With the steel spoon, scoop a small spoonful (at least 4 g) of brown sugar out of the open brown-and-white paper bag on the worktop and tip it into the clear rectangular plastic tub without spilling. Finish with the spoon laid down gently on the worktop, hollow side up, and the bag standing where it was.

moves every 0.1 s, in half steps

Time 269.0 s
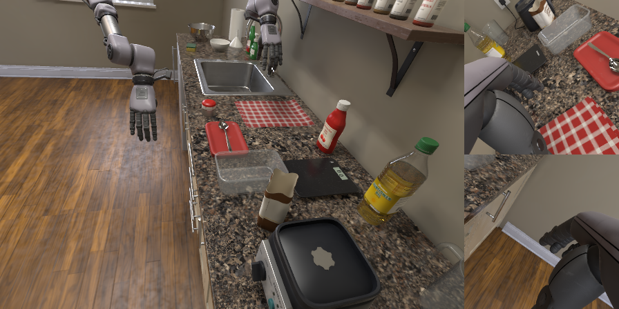C539 R443617421500600500520500402096t515488623i526605624m505606625r484606622l460602603e385531498 L539577497500600500480500598096t515512623i526395624m505394625r484394622l460398603e538489593

hold
B503499500
B509498499
B519495497
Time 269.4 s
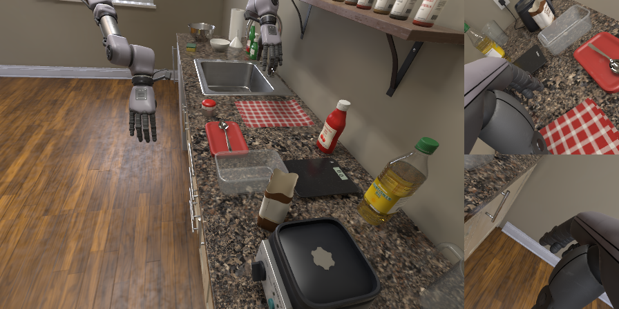C539 R442617419500600500520500402096t515488623i526605624m505606625r484606622l460602603e385531497 L539577495500600500480500598096t515512623i526395624m505394625r484394622l460398603e538489591

B529493496
B539490495
B547488494
B555486493
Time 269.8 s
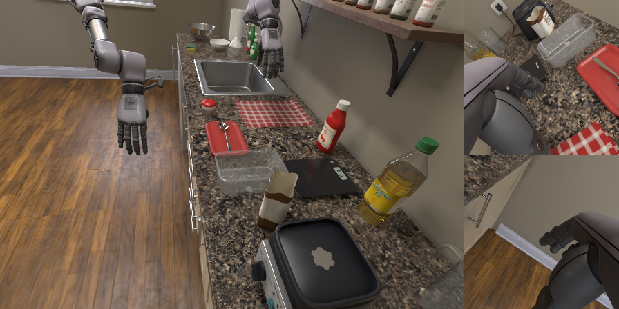C539 R439617401500600500518500402096t515488623i526605624m505606625r484606622l460602603e384531482 L537577475500600500482500598096t515512623i526395624m505394625r484394622l460398603e538489574

B560485492
B564484492
B566483491
B570482491
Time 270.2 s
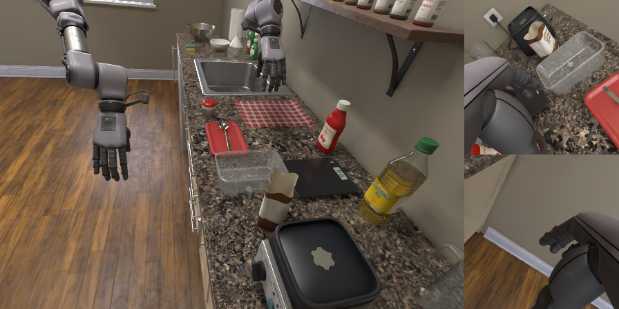C539 R433617373500600500516500401096t515488623i526605624m505606625r484606622l460602603e380531455 L533577444500600500484500599096t515512623i526395624m505394625r484394622l460398603e536489544

B571482491
B570482491
B566483491
B562484492
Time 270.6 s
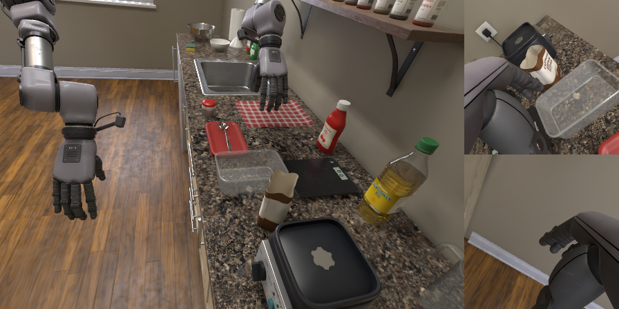C539 R427617343500600500513500401096t515488623i526605624m505606625r484606622l460602603e376531426 L528577412500600500487500599096t515512623i526395624m505394625r484394622l460398603e534489511

B557486493
B550488494
B543489494
B533491495
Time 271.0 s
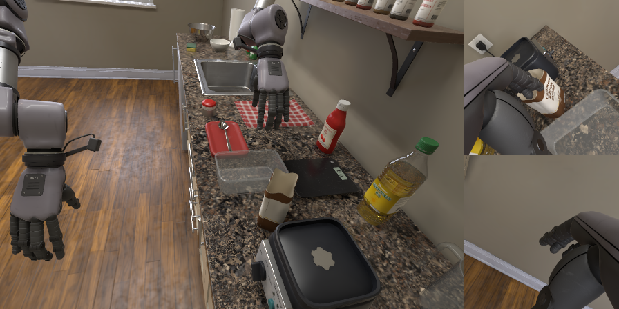C539 R422617321500600500511500401096t515488623i526605624m505606625r484606622l460602603e372531404 L524577388500600500488500599096t515512623i526395624m505394625r484394622l460398603e532489486

B524494497
B514497498
hold
hold
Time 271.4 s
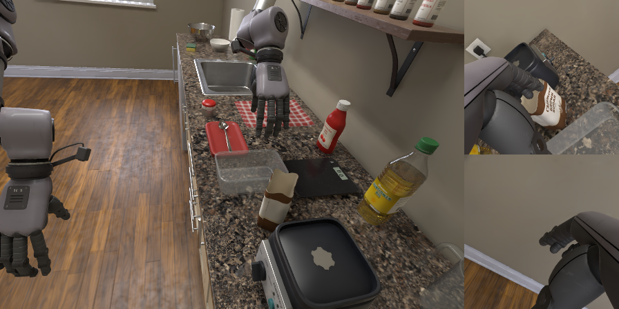C539 R420617316500600500511500401096t515488623i526605624m505606625r484606622l460602603e370531397 L523577382500600500489500599096t515512623i526395624m505394625r484394622l460398603e531489478

hold
hold
hold
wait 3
Lr501513501l501503502
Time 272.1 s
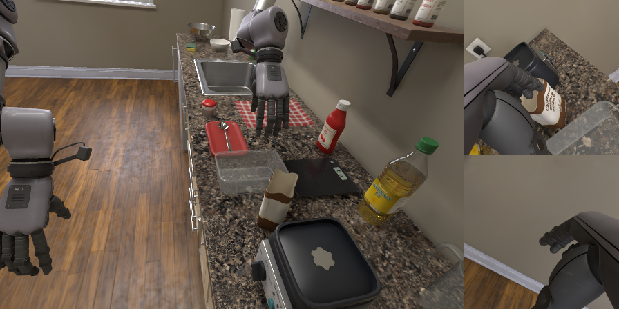C539 R420617316500600500511500401096t515488623i526605624m505606625r484606622l460602603e370531398 L523577383500600500489500599096t515512623i526395624m505394625r484394622l460398603e531489478

Lr503539494l505524506
Lr505560468l511555493
Lr503550451l512559464
Lr501523454l506535452
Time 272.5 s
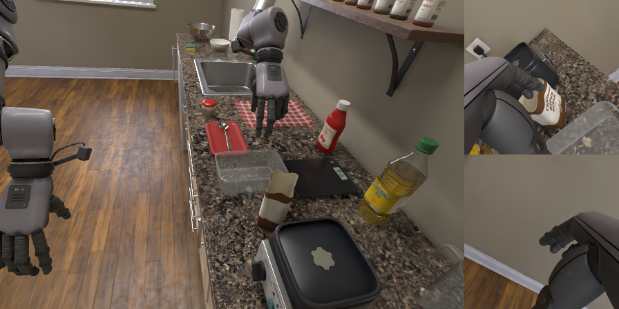C539 R420617316500600500511500401096t515488623i526605624m505606625r484606622l460602603e370531398 L523577383500600500489500599096t515512623i526395624m505394625r489456592l472454595e531489478

hold
Ll500500489
Lt500499500i500501500m500501500l500499496
L500498500503504496500t500496501i500504501m500504500r500500499
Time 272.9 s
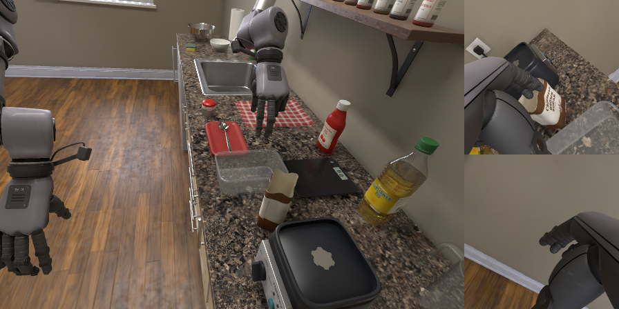C539 R420617316500600500511500401096t515488623i526605624m505606625r484606622l460602603e370531398 L523577383500600500489500599096t515512623i526395625m505394625r489460567l473463561e531489478

L501496502508512494500t500493501i499507501m500508500e504486486
L499492503515520490500t500491501i499509501m500510500e505486484
L496490505519526488500t500490500i499510500m500510500e507474474
L490486507522528486500t500490500i499510500m500510500e508460464
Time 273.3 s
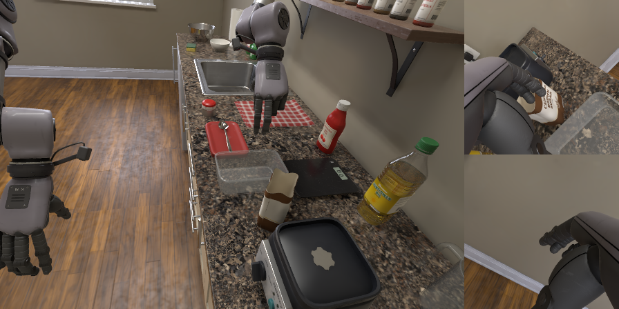C539 R420617316500600500511500401096t515488623i526605624m505606625r484606622l460602603e370531397 L523576384507599508501492600081t515502624i525406626m505405625r489460566l473462559e532486475

L489484508524528485500t500489500i499510500m500511500e510446454
L486482507525528487500t500489500i499510500m500511500e507440449
L483482511526526489500t500489500i499510500m500511500e502438444
L484480513526526489500t500489500i499510500m500511500e500436444
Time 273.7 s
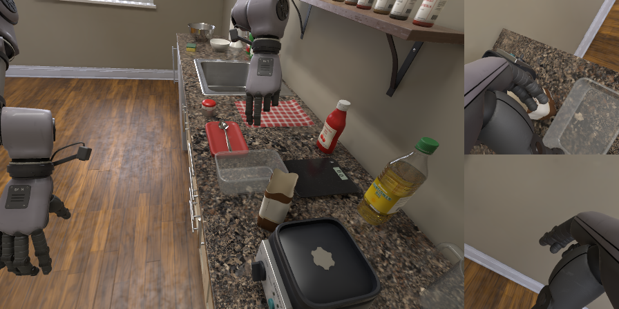C539 R420617316500600500511500401096t515488623i526605624m505606625r484606622l460602603e370532398 L521572386520595523519473594055t515488624i524419626m505419625r489460566l473462559e533474465

L486480516526526489500t500490500i499511500m500511500
L490478519528526490500t500490500i499511500m500511500
L492478520528524490500t500491500i499506500m500505500
L499474523528524492500t500497500i500505500m500505500
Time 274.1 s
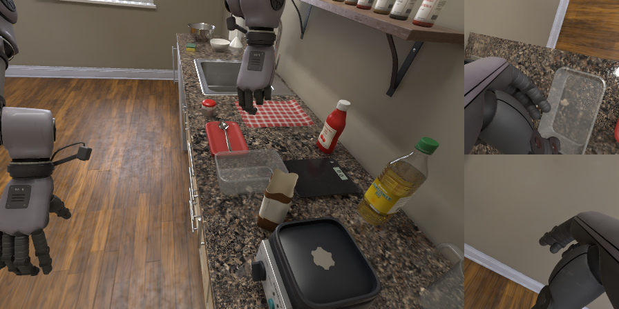C539 R420617316500600500511500401096t515488623i526605624m505606625r484606622l460602603e370531398 L519568391533588536533454583030t515476624i522432626m505432625r489460566l473462559e532463454

L503472528527526495500t500497500
L509472529525528500500i500503499m500501499
L509472529522530504500t500490498i500506498m500504498r500500498l500500499
L504474529522532507500t500499500i500500499m500501500r500500499l500501500
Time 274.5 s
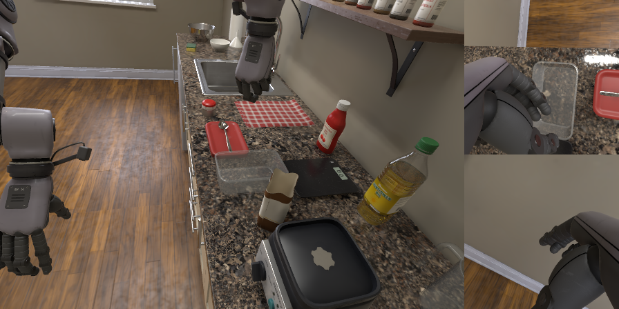C539 R420617316500600500511500401096t515488623i526605624m505606625r484606622l460602603e370531398 L521562397541580543548441565021t515472624i522436625m505434624r489460566l473462559e531458453

L500480530522532507500t500497499i500501500m500501500
L497482529522532502500t500503501i500497501m500499501r500500501l500500501
L493484531522530500500
L492486531525530496500
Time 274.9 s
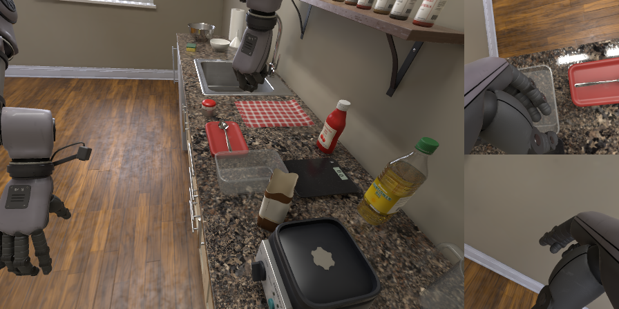C539 R420617316500600500511500401096t515488623i526605624m505606625r484606622l460602603e370531398 L520558403549575544562434543021t515471624i522435625m505435625r489460566l473463560e530454451

L491488530526528493500
L488492529527526491500
L486494530527526491500
L484498531528526490500
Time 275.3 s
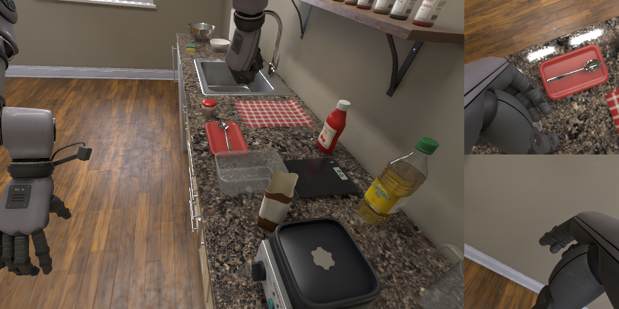C539 R420617316500600500511500401096t515488623i526605624m505606625r484606622l460602603e370531398 L519555409563563546563425517022t515472624i522435625m505435625r489460566l473462560e524445438

L484500531528526492500
L482506534529526494500
L483512536528526497500
L485522540526524502500
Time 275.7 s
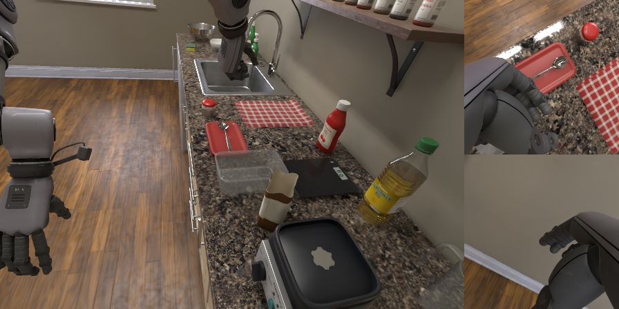C539 R420617316500600500511500401096t515488623i526605624m505606625r484606622l460602603e370531398 L516556416574550544560421489022t515472624i522435625m505435625r489460566l473462560e515441423

L490532541524520512500
L499544541518514522500
L506554537509508529500
L513558534500500534500
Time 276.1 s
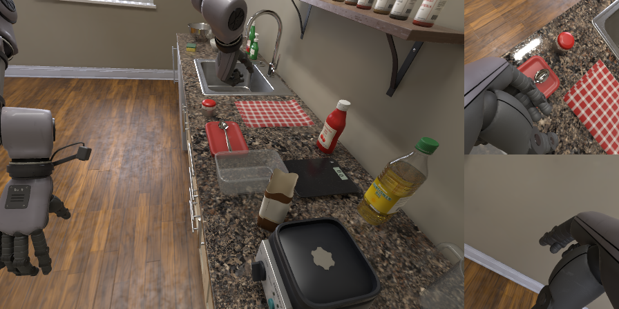C539 R420617316500600500511500401096t515488623i526605624m505606625r484606622l460602603e370531398 L515565424572555543568432472022t515472624i522435625m505435625r489460566l473462560e516448420

L517556527492494536500
L519554524486490534500
L518554522483488532500
L514556522479486529500
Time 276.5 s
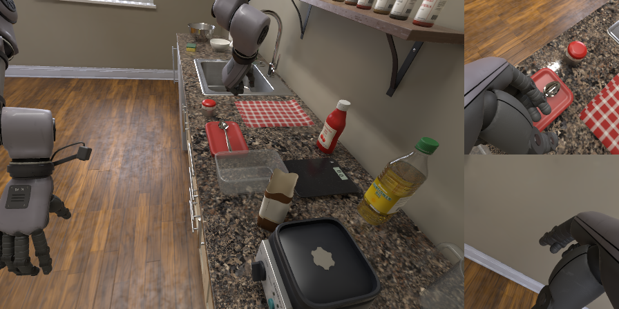C539 R420617316500600500511500401096t515488623i526605624m505606625r484606622l460602603e370531398 L518577430554574541584449482022t515472624i522435625m505435625r489460566l473462560e528459438

L509558522476486528500
L504560525476486528500
L499560523477486525500
L491564523475484526500e500588617
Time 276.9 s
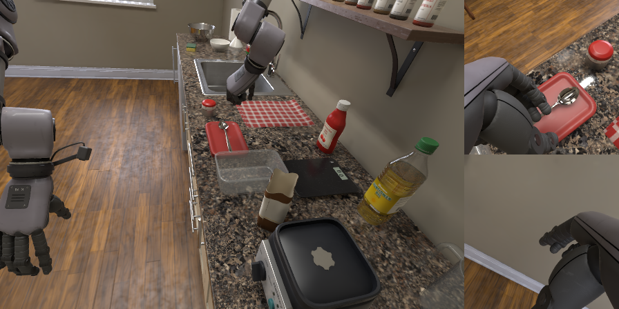C539 R420617316500600500511500401096t515488623i526605624m505606625r484606622l460602603e370531398 L518590434533589532594465498022t515472624i522435625m505435625r489460566l473462560e533473461

L483566523475484525500e489600621
L470572525475486525500e475602615
L464572521474486523500e466594595
L462566518474486520500e462584579
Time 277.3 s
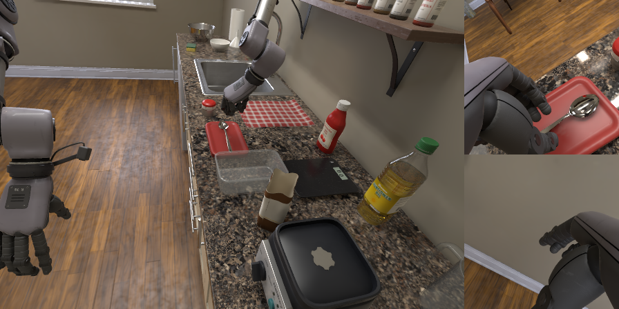C539 R420617316500600500511500401096t515488623i526605624m505606625r484606622l460602603e370532398 L512605438514597518598484514022t515472625i522435625m505435625r489460566l473462560e529494484

L464554514481488515500
L475534509487492509500
hold
L500502500
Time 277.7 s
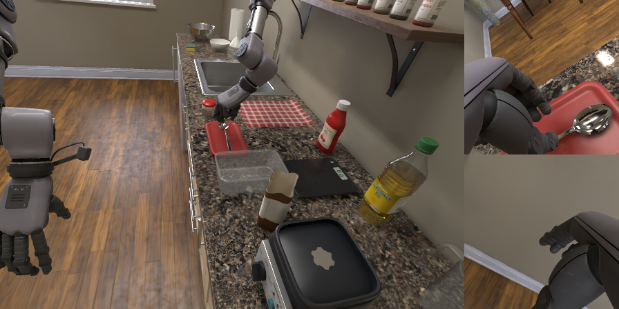C539 R420617316500600500511500401096t515488623i526605624m505606625r484606622l460602603e370531397 L506612440505600508598493521022t515472624i522435625m505435625r489460566l473462560e524503493

hold
hold
L503508496
L504522491
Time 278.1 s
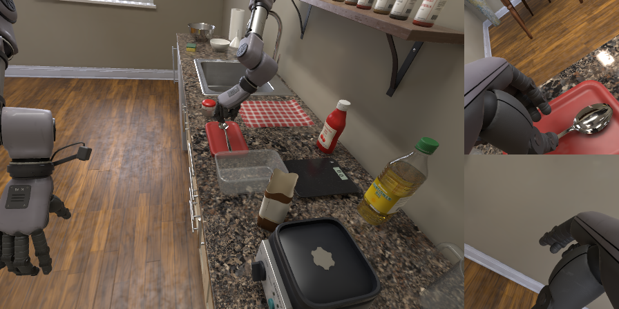C539 R420617316500600500511500401096t515488623i526605624m505606625r484606622l460602603e370531397 L507613440506600508598493521022t515472624i522435625m505435625r489460566l473462560e523505493

L502538487
L503546485500502500500
L502546487
L503540492
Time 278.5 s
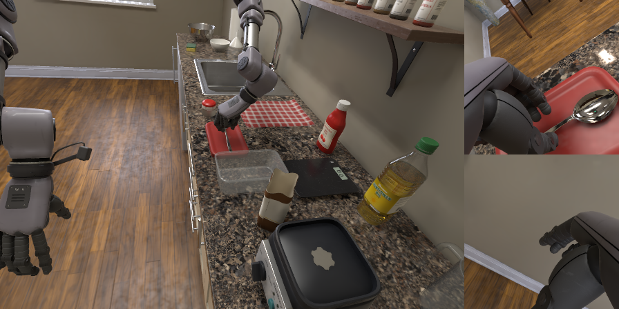C539 R420617316500600500511500401096t515488623i526605624m505606625r484606622l460602603e370531397 L508621437505600508598493520022t515472625i522435625m505435625r489460566l473462560e513521495

L501526497
hold
L499502498500500500500
hold
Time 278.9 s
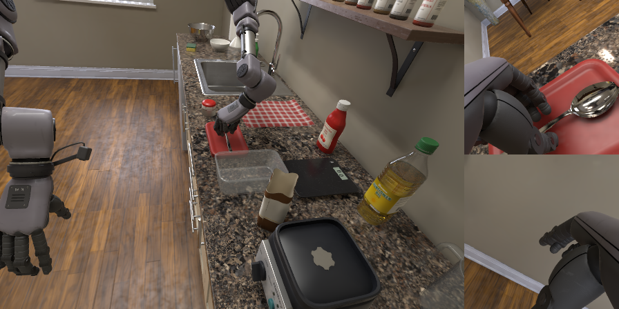C539 R420617316500600500511500401096t515488623i526605624m505606625r484606622l460602603e370531397 L507625437505600508598493520022t515472625i522435625m505435625r489460566l473462560e510526494

L500500500
hold
L500502500
L500506500
L500506500
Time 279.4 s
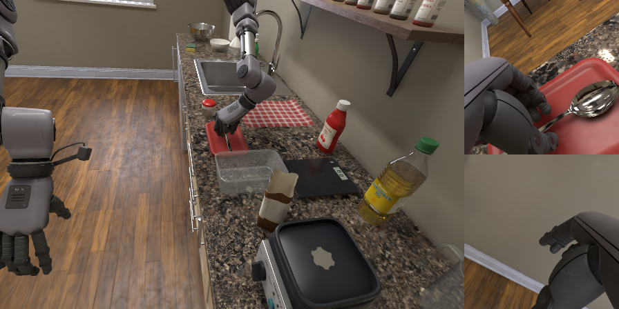C539 R420617316500600500511500401096t515488623i526605624m505606625r484606622l460602603e370531397 L507626437505600508598493520022t515472625i522435625m505435625r489460566l473462560e509526494

L500506500
L500506500
L500506500
L500504500
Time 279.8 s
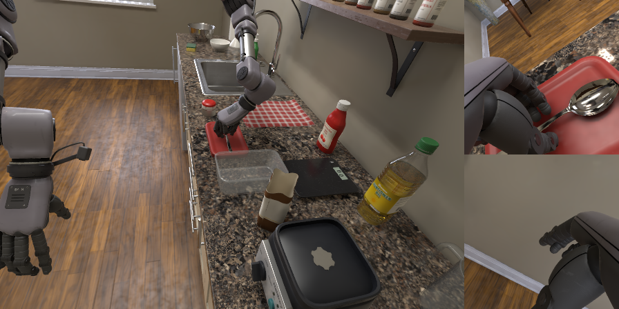C539 R420617316500600500511500401096t515488623i526605624m505606625r484606622l460602603e370531397 L508627437505600508598493520022t515472625i522435625m505435625r489460566l473462560e508528494

L500504500
L500506500
L500506500
L502506499
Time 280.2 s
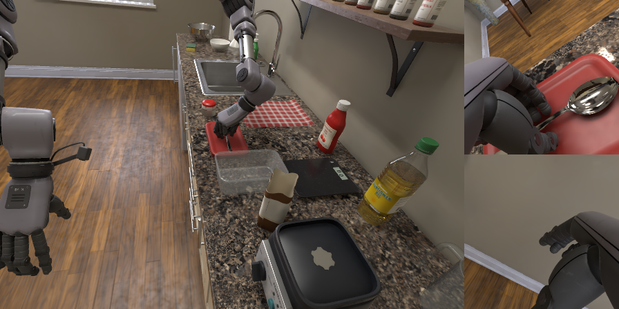C539 R420617316500600500511500401096t515488623i526605624m505606625r484606622l460602603e370531397 L507628437505600508598493520022t515472625i522435625m505435625r489460566l473462560e508529493

L500506500
L500506500
L500500500
Lm500499501
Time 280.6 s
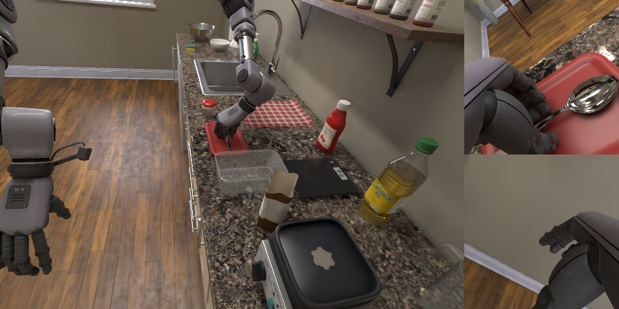C539 R420617316500600500511500401096t515488623i526605624m505606625r484606622l460602603e370531397 L508628436505600508598493520022t515472625i522435625m505435625r489460566l473462560e507529493

Lm500499501
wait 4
L499500503
hold
L500498500m500498500
hold
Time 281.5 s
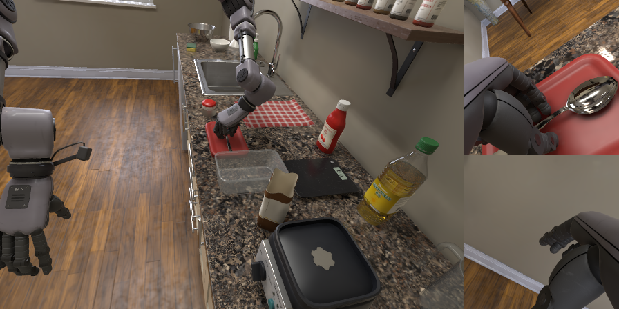C539 R420617316500600500511500401096t515488623i526605624m505606625r484606622l460602603e370531397 L508628437505600508598493520023t515472625i522435625m505435625r489460566l473462560e507529493

L500500500m500499500
Lm500501500
Lt500498500i500501500m500502500
L499500498t500494500i500505500m500505500
L498500496m500505500
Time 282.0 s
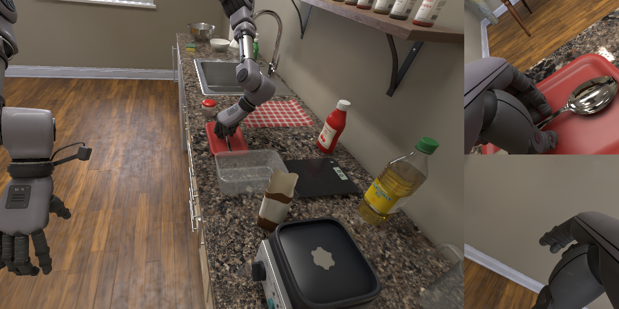C539 R420617316500600500511500401096t515488623i526605624m505606625r484606622l460602603e370531397 L507628437505600508598493520017t515469625i522437625m505437625r489460566l473462560e507529493

Lt500495500i500505500m500505500
Lt500495500i500505500m500505500
Lt500495500i500505500m500505500
Lt500495500i499505500m500505500
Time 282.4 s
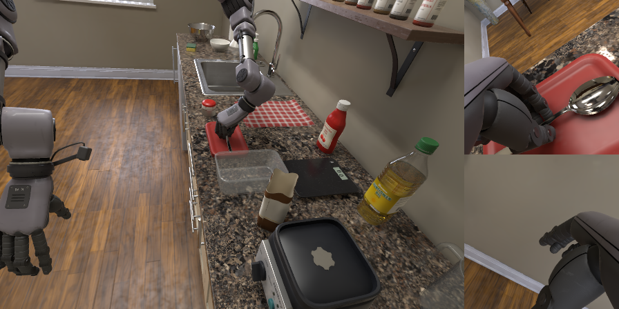C539 R420617316500600500511500401096t515488623i526605624m505606625r484606622l460602603e370531397 L507628436505600508598493520005t515463625i521443625m505443626r489460566l473462560e507529493

Li499505500
Lt500498499m500502499
Lt500493498i500502499m500503498r500500499l500500499
L500498500t501489496i500503498m500504498r500500497l500500497
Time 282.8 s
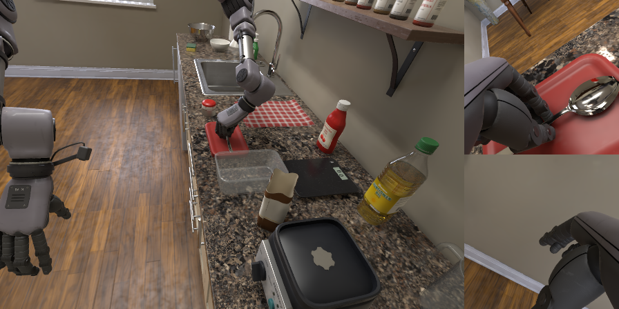C539 R420617316500600500511500401096t515488623i526605624m505606625r484606622l460602603e370531397 L507628436505600508598493520003t515463625i521446626m505444625r489460565l473462559e507529493

L500492500499500503500
L500486500498500505500i500504498m500504498r500500497l500500497
L504480498497500508500r500500497l500500498
L505476493497498508500l500500498
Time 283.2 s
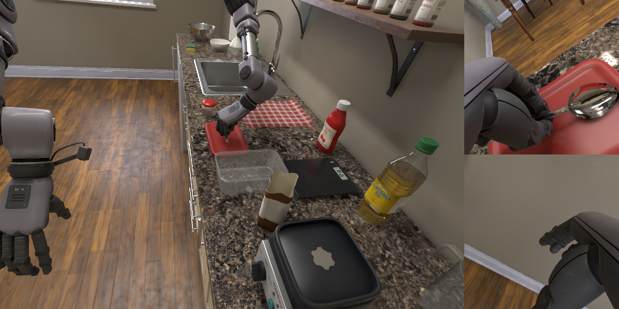C539 R420617316500600500511500401096t515488623i526605624m505606625r484606622l460602603e370531397 L507625436501600507598498520000t515457623i521446625m505448624r489460561l473462556e510527493

L509478486498496505500r500500497l500500498
L510480484499496503500t500505502i500498501m500498502r500500505l500500504
L510482481501496502500m500502502
L511484478501494502500t500501500i500501500m500499500
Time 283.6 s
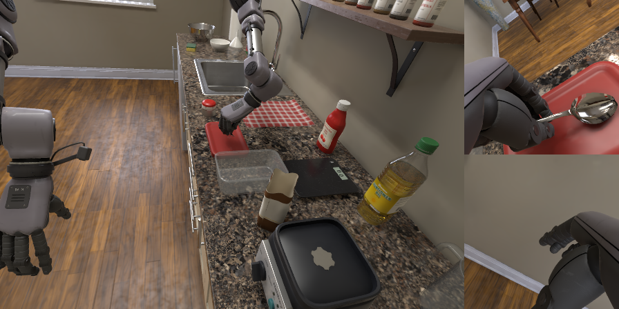C539 R420617316500600500511500401096t515488623i526605624m505606625r484606622l460602603e370531397 L509621432499600507597500523000t515461624i521445625m505448626r489460565l473463559e513523491

L514488470500492500500t501492497i500505498m500503498r500500499l500499499
L518492466500492500500t501490497m500503498r500500497l500500497
L520496460500490500500t500494498i500504499m500502499
L521498455497488499500t500498500i500502500m500500501r500500497l500500498
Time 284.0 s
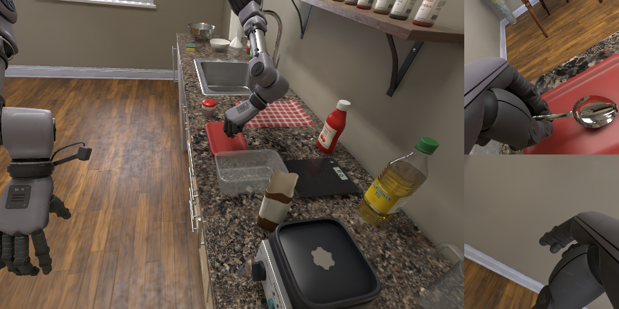C539 R420617316500600500511500401096t515488623i526605624m505606625r484606622l460602603e370531397 L513619425498600507596500530000t515457623i521446625m505449624r489460563l473462556e513525487

L522500452497488499500r500500497l500500498
L525500453499488498500r500499498l500499498
L524500451499488498500t501497499i500503499m500501499r500499499
L523500454497488499500t501496499r500499499
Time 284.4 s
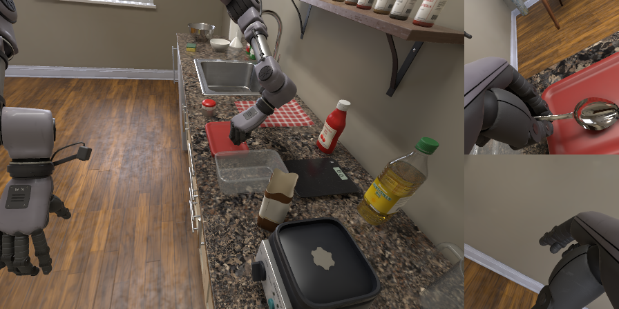C539 R420617316500600500511500401096t515488623i526605624m505606625r484606622l460602603e370531398 L518619415498600505593500538000t515458624i521446625m505449625r488459560l473461554e512529481

L520502460495490498500
L517502468494492497500
L510504481487494493500m500501500
L504506491482496491500
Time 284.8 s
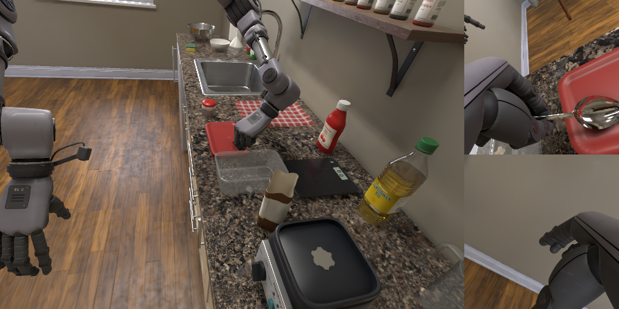C539 R420617316500600500511500401096t515488623i526605624m505606625r484606622l460602603e370531397 L521620409501600498590500543000t515457624i521446625m505449625r488459559l473461554e511531477

L502506499485500492500t500495499i500504499r500500499l500499499
L499504498487500493500t500495498m500502499
L501502497
Lt501494498i500505498m500503499r500499499l500500499
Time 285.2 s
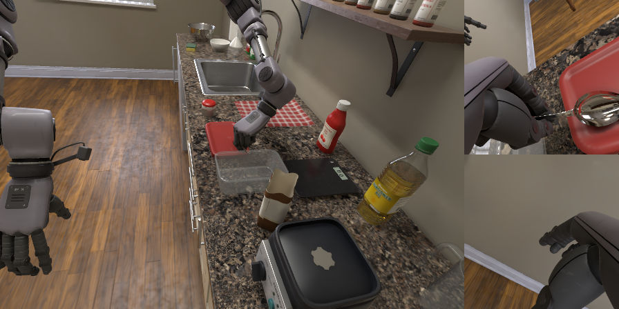C539 R420617316500600500511500401096t515488623i526605624m505606625r484606622l460602603e370531397 L521621409505599491590499543000t515457624i521447626m505449625r488459558l472460553e511529481

L500500500498500501500
hold
hold
L500504500t501496498i500503499m500500499r500501502l500500501
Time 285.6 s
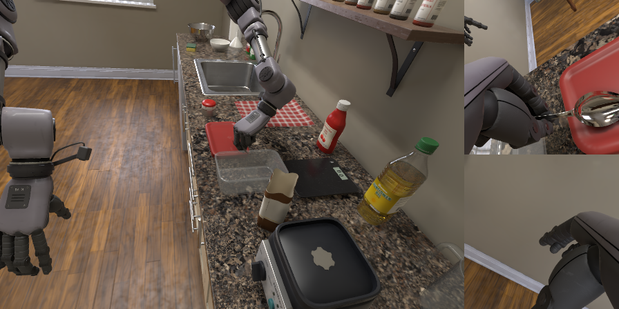C539 R420617316500600500511500401096t515488623i526605624m505606625r484606622l460602603e370531397 L521621408505599490590500543000t515457624i521447625m505450625r488458558l472461552e512529481

L500508500t500499500i500501500m500499500r500501504l500501504
L500510500t500503500i500498500m500497500r500502506l500501505
L500508500t500506501i500495500m500494501r500501505l500501504
L500508500t500509500i501491500m500491500r500501504l500501503
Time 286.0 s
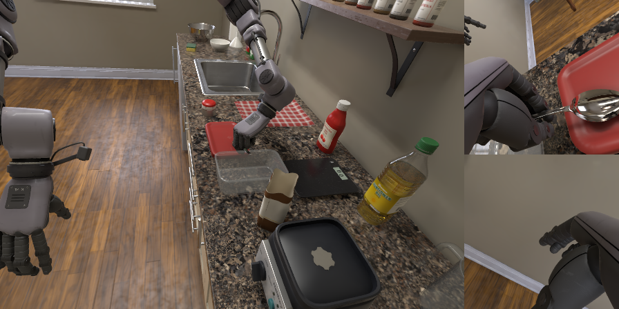C539 R420617316500600500511500401096t515488623i526605624m505606625r484606622l460602603e370531397 L521623408505599490590500543002t515461624i521444625m505445625r489460564l473462558e510531480

L500508500t500511500i501490500m500489500
L500506500t500511500i501490500m500490500
Li501494500l500500501
hold
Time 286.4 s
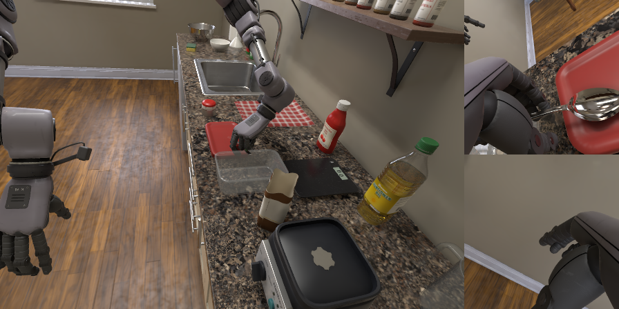C539 R420617316500600500511500401096t515488623i526605624m505606625r484606622l460602603e370531397 L521624409505599490590500543025t515473624i522433625m505433625r489460566l473462559e510532480

L500498500
L498486501
L499470503
L500456504
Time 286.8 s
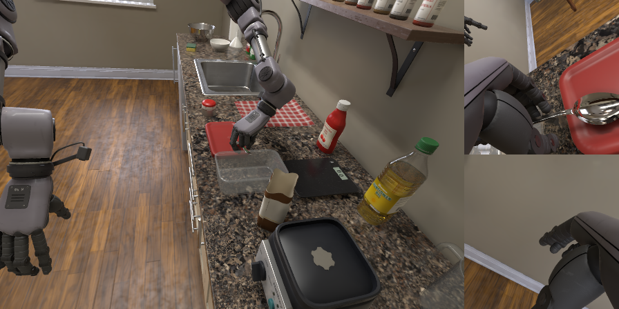C539 R420617316500600500511500401096t515488623i526605624m505606625r484606622l460602603e370531397 L521620409505599490590500543026t515473624i522432625m505433625r489460566l473462560e512529482

L498446505
L495442503502502499500
L489444497504502498500
L476446476506508495500
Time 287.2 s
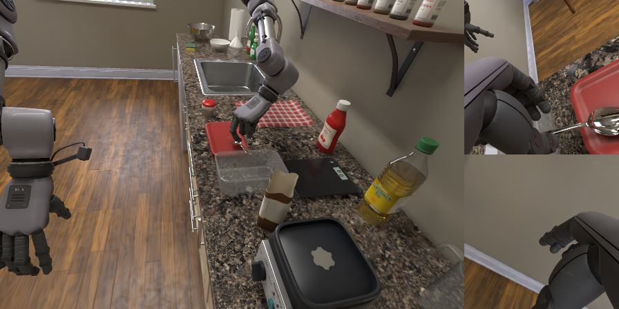C539 R420617316500600500511500401096t515488623i526605624m505606625r484606622l460602603e370531397 L519608409506599492591498542026t515473624i522432625m505433625r489460566l473462560e520516485

L465452460510512488500
L460462449512512480500
L463470452510510472500
L471482461506504468500
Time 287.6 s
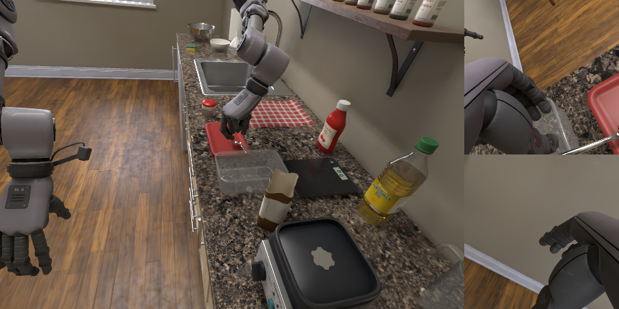C539 R420617316500600500511500401096t515488623i526605624m505606625r484606622l460602603e370531397 L512600399521598498592480534026t515474624i522432625m505433625r489460566l473462560e516523482

L478492471501500463500
L484500479500498462500
L490506485500496462500
L493508488498494462500
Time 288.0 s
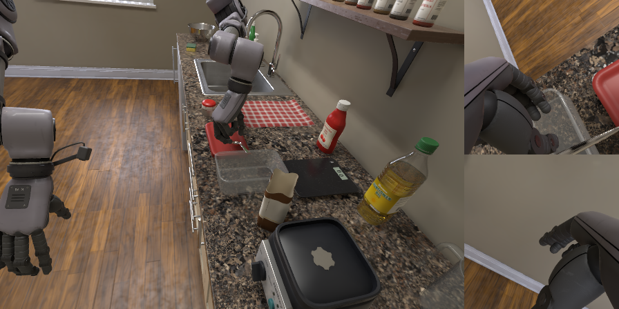C539 R420617316500600500511500401096t515488623i526605624m505606625r484606622l460602603e370531397 L511600395546589499583457536026t515474624i522432625m505433625r489460566l473462560e503538481

L495512491498494462500
L499514494498494462500
L500518496498492462500
L503520496498492462500
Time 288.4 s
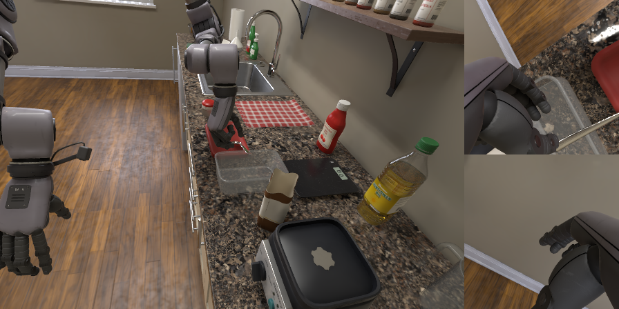C539 R420617316500600500511500401096t515488623i526605624m505606625r484606622l460602603e370531397 L511602394567574502567438541026t515474624i522432625m505433625r489460566l473462560e483551478

L503522496498494462500
L506522499500496462500
L508524498500496462500
L508522498500498466500
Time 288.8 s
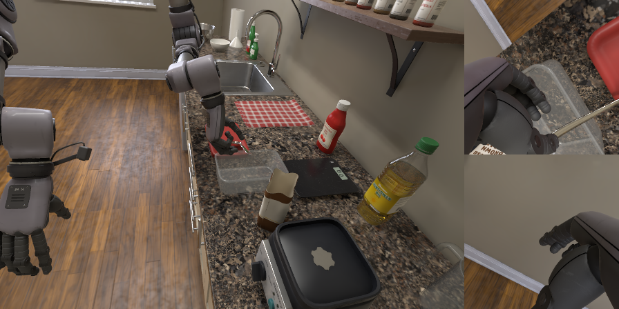C539 R420617316500600500511500401096t515488623i526605624m505606625r484606622l460602603e370531397 L513605393584554505547424544026t515474624i522432625m505433625r489460566l473462560e466558475

L506518499502500474500
L503512501501502484500
hold
hold
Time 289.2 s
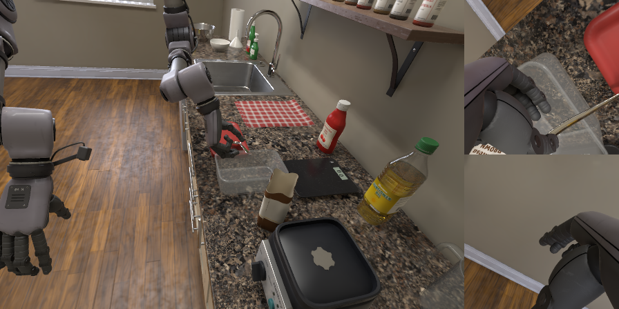C539 R420617316500600500511500401096t515488623i526605624m505606625r484606622l460602603e370531397 L514607393589546504540419544026t515474624i522432625m505433625r489460566l473462560e460559475

hold
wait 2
L503502501
hold
hold
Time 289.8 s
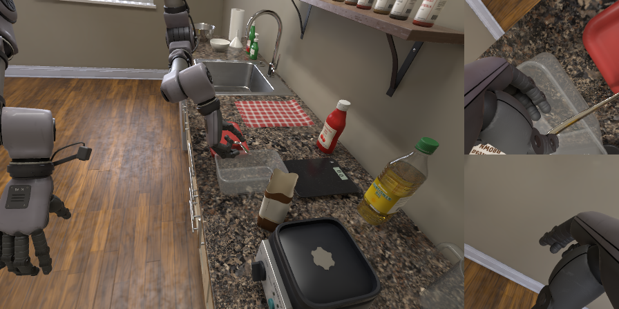C539 R420617316500600500511500401096t515488623i526605624m505606625r484606622l460602603e370531397 L514607393589546504540419544026t515474624i522432625m505433625r489460566l473462560e461559475

hold
L505506502t500497500i500502500m500501500
L512512501500502500500i500501500
L518518500500504500500t501493498i500503499m500503499r500500499l500500498
L520522499500504500500t500499500i500502500m500502500r500500501l500500499
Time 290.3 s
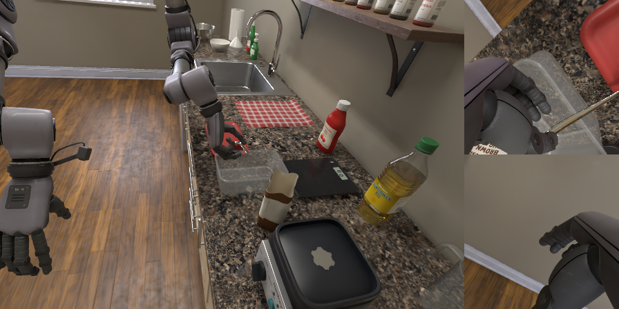C539 R420617316500600500511500401096t515488623i526605624m505606625r484606622l460602603e370531397 L516609393589546503541419543021t515470624i522434625m505434625r489460565l473462559e462559475

L524520499500504500500t500497500i500502500m500501500r500499500
L527518499t500494499i500503500m500502500r500500498l500500498
L525512500t500502500i500501500m500500501r500500501l500500501
L519510501i500499500r500500501
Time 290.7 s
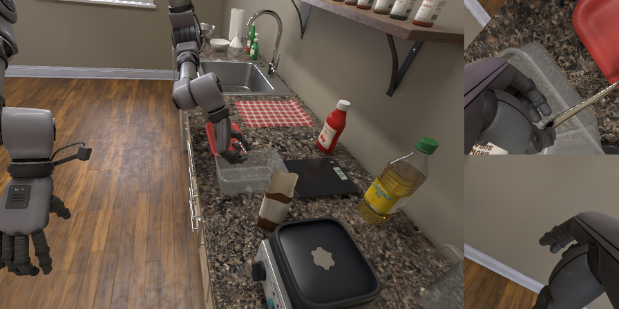C539 R420617316500600500511500401096t515488623i526605624m505606625r484606622l460602603e370531397 L521613393589546501541419542014t515466623i522437625m505436625r489460565l473462558e466558474

Lm500499500
L503502501
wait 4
L499500498
hold
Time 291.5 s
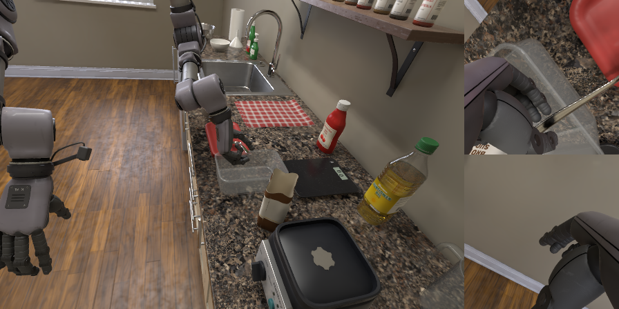C539 R420617316500600500511500401096t515488623i526605624m505606625r484606622l460602603e370531397 L523614393589546501541419542021t515471624i522435625m505435625r489460566l473462559e467557474

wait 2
Lt500499500i500501500m500501500
Lt500496500i500504500m500504500
Lm500504500
Lt500496500i500504500m500504500
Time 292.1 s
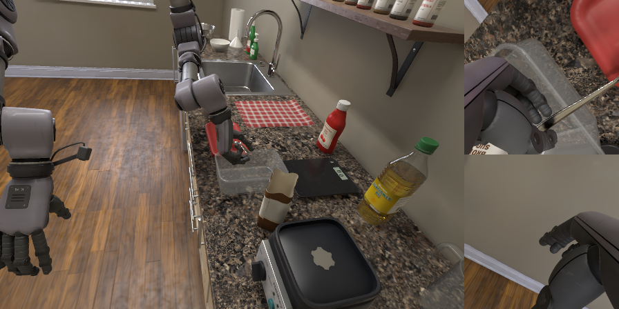C539 R420617316500600500511500401096t515488623i526605624m505606625r484606622l460602603e370531397 L522614393589546501541419542015t515468624i522438625m505439625r489460566l473462559e467558474

Lt500497500i500504500m500505500
Lt500497500i500504500
Lt500497500i500505500m500505500
Lt500497500i500505500m500505500
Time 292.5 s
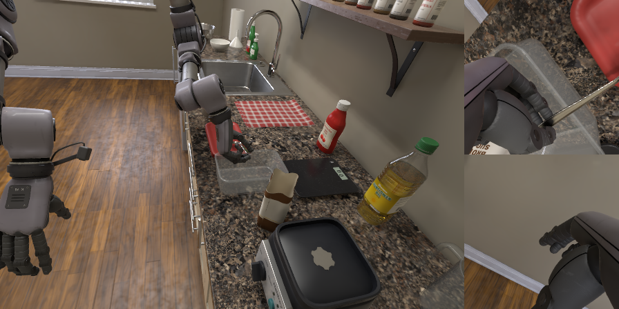C539 R420617316500600500511500401096t515488623i526605624m505606625r484606622l460602603e370531397 L522614393589546501541419542006t515464624i521443625m505444625r489460566l473462559e467558474

Lt500497500i500505500m500505500
Lt500496500i500505500m500504500
Lt500494498i500503498m500502498
Lt502480491i499509495m500508494r500500497l500500498
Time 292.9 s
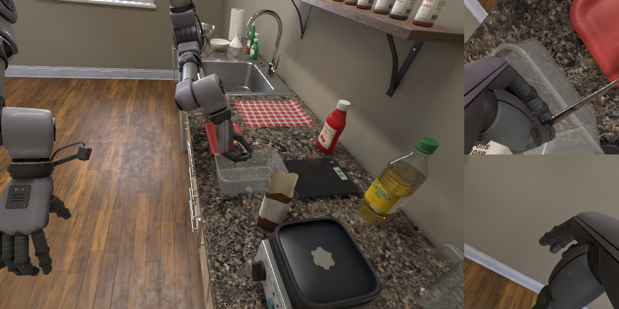C539 R420617316500600500511500401096t515488623i526605624m505606625r484606622l460602603e370531397 L522614393589546501541419542000t515463624i521448625m505448625r489460566l473462559e467558474

Lt504467483i499515492m500514491
Lt505466481i499517492m500515491r500500497l500500497
Lm500516491r500500497
Lt505468482i499518491l500500498
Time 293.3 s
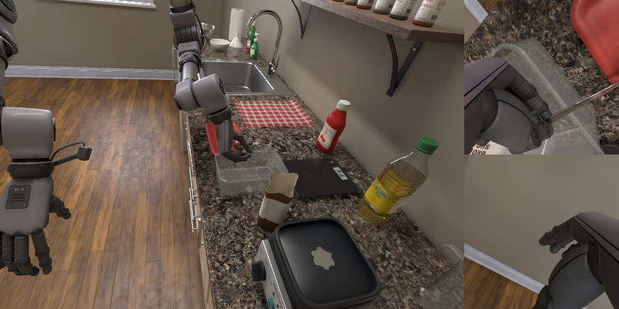C539 R420617316500600500511500401096t515488623i526605624m505606625r484606622l460602603e370531397 L522614393589546501541419542000t515459623i521448625m505449624r489460562l473462556e467558474

Lr500500497l500500498
Lr500500497l500500498
L500500500
L500490500r500499497l500499498
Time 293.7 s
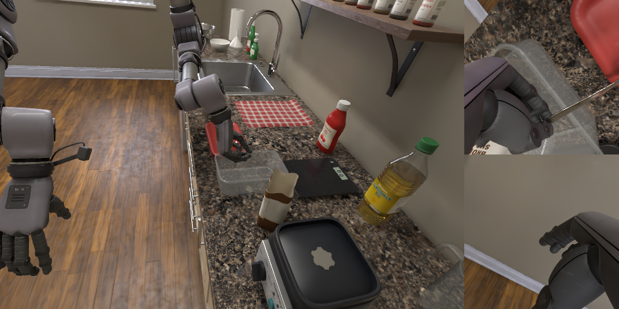C539 R420617316500600500511500401096t515488623i526605624m505606625r484606622l460602603e370531397 L522614393589546501541419542000t515459623i521448625m505449624r489460559l473462554e467558474

L500476500
L500462500
L502454499m500515491r500499499l500499498
L500448491504504498500
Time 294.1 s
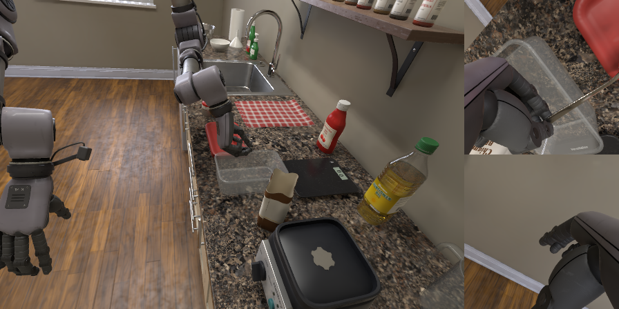C539 R420617316500600500511500401096t515488623i526605624m505606625r484606622l460602603e370531397 L522607393589546501541419542000t515459623i521448625m505450624r488458556l473461552e469557476

L497444481508508494500
L492440463511514487500
L489436449513520482500
L491436435514524479500
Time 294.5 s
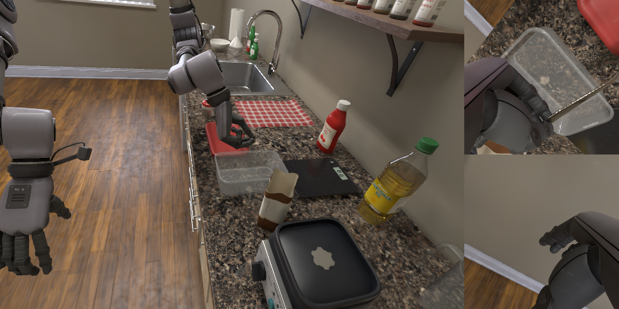C539 R420617316500600500511500401096t515488623i526605624m505606625r484606622l460602603e370531397 L521594386592539495539414533000t515459623i521448625m505450624r488458556l472461551e467558469

L490442429512524480500
L489450422509524482500
L488454416509526482500
L489460411507528483500
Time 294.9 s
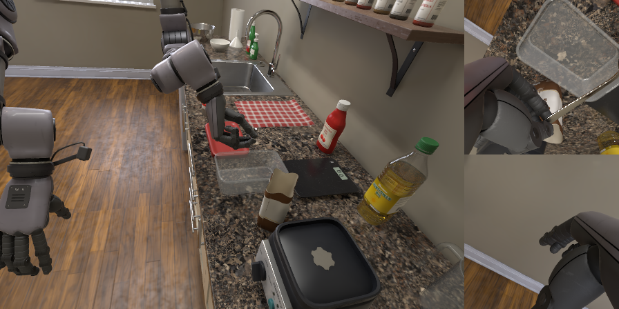C539 R420617316500600500511500401096t515488623i526605624m505606625r484606622l460602603e370531398 L519583370594528481531407520000t515459623i521448625m505450624r488458556l472461551e460559455

L488464409507528483500
L488470412507526483500
L486474408507528483500
L487482410508528485500
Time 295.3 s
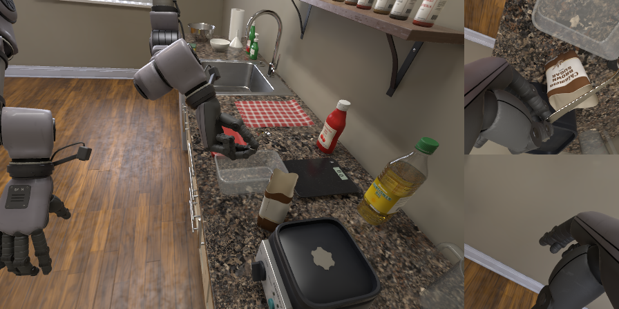C539 R420617316500600500511500401096t515488623i526605624m505606625r484606622l460602603e370531397 L517576350592518464523403510000t515459623i521448625m505450624r488458556l472461551e455556441

L487490405508530485500
L487502407505532488500
L489512411501532493500
L492518425498526496500
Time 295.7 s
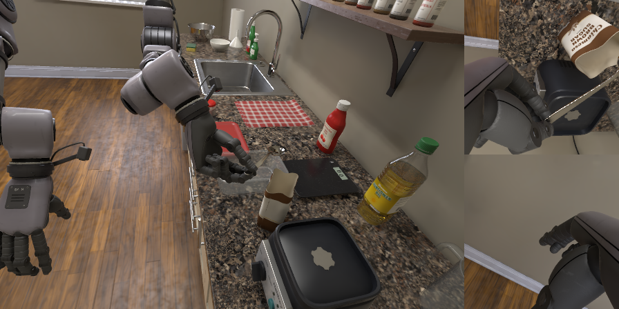C539 R420617316500600500511500401096t515488623i526605624m505606625r484606622l460602603e370531398 L514576330583512445515401502000t515459623i521448625m505450624r488458556l472461551e453552429

L494520442498522496500
L496514466
hold
hold
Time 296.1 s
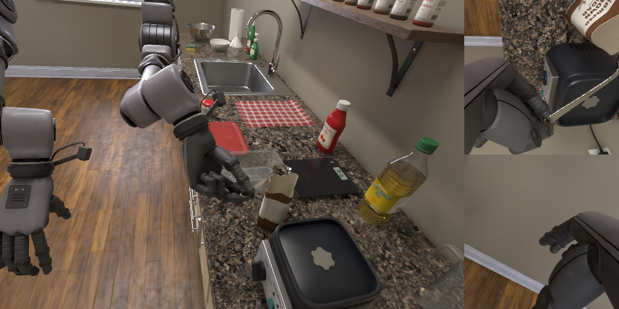C539 R420617316500600500511500401096t515488623i526605624m505606625r484606622l460602603e370531398 L513578322578510438514401501000t515459623i521448625m505450624r488458556l472461551e454550424

Li498520490m500514492r500499500l500499500
hold
hold
L504492503495502507500
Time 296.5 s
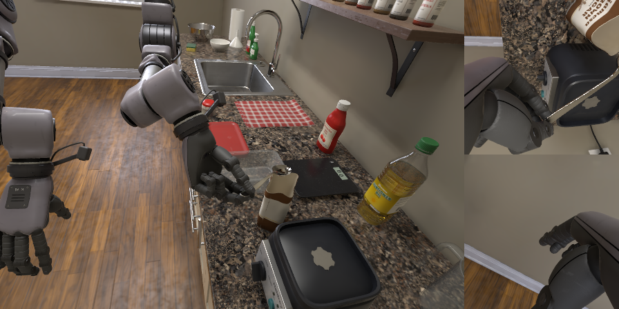C539 R420617316500600500511500401096t515488623i526605624m505606625r484606622l460602603e370531397 L513578322577510437514401502000t515459623i521447625m505450624r488457556l472460551e454550425

L505484506487502514500
L509478509483502520500
L511476512479502525500
L516472514477502525500
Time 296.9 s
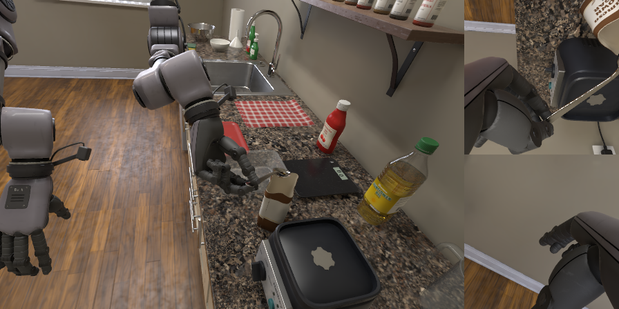C539 R420617316500600500511500401096t515488623i526605624m505606625r484606622l460602603e370531397 L514573324575513435529405515000t515459623i521447625m505450624r488457556l472460551e458552429

L517474516478500527500
L518478518477500525500
L519484519475502526500
L524492524475502525500
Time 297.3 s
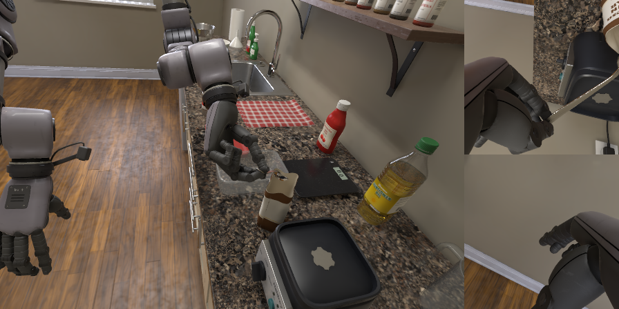C539 R420617316500600500511500401096t515488623i526605624m505606625r484606622l460602603e370531397 L518570327571516432547417530000t515459623i521448625m505450624r488457556l472460551e467554438

L525496525475502525500
L525504525474500523500
L525510525474500523500
L526520527475500525500
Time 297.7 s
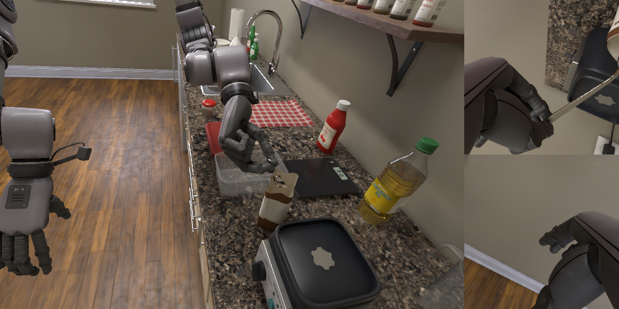C539 R420617316500600500511500401096t515488623i526605624m505606625r484606622l460602603e370531397 L523571333569515429559432544000t515459623i521448625m505450624r488457556l472460551e478553450

L526526527475500525500
L526530527475500522500
L522530525478502518500
L516530518484502513500
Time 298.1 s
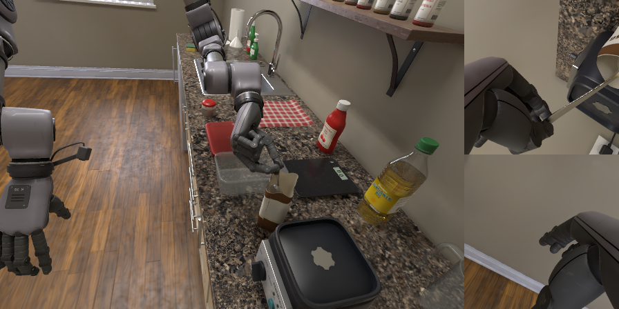C539 R420617316500600500511500401096t515488623i526605624m505606625r484606622l460602603e370531397 L528577338567513426569450553000t515459623i521448625m505450624r488457556l472460551e485551460

L510530511492500506500
L502530504
L501528502
L500528500500500500500
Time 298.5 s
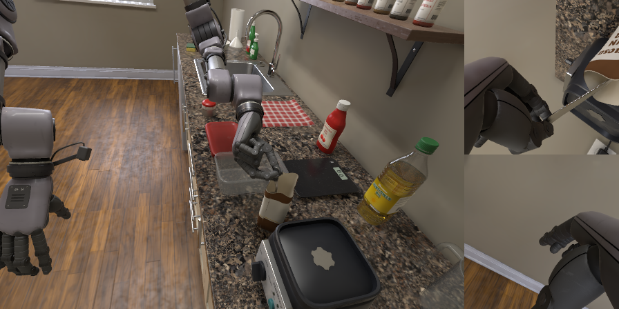C539 R420617316500600500511500401096t515488623i526605624m505606625r484606622l460602603e370531397 L529583339567512426569453555000t515459623i521448625m505450624r488457556l472460551e485552461

L500528500
L498528501
L500528500
L502528499
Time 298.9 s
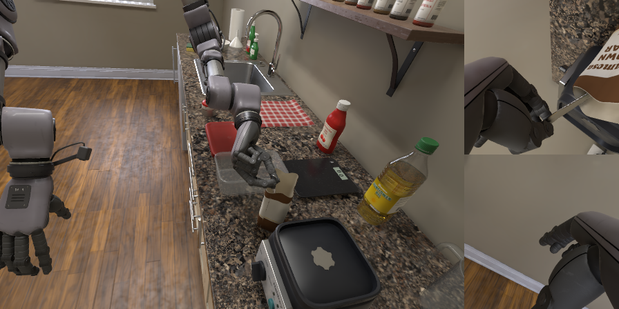C539 R420617316500600500511500401096t515488623i526605624m505606625r484606622l460602603e370531397 L529589339567513426569453555000t515459623i521448625m505450624r488457556l472460551e483552460

L503526501502500499500
L502522504508500494500
L503522505513500491500
L505518504516500487500
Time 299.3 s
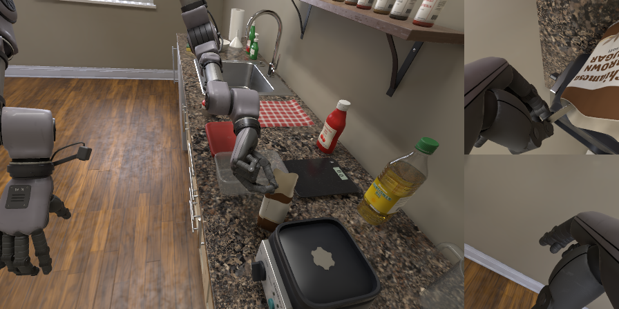C539 R420617316500600500511500401096t515488623i526605624m505606625r484606622l460602603e370531397 L529593339567514427567446551000t515459623i521448625m505450624r488457556l472460551e482553458

L505514504517500484500
L502510504517500484500
L500506500517500484500
L497498495515500485500t505469483i498521489m500513493
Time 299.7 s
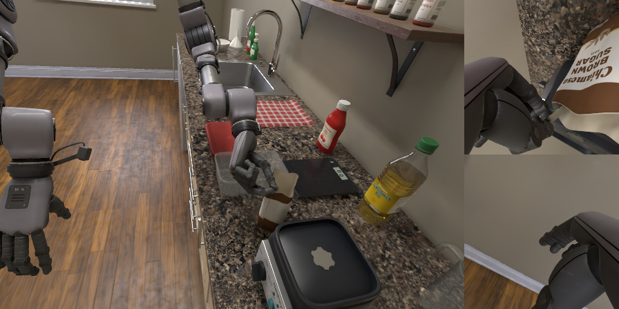C539 R420617316500600500511500401096t515488623i526605624m505606625r484606622l460602603e370531397 L530595340568515429560433544000t516459623i521447625m505450624r488457556l472460551e479554456

L492490489515500485500
L485484485515500485500
L484482482517500484500
L483484480518498484500
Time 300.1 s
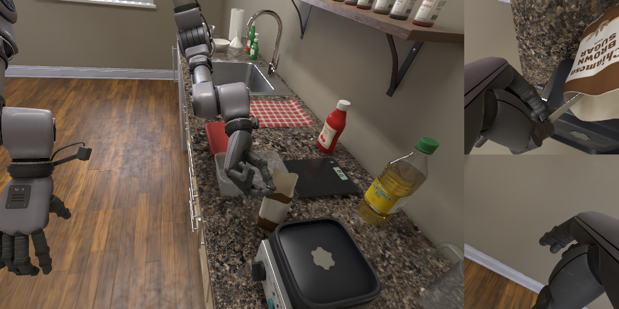C539 R420617316500600500511500401096t515488623i526605624m505606625r484606622l460602603e370531397 L527592337570515430553423536000t516459623i521447625m505451624r488457556l472460551e475554452

L483488480518498484500
L480492479519500481500
L481496481519500481500
L484500483520500483500
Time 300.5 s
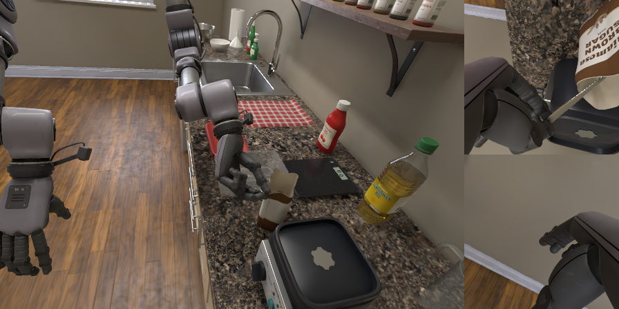C539 R420617316500600500511500401096t515488623i526605624m505606625r484606622l460602603e370531397 L523591333572515433542412525000t516459623i521447625m505451624r488457556l472460551e469555444

L485502485518500484500
L485506485518500484500
L485508485520500483500
L488508486519500481500t503469483m500511493
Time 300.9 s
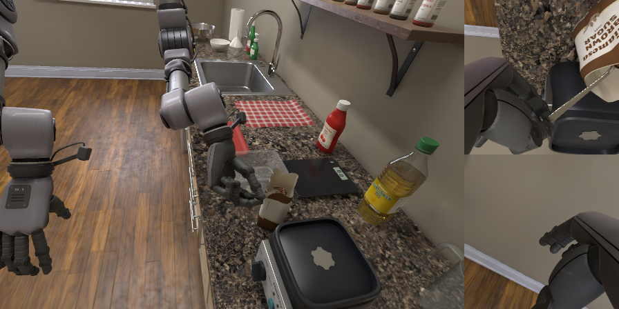C539 R420617316500600500511500401096t515488623i526605624m505606625r484606622l460602603e370531397 L520592330574516435530405512000t516459623i521447625m505451624r488457556l472460551e464554436

L489510488519500481500
L491514491518500484500
L490512489518500484500
L491510491519498481500
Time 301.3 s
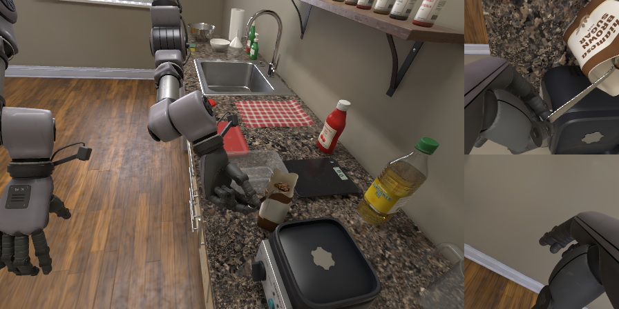C539 R420617316500600500511500401096t515488623i526605624m505606625r484606622l460602603e370531397 L519595328576515437518402499000t516459623i521447625m505451624r488457556l472460551e459552430

L491508491519498481500
L494508492518500484500
L494506492518500484500
L492506493520500483500
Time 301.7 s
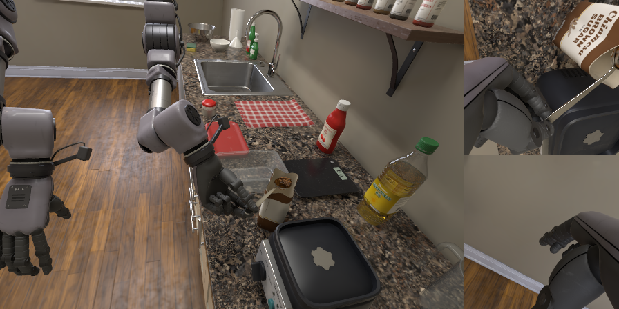C539 R420617316500600500511500401096t515488623i526605624m505606625r484606622l460602603e370531397 L517596326578513439505401485000t516459623i521447625m505451624r488457556l472460551e456549423

L492506493520500483500
L495506494520500483500
L495504496518500482500
L496504497517500484500
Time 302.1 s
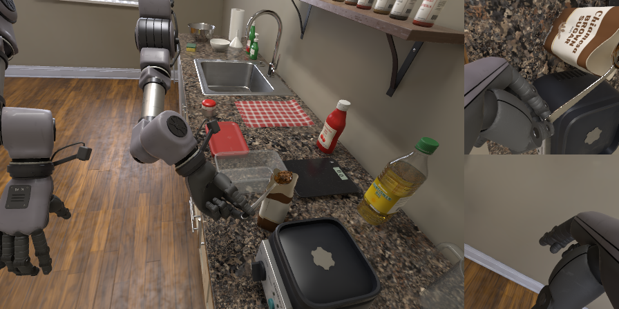C539 R420617316500600500511500401096t515488623i526605624m505606625r484606622l460602603e370531397 L516597325579511440493404472000t516459623i521447625m505451624r488457556l472460551e454545417

L499504498512500489500
L501502497506500495500
hold
L500500500502500499500
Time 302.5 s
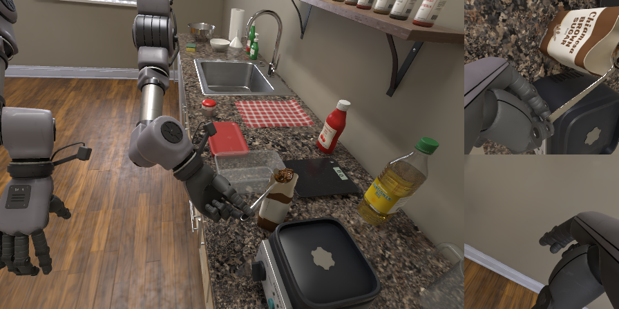C539 R420617316500600500511500401096t515488623i526605624m505606625r484606622l460602603e370531397 L516598325580511441489406468000t516459623i521447625m505451624r488457556l472460551e454543414

Lt502469484i498522488m500511494
hold
hold
hold
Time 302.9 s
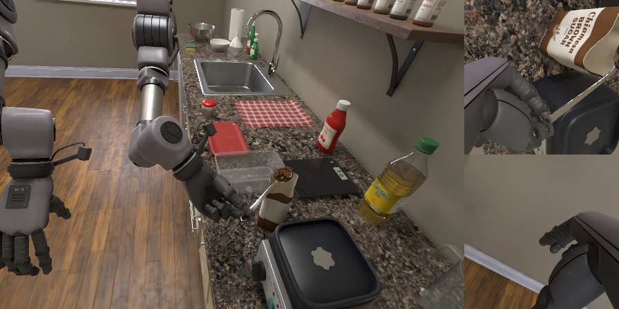C539 R420617316500600500511500401096t515488623i526605624m505606625r484606622l460602603e370531397 L516598325580511441489406467000t515460623i521448625m505450624r488457556l472460551e454543413

hold
hold
hold
hold
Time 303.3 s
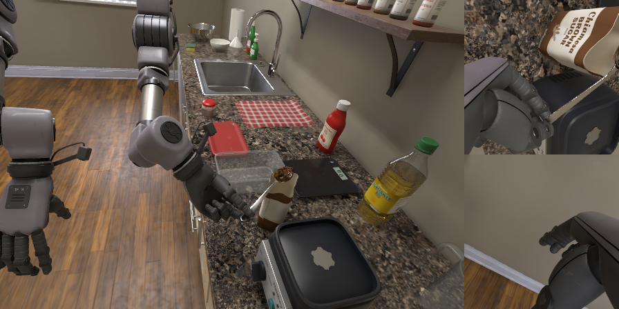C539 R420617316500600500511500401096t515488623i526605624m505606625r484606622l460602603e370531397 L516598325580511441489406467000t515460623i521448625m505450624r488457556l472460551e454543413

hold
L499496507504496498500
L498492514505490497500
L497490520506484499500
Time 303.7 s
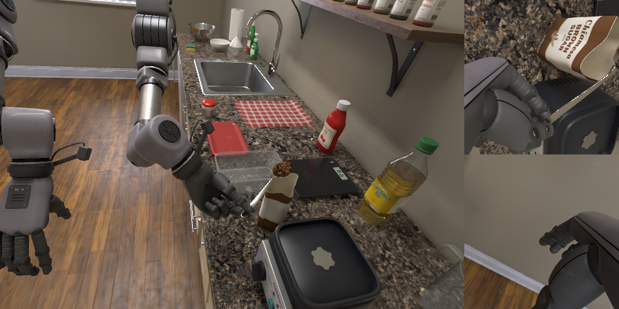C539 R420617316500600500511500401096t515488623i526605624m505606625r484606622l460602603e370531397 L516597327583512445490407465000t515460623i521448625m505450624r488457556l472460551e454543413

L497492524506480499500
L496496527504478498500
L496500531500476500500
L497502533496476502500
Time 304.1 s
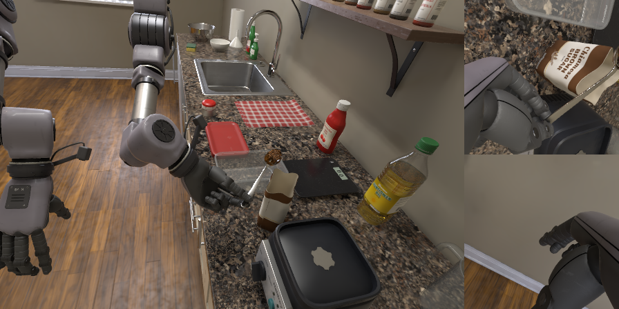C539 R420617316500600500511500401096t515488623i526605624m505606625r484606622l460602603e370531397 L515596333590513459496407462000t515460623i521448625m505450624r488457556l472460551e452542412

L500504534496476502500
L500510534496476502500
L499514532495478503500
L501520531490480503500
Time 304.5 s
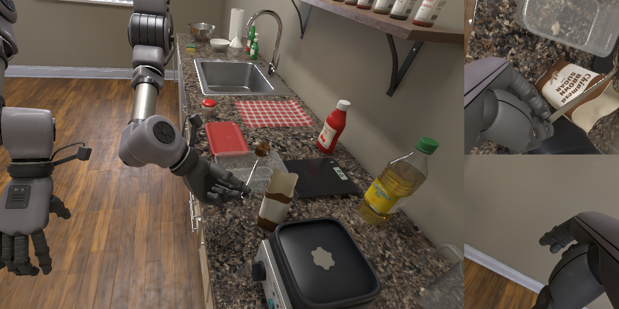C539 R420617316500600500511500401096t515488623i526605624m505606625r484606622l460602603e370531397 L515598341595513473503406466000t515460623i521448625m505450624r488457556l472460551e452543413

L501526531488480504500
L501530529487482505500
L501528524485486506500
L502528521480488506500
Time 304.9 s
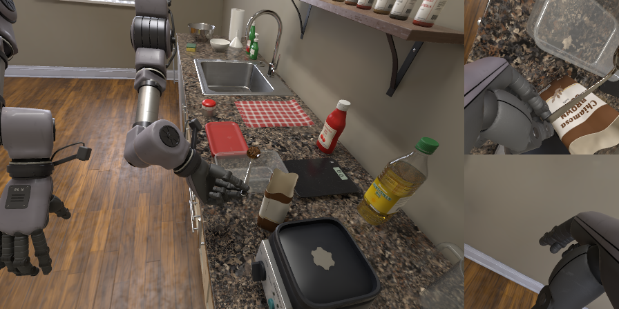C539 R420617316500600500511500401096t515488623i526605624m505606625r484606622l460602603e370531397 L516604347598514483510403477000t515460623i521448625m505450624r488457556l472460551e452544415

L502526517480492506500
L502520512479496507500
L501514511478498505500
L501504511478498505500
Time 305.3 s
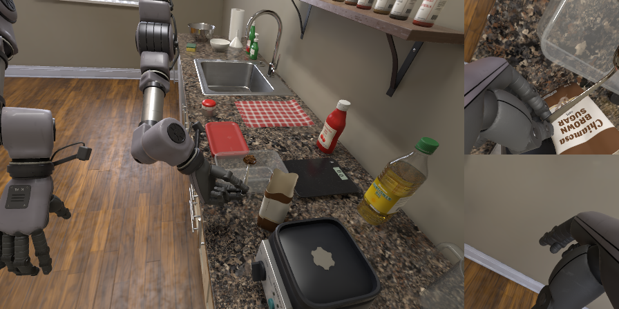C539 R420617316500600500511500401096t515488623i526605624m505606625r484606622l460602603e370531397 L516608349598515484514401493000t515460623i521448625m505450624r488457556l472460551e453548422

L502496508478500505500
L502492508479502507500
L502494508481502510500
L500492509486506516500
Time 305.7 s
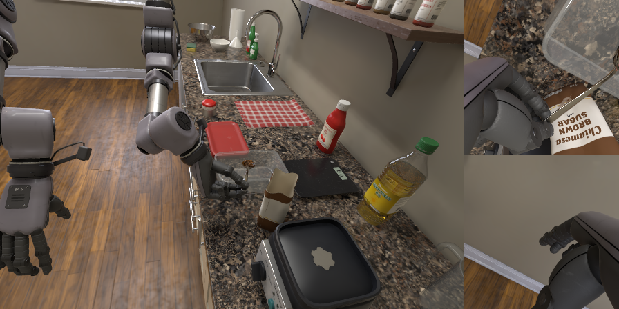C539 R420617316500600500511500401096t515488623i526605624m505606625r484606622l460602603e370531397 L516607351596519481521403507000t515460623i521448625m505450624r488457556l472460551e453553431

L500492509492510520500
L500492509497512524500
L500492509499514528500
L501490506498516530500
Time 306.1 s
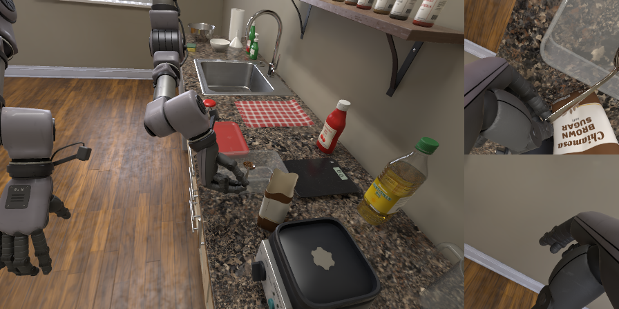C539 R420617316500600500511500401096t515488623i526605624m505606625r484606622l460602603e370531397 L516606353589536471539408507000t515460623i521448625m505450624r488457556l472460551e456556438

L500490509498516530500
L502490508499514528500
L504492507499514528500
L504492507500516530500
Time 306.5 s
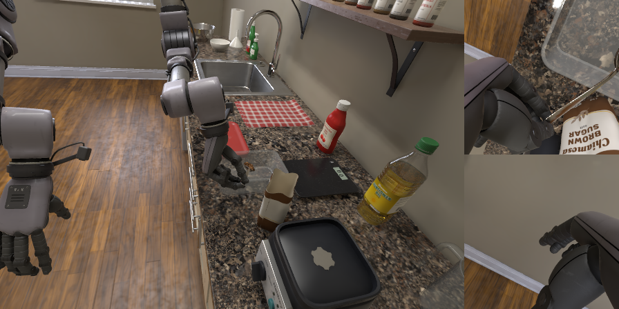C539 R420617316500600500511500401096t515488623i526605624m505606625r484606622l460602603e370531397 L515605354576552461558418503000t515460623i521448625m505450624r488457556l472460551e464556444

L505492509500516530500
L503492505502516530500
L502494504504516529500
L504492503505518527500
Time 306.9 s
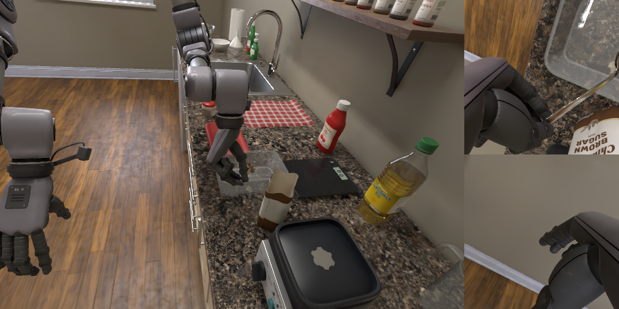C539 R420617316500600500511500401096t515488623i526605624m505606625r484606622l460602603e370531397 L515604355558567454573432494000t515460623i521448625m505450624r488457556l472460551e475554447

L505494504505520527500
L503494505506518529500
L505494504506518529500
L504494503506518529500
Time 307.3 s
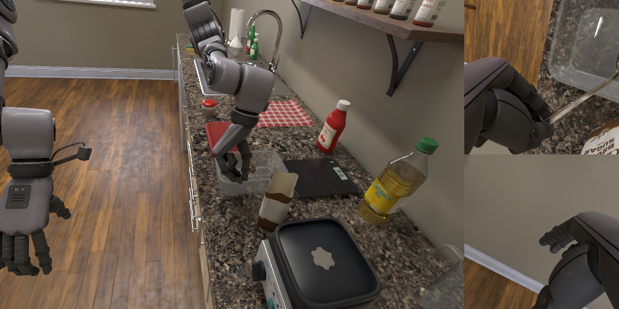C539 R420617316500600500511500401096t515488623i526605624m505606625r484606622l460602603e370531397 L515603355538578450583447482000t515460623i521448625m505450624r488457556l472460551e485549446

L504494503506518529500
L504494503504518529500
L505494504503518528500
L506496503505518527500
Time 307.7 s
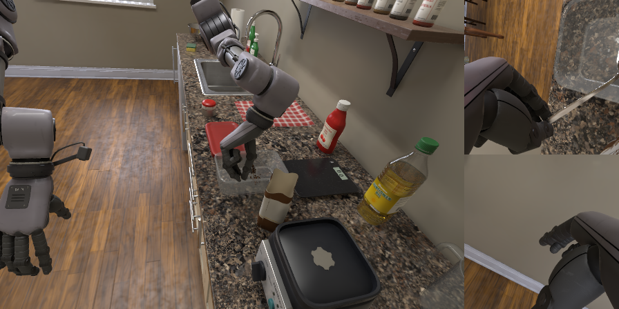C539 R420617316500600500511500401096t515488623i526605624m505606625r484606622l460602603e370531397 L515602356515585449589466469000t515460623i521448625m505450624r488457556l472460551e493544442

L506494503505518527500
L505494502503516523500
L504496503502512517500
L500498500503506510500
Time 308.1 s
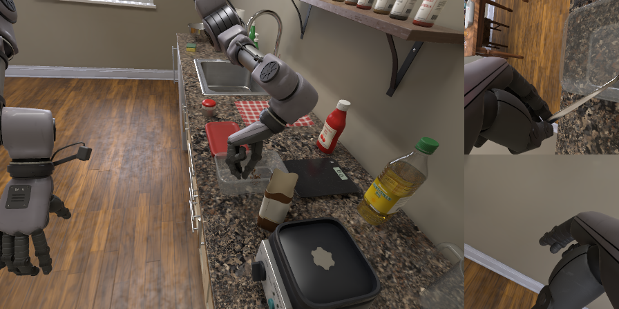C539 R420617316500600500511500401096t515488623i526605624m505606625r484606622l460602603e370531397 L515601357497587450589480459000t515460623i521448625m505450624r488457556l472460551e496538435

L500500500
hold
hold
Lt504469483i498522488
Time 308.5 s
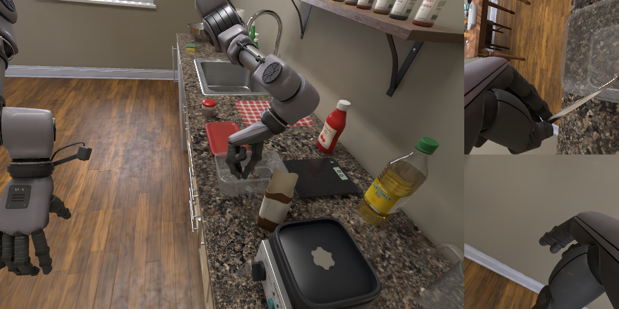C539 R420617316500600500511500401096t515488623i526605624m505606625r484606622l460602603e370531397 L515601357496587451589481459000t515460623i521448625m505450624r488457556l472460551e496538434

hold
hold
hold
hold
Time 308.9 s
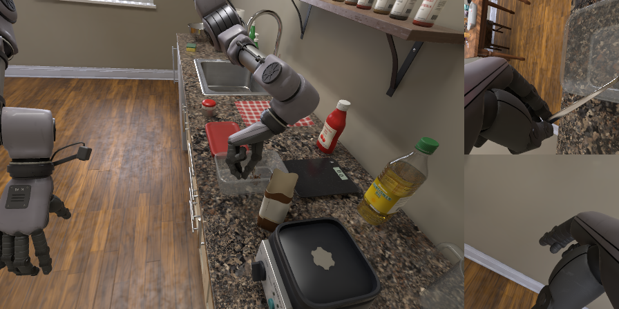C539 R420617316500600500511500401096t515488623i526605624m505606625r484606622l460602603e370531397 L515601357497587451589481459000t515460623i521448625m505450624r488457556l472460551e496538434

L498488496505500497500
L497474490512500496500
L497460486515500494500
L496456484518500495500
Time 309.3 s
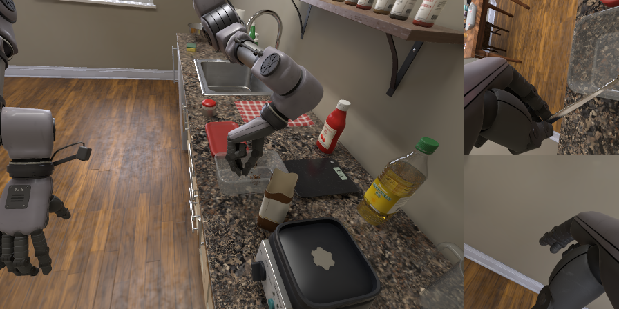C539 R420617316500600500511500401096t515488623i526605624m505606625r484606622l460602603e370531397 L515596355499591458589481458000t515460623i521448625m505450624r488457556l472460551e496537431

L495458487518500495500
L493466488515500494500
L497482495
hold
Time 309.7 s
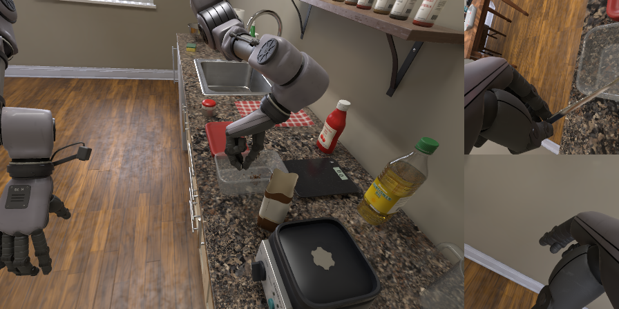C539 R420617316500600500511500401096t515488623i526605624m505606625r484606622l460602603e370531397 L514590353502594465588482456000t515460623i521448625m505450624r488457556l472460551e493535425

hold
L500500500
L502500504
L514504522503502496500
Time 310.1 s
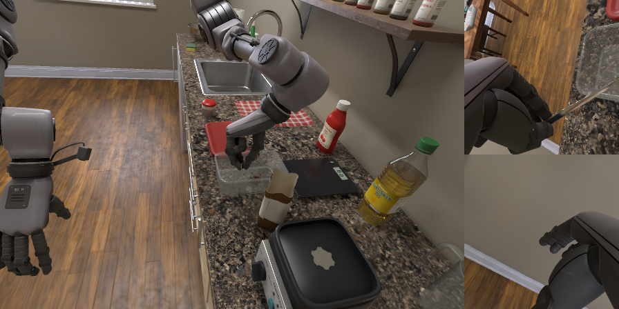C539 R420617316500600500511500401096t515488623i526605624m505606625r484606622l460602603e370531397 L514590354502594465588482456000t515460623i521448625m505450624r488457556l472460551e494535425

L526508545504504491500
L538512568506504486500
L545514585509506482500
L546518596510508481500
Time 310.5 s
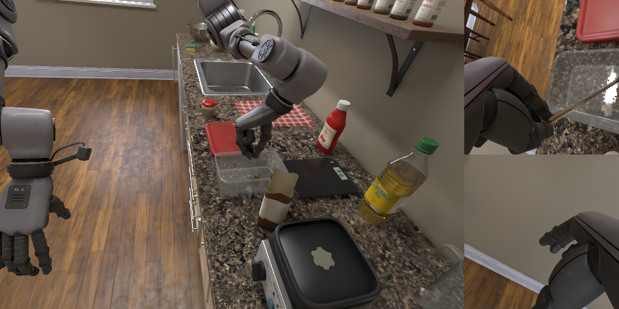C539 R420617316500600500511500401096t515488623i526605624m505606625r484606622l460602603e370531397 L523593369511595470584475452000t515460623i521448625m505450624r488457556l472460551e498537437

L541520596510510484500t505469483
L540522599512512485500
L539524599515512485500
L532526596515512485500
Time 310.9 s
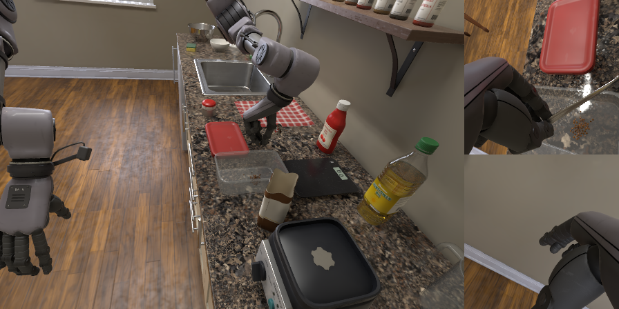C539 R420617316500600500511500401096t515488623i526605624m505606625r484606622l460602603e370531397 L531598389519595477577471443000t515460623i521448625m505450624r488457556l472460551e505537453

L530530600513512486500
L528534596513512486500
L528542596513510486500
L523550587509510486500
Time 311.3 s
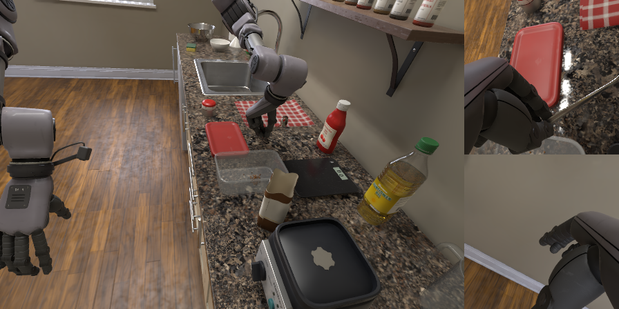C539 R420617316500600500511500401096t515488623i526605624m505606625r484606622l460602603e370531397 L537605409527595483569469434000t515460623i521448625m505450624r488457556l472460551e508535468

L520558586505510488500
L519564580502508487500
L518566572501506488500
L511562551500504491500
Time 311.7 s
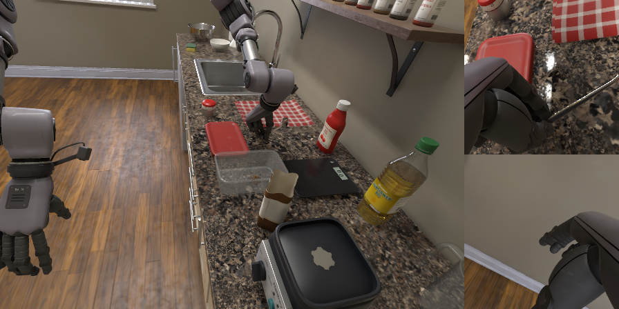C539 R420617316500600500511500401096t515488623i526605624m505606625r484606622l460602603e370531397 L541619425534593483562464430000t515460623i521448625m505450624r488457556l472460551e506535479

L506552529500504496500
L503544510501502497500
L501540502
L498534501
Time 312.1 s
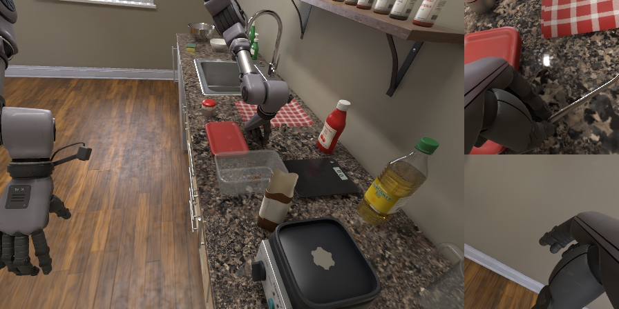C539 R420617316500600500511500401096t515488623i526605624m505606625r484606622l460602603e370531397 L542628428535592483561464429000t515460623i521448625m505450624r488457556l472460551e501540478

L498526501
L500516500
L499510498
hold
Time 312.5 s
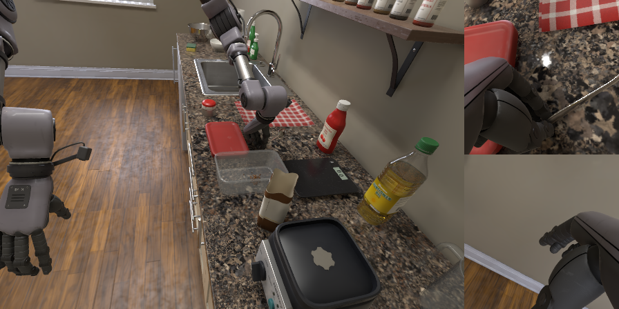C539 R420617316500600500511500401096t515488623i526605624m505606625r484606622l460602603e370531397 L541631428535592483561464429000t515460623i521448625m505450624r488457556l472460551e498543476

hold
hold
hold
L503500501504500503500t503476489i499517492m500509495
L504498500508498507500t501491497i500506497m500503498
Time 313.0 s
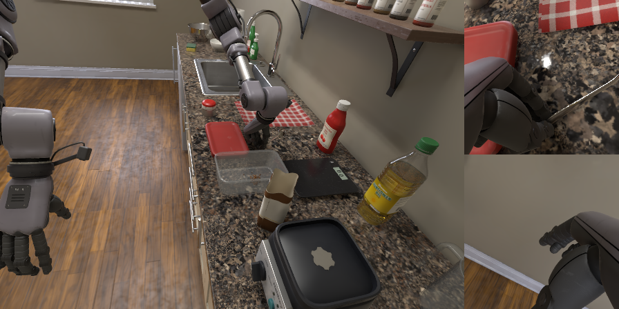C539 R420617316500600500511500401096t515488623i526605624m505606625r484606622l460602603e370531397 L542631428534593484561466429000t515460623i521448625m505450624r488457556l472460551e498543475

L503498496510498511500t500501500i500499500m500499500
L503498496510498511500
L502500499509498509500
L502498499509496509500t500500499i500500499m500499500
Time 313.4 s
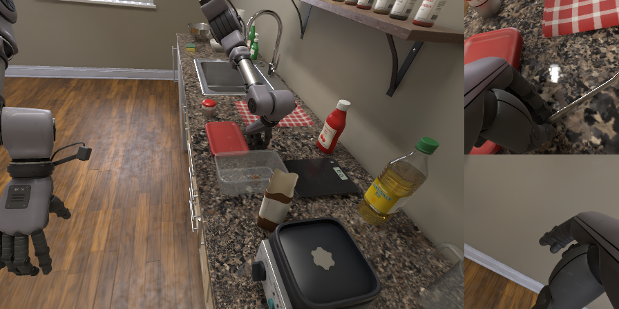C539 R420617316500600500511500401096t515488623i526605624m505606625r484606622l460602603e370531397 L542631428527596491565475428000t515462623i521446625m505448625r488457556l472460551e498543468

L502498499510498511500t500502500i500498500m500497500
L501498497510498511500t500507500i501492500m500490500r500501503l500501502
Lt500512501i501488500m500488500r500502506l500501504
L500498500t500513501i501486500m500487501r500503507l500501504
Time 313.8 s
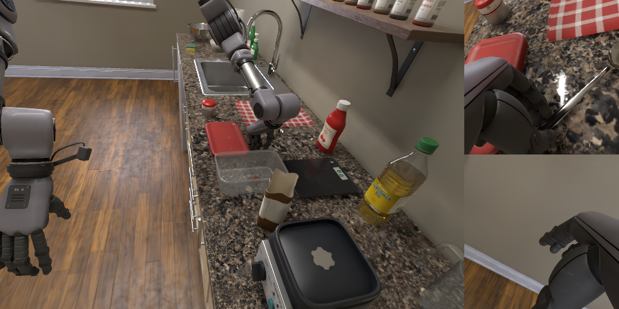C539 R420617316500600500511500401096t515488623i526605624m505606625r484606622l460602603e370531397 L542631427522598496567482428019t515471624i522436625m505437625r488459560l473461554e498544461

L501490502t500510501m500489501r500502506l500501505
L500480500t500505500r500501504l500501504
L500472500l500501504
L500464500
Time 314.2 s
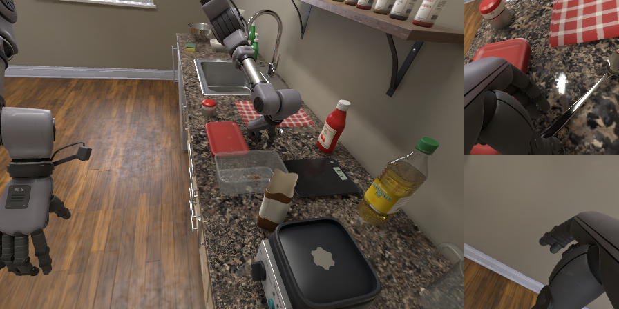C539 R420617316500600500511500401096t515488623i526605624m505606625r484606622l460602603e370531397 L542626428522597496567482428034t515478624i523429625m505429626r489460565l473462559e500542464

L498456501r500500501
L495450503
L488440504
L482432505
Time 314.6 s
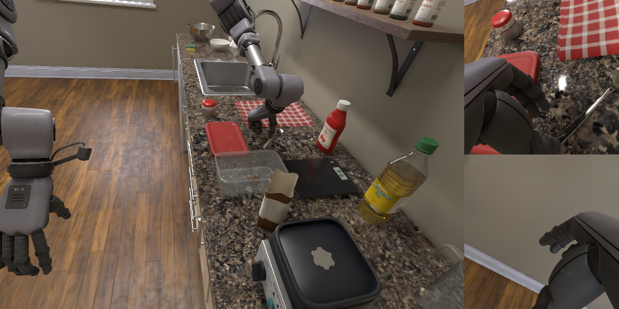C539 R420617316500600500511500401096t515488623i526605624m505606625r484606622l460602603e370531397 L540615428523597496567482428034t515478624i523429625m505429626r489460566l473462560e506537473

L479426507
L477426508
L480432506
L484450504
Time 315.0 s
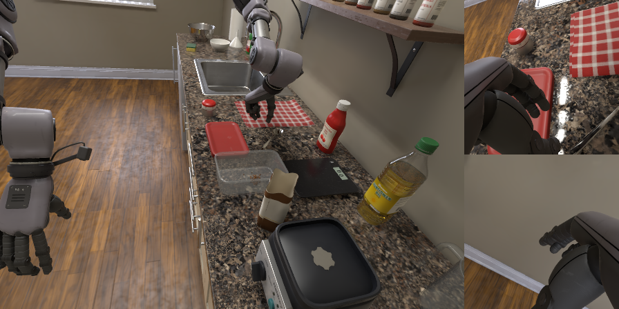C539 R420617316500600500511500401096t515488623i526605624m505606625r484606622l460602603e370531397 L536601429523597496566482427034t515478624i523429625m505429626r489460566l473462560e517523481

L489472501
L496490500
hold
hold
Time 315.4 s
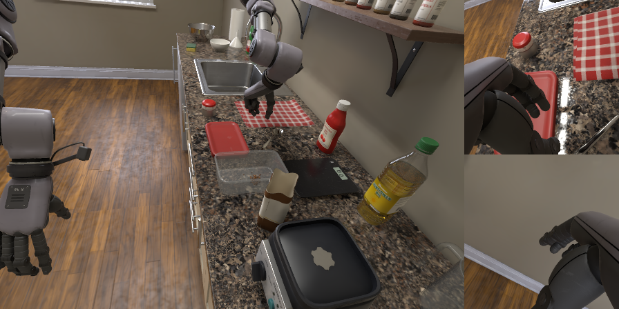C539 R420617316500600500511500401096t515488623i526605624m505606625r484606622l460602603e370531397 L535598430522597496567482428034t515478624i523429625m505429626r489460566l473462560e520517482

hold
L500500500
hold
hold
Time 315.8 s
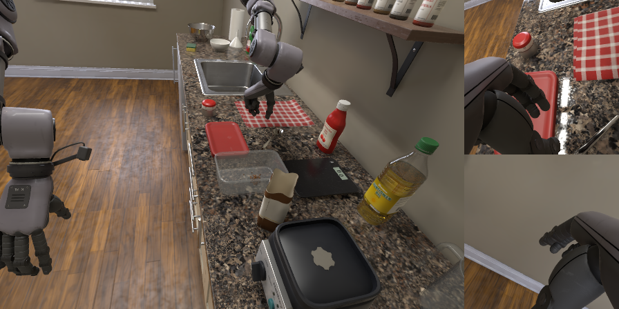C539 R420617316500600500511500401096t515488623i526605624m505606625r484606622l460602603e370531397 L535598430522597496567482428034t515478624i523429625m505429626r489460566l473462560e520517482

hold
hold
hold
hold
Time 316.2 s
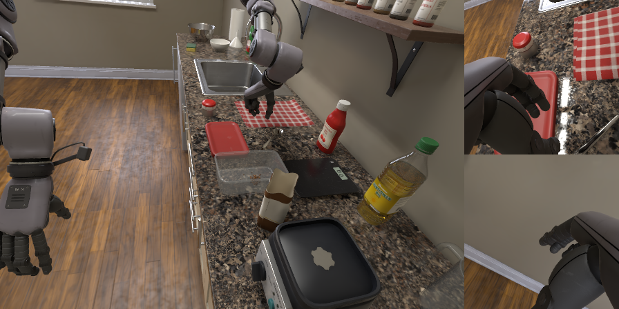C539 R420617316500600500511500401096t515488623i526605624m505606625r484606622l460602603e370531397 L535598430522597496567482428034t515478624i523429625m505429626r489460566l473462560e520517482

done
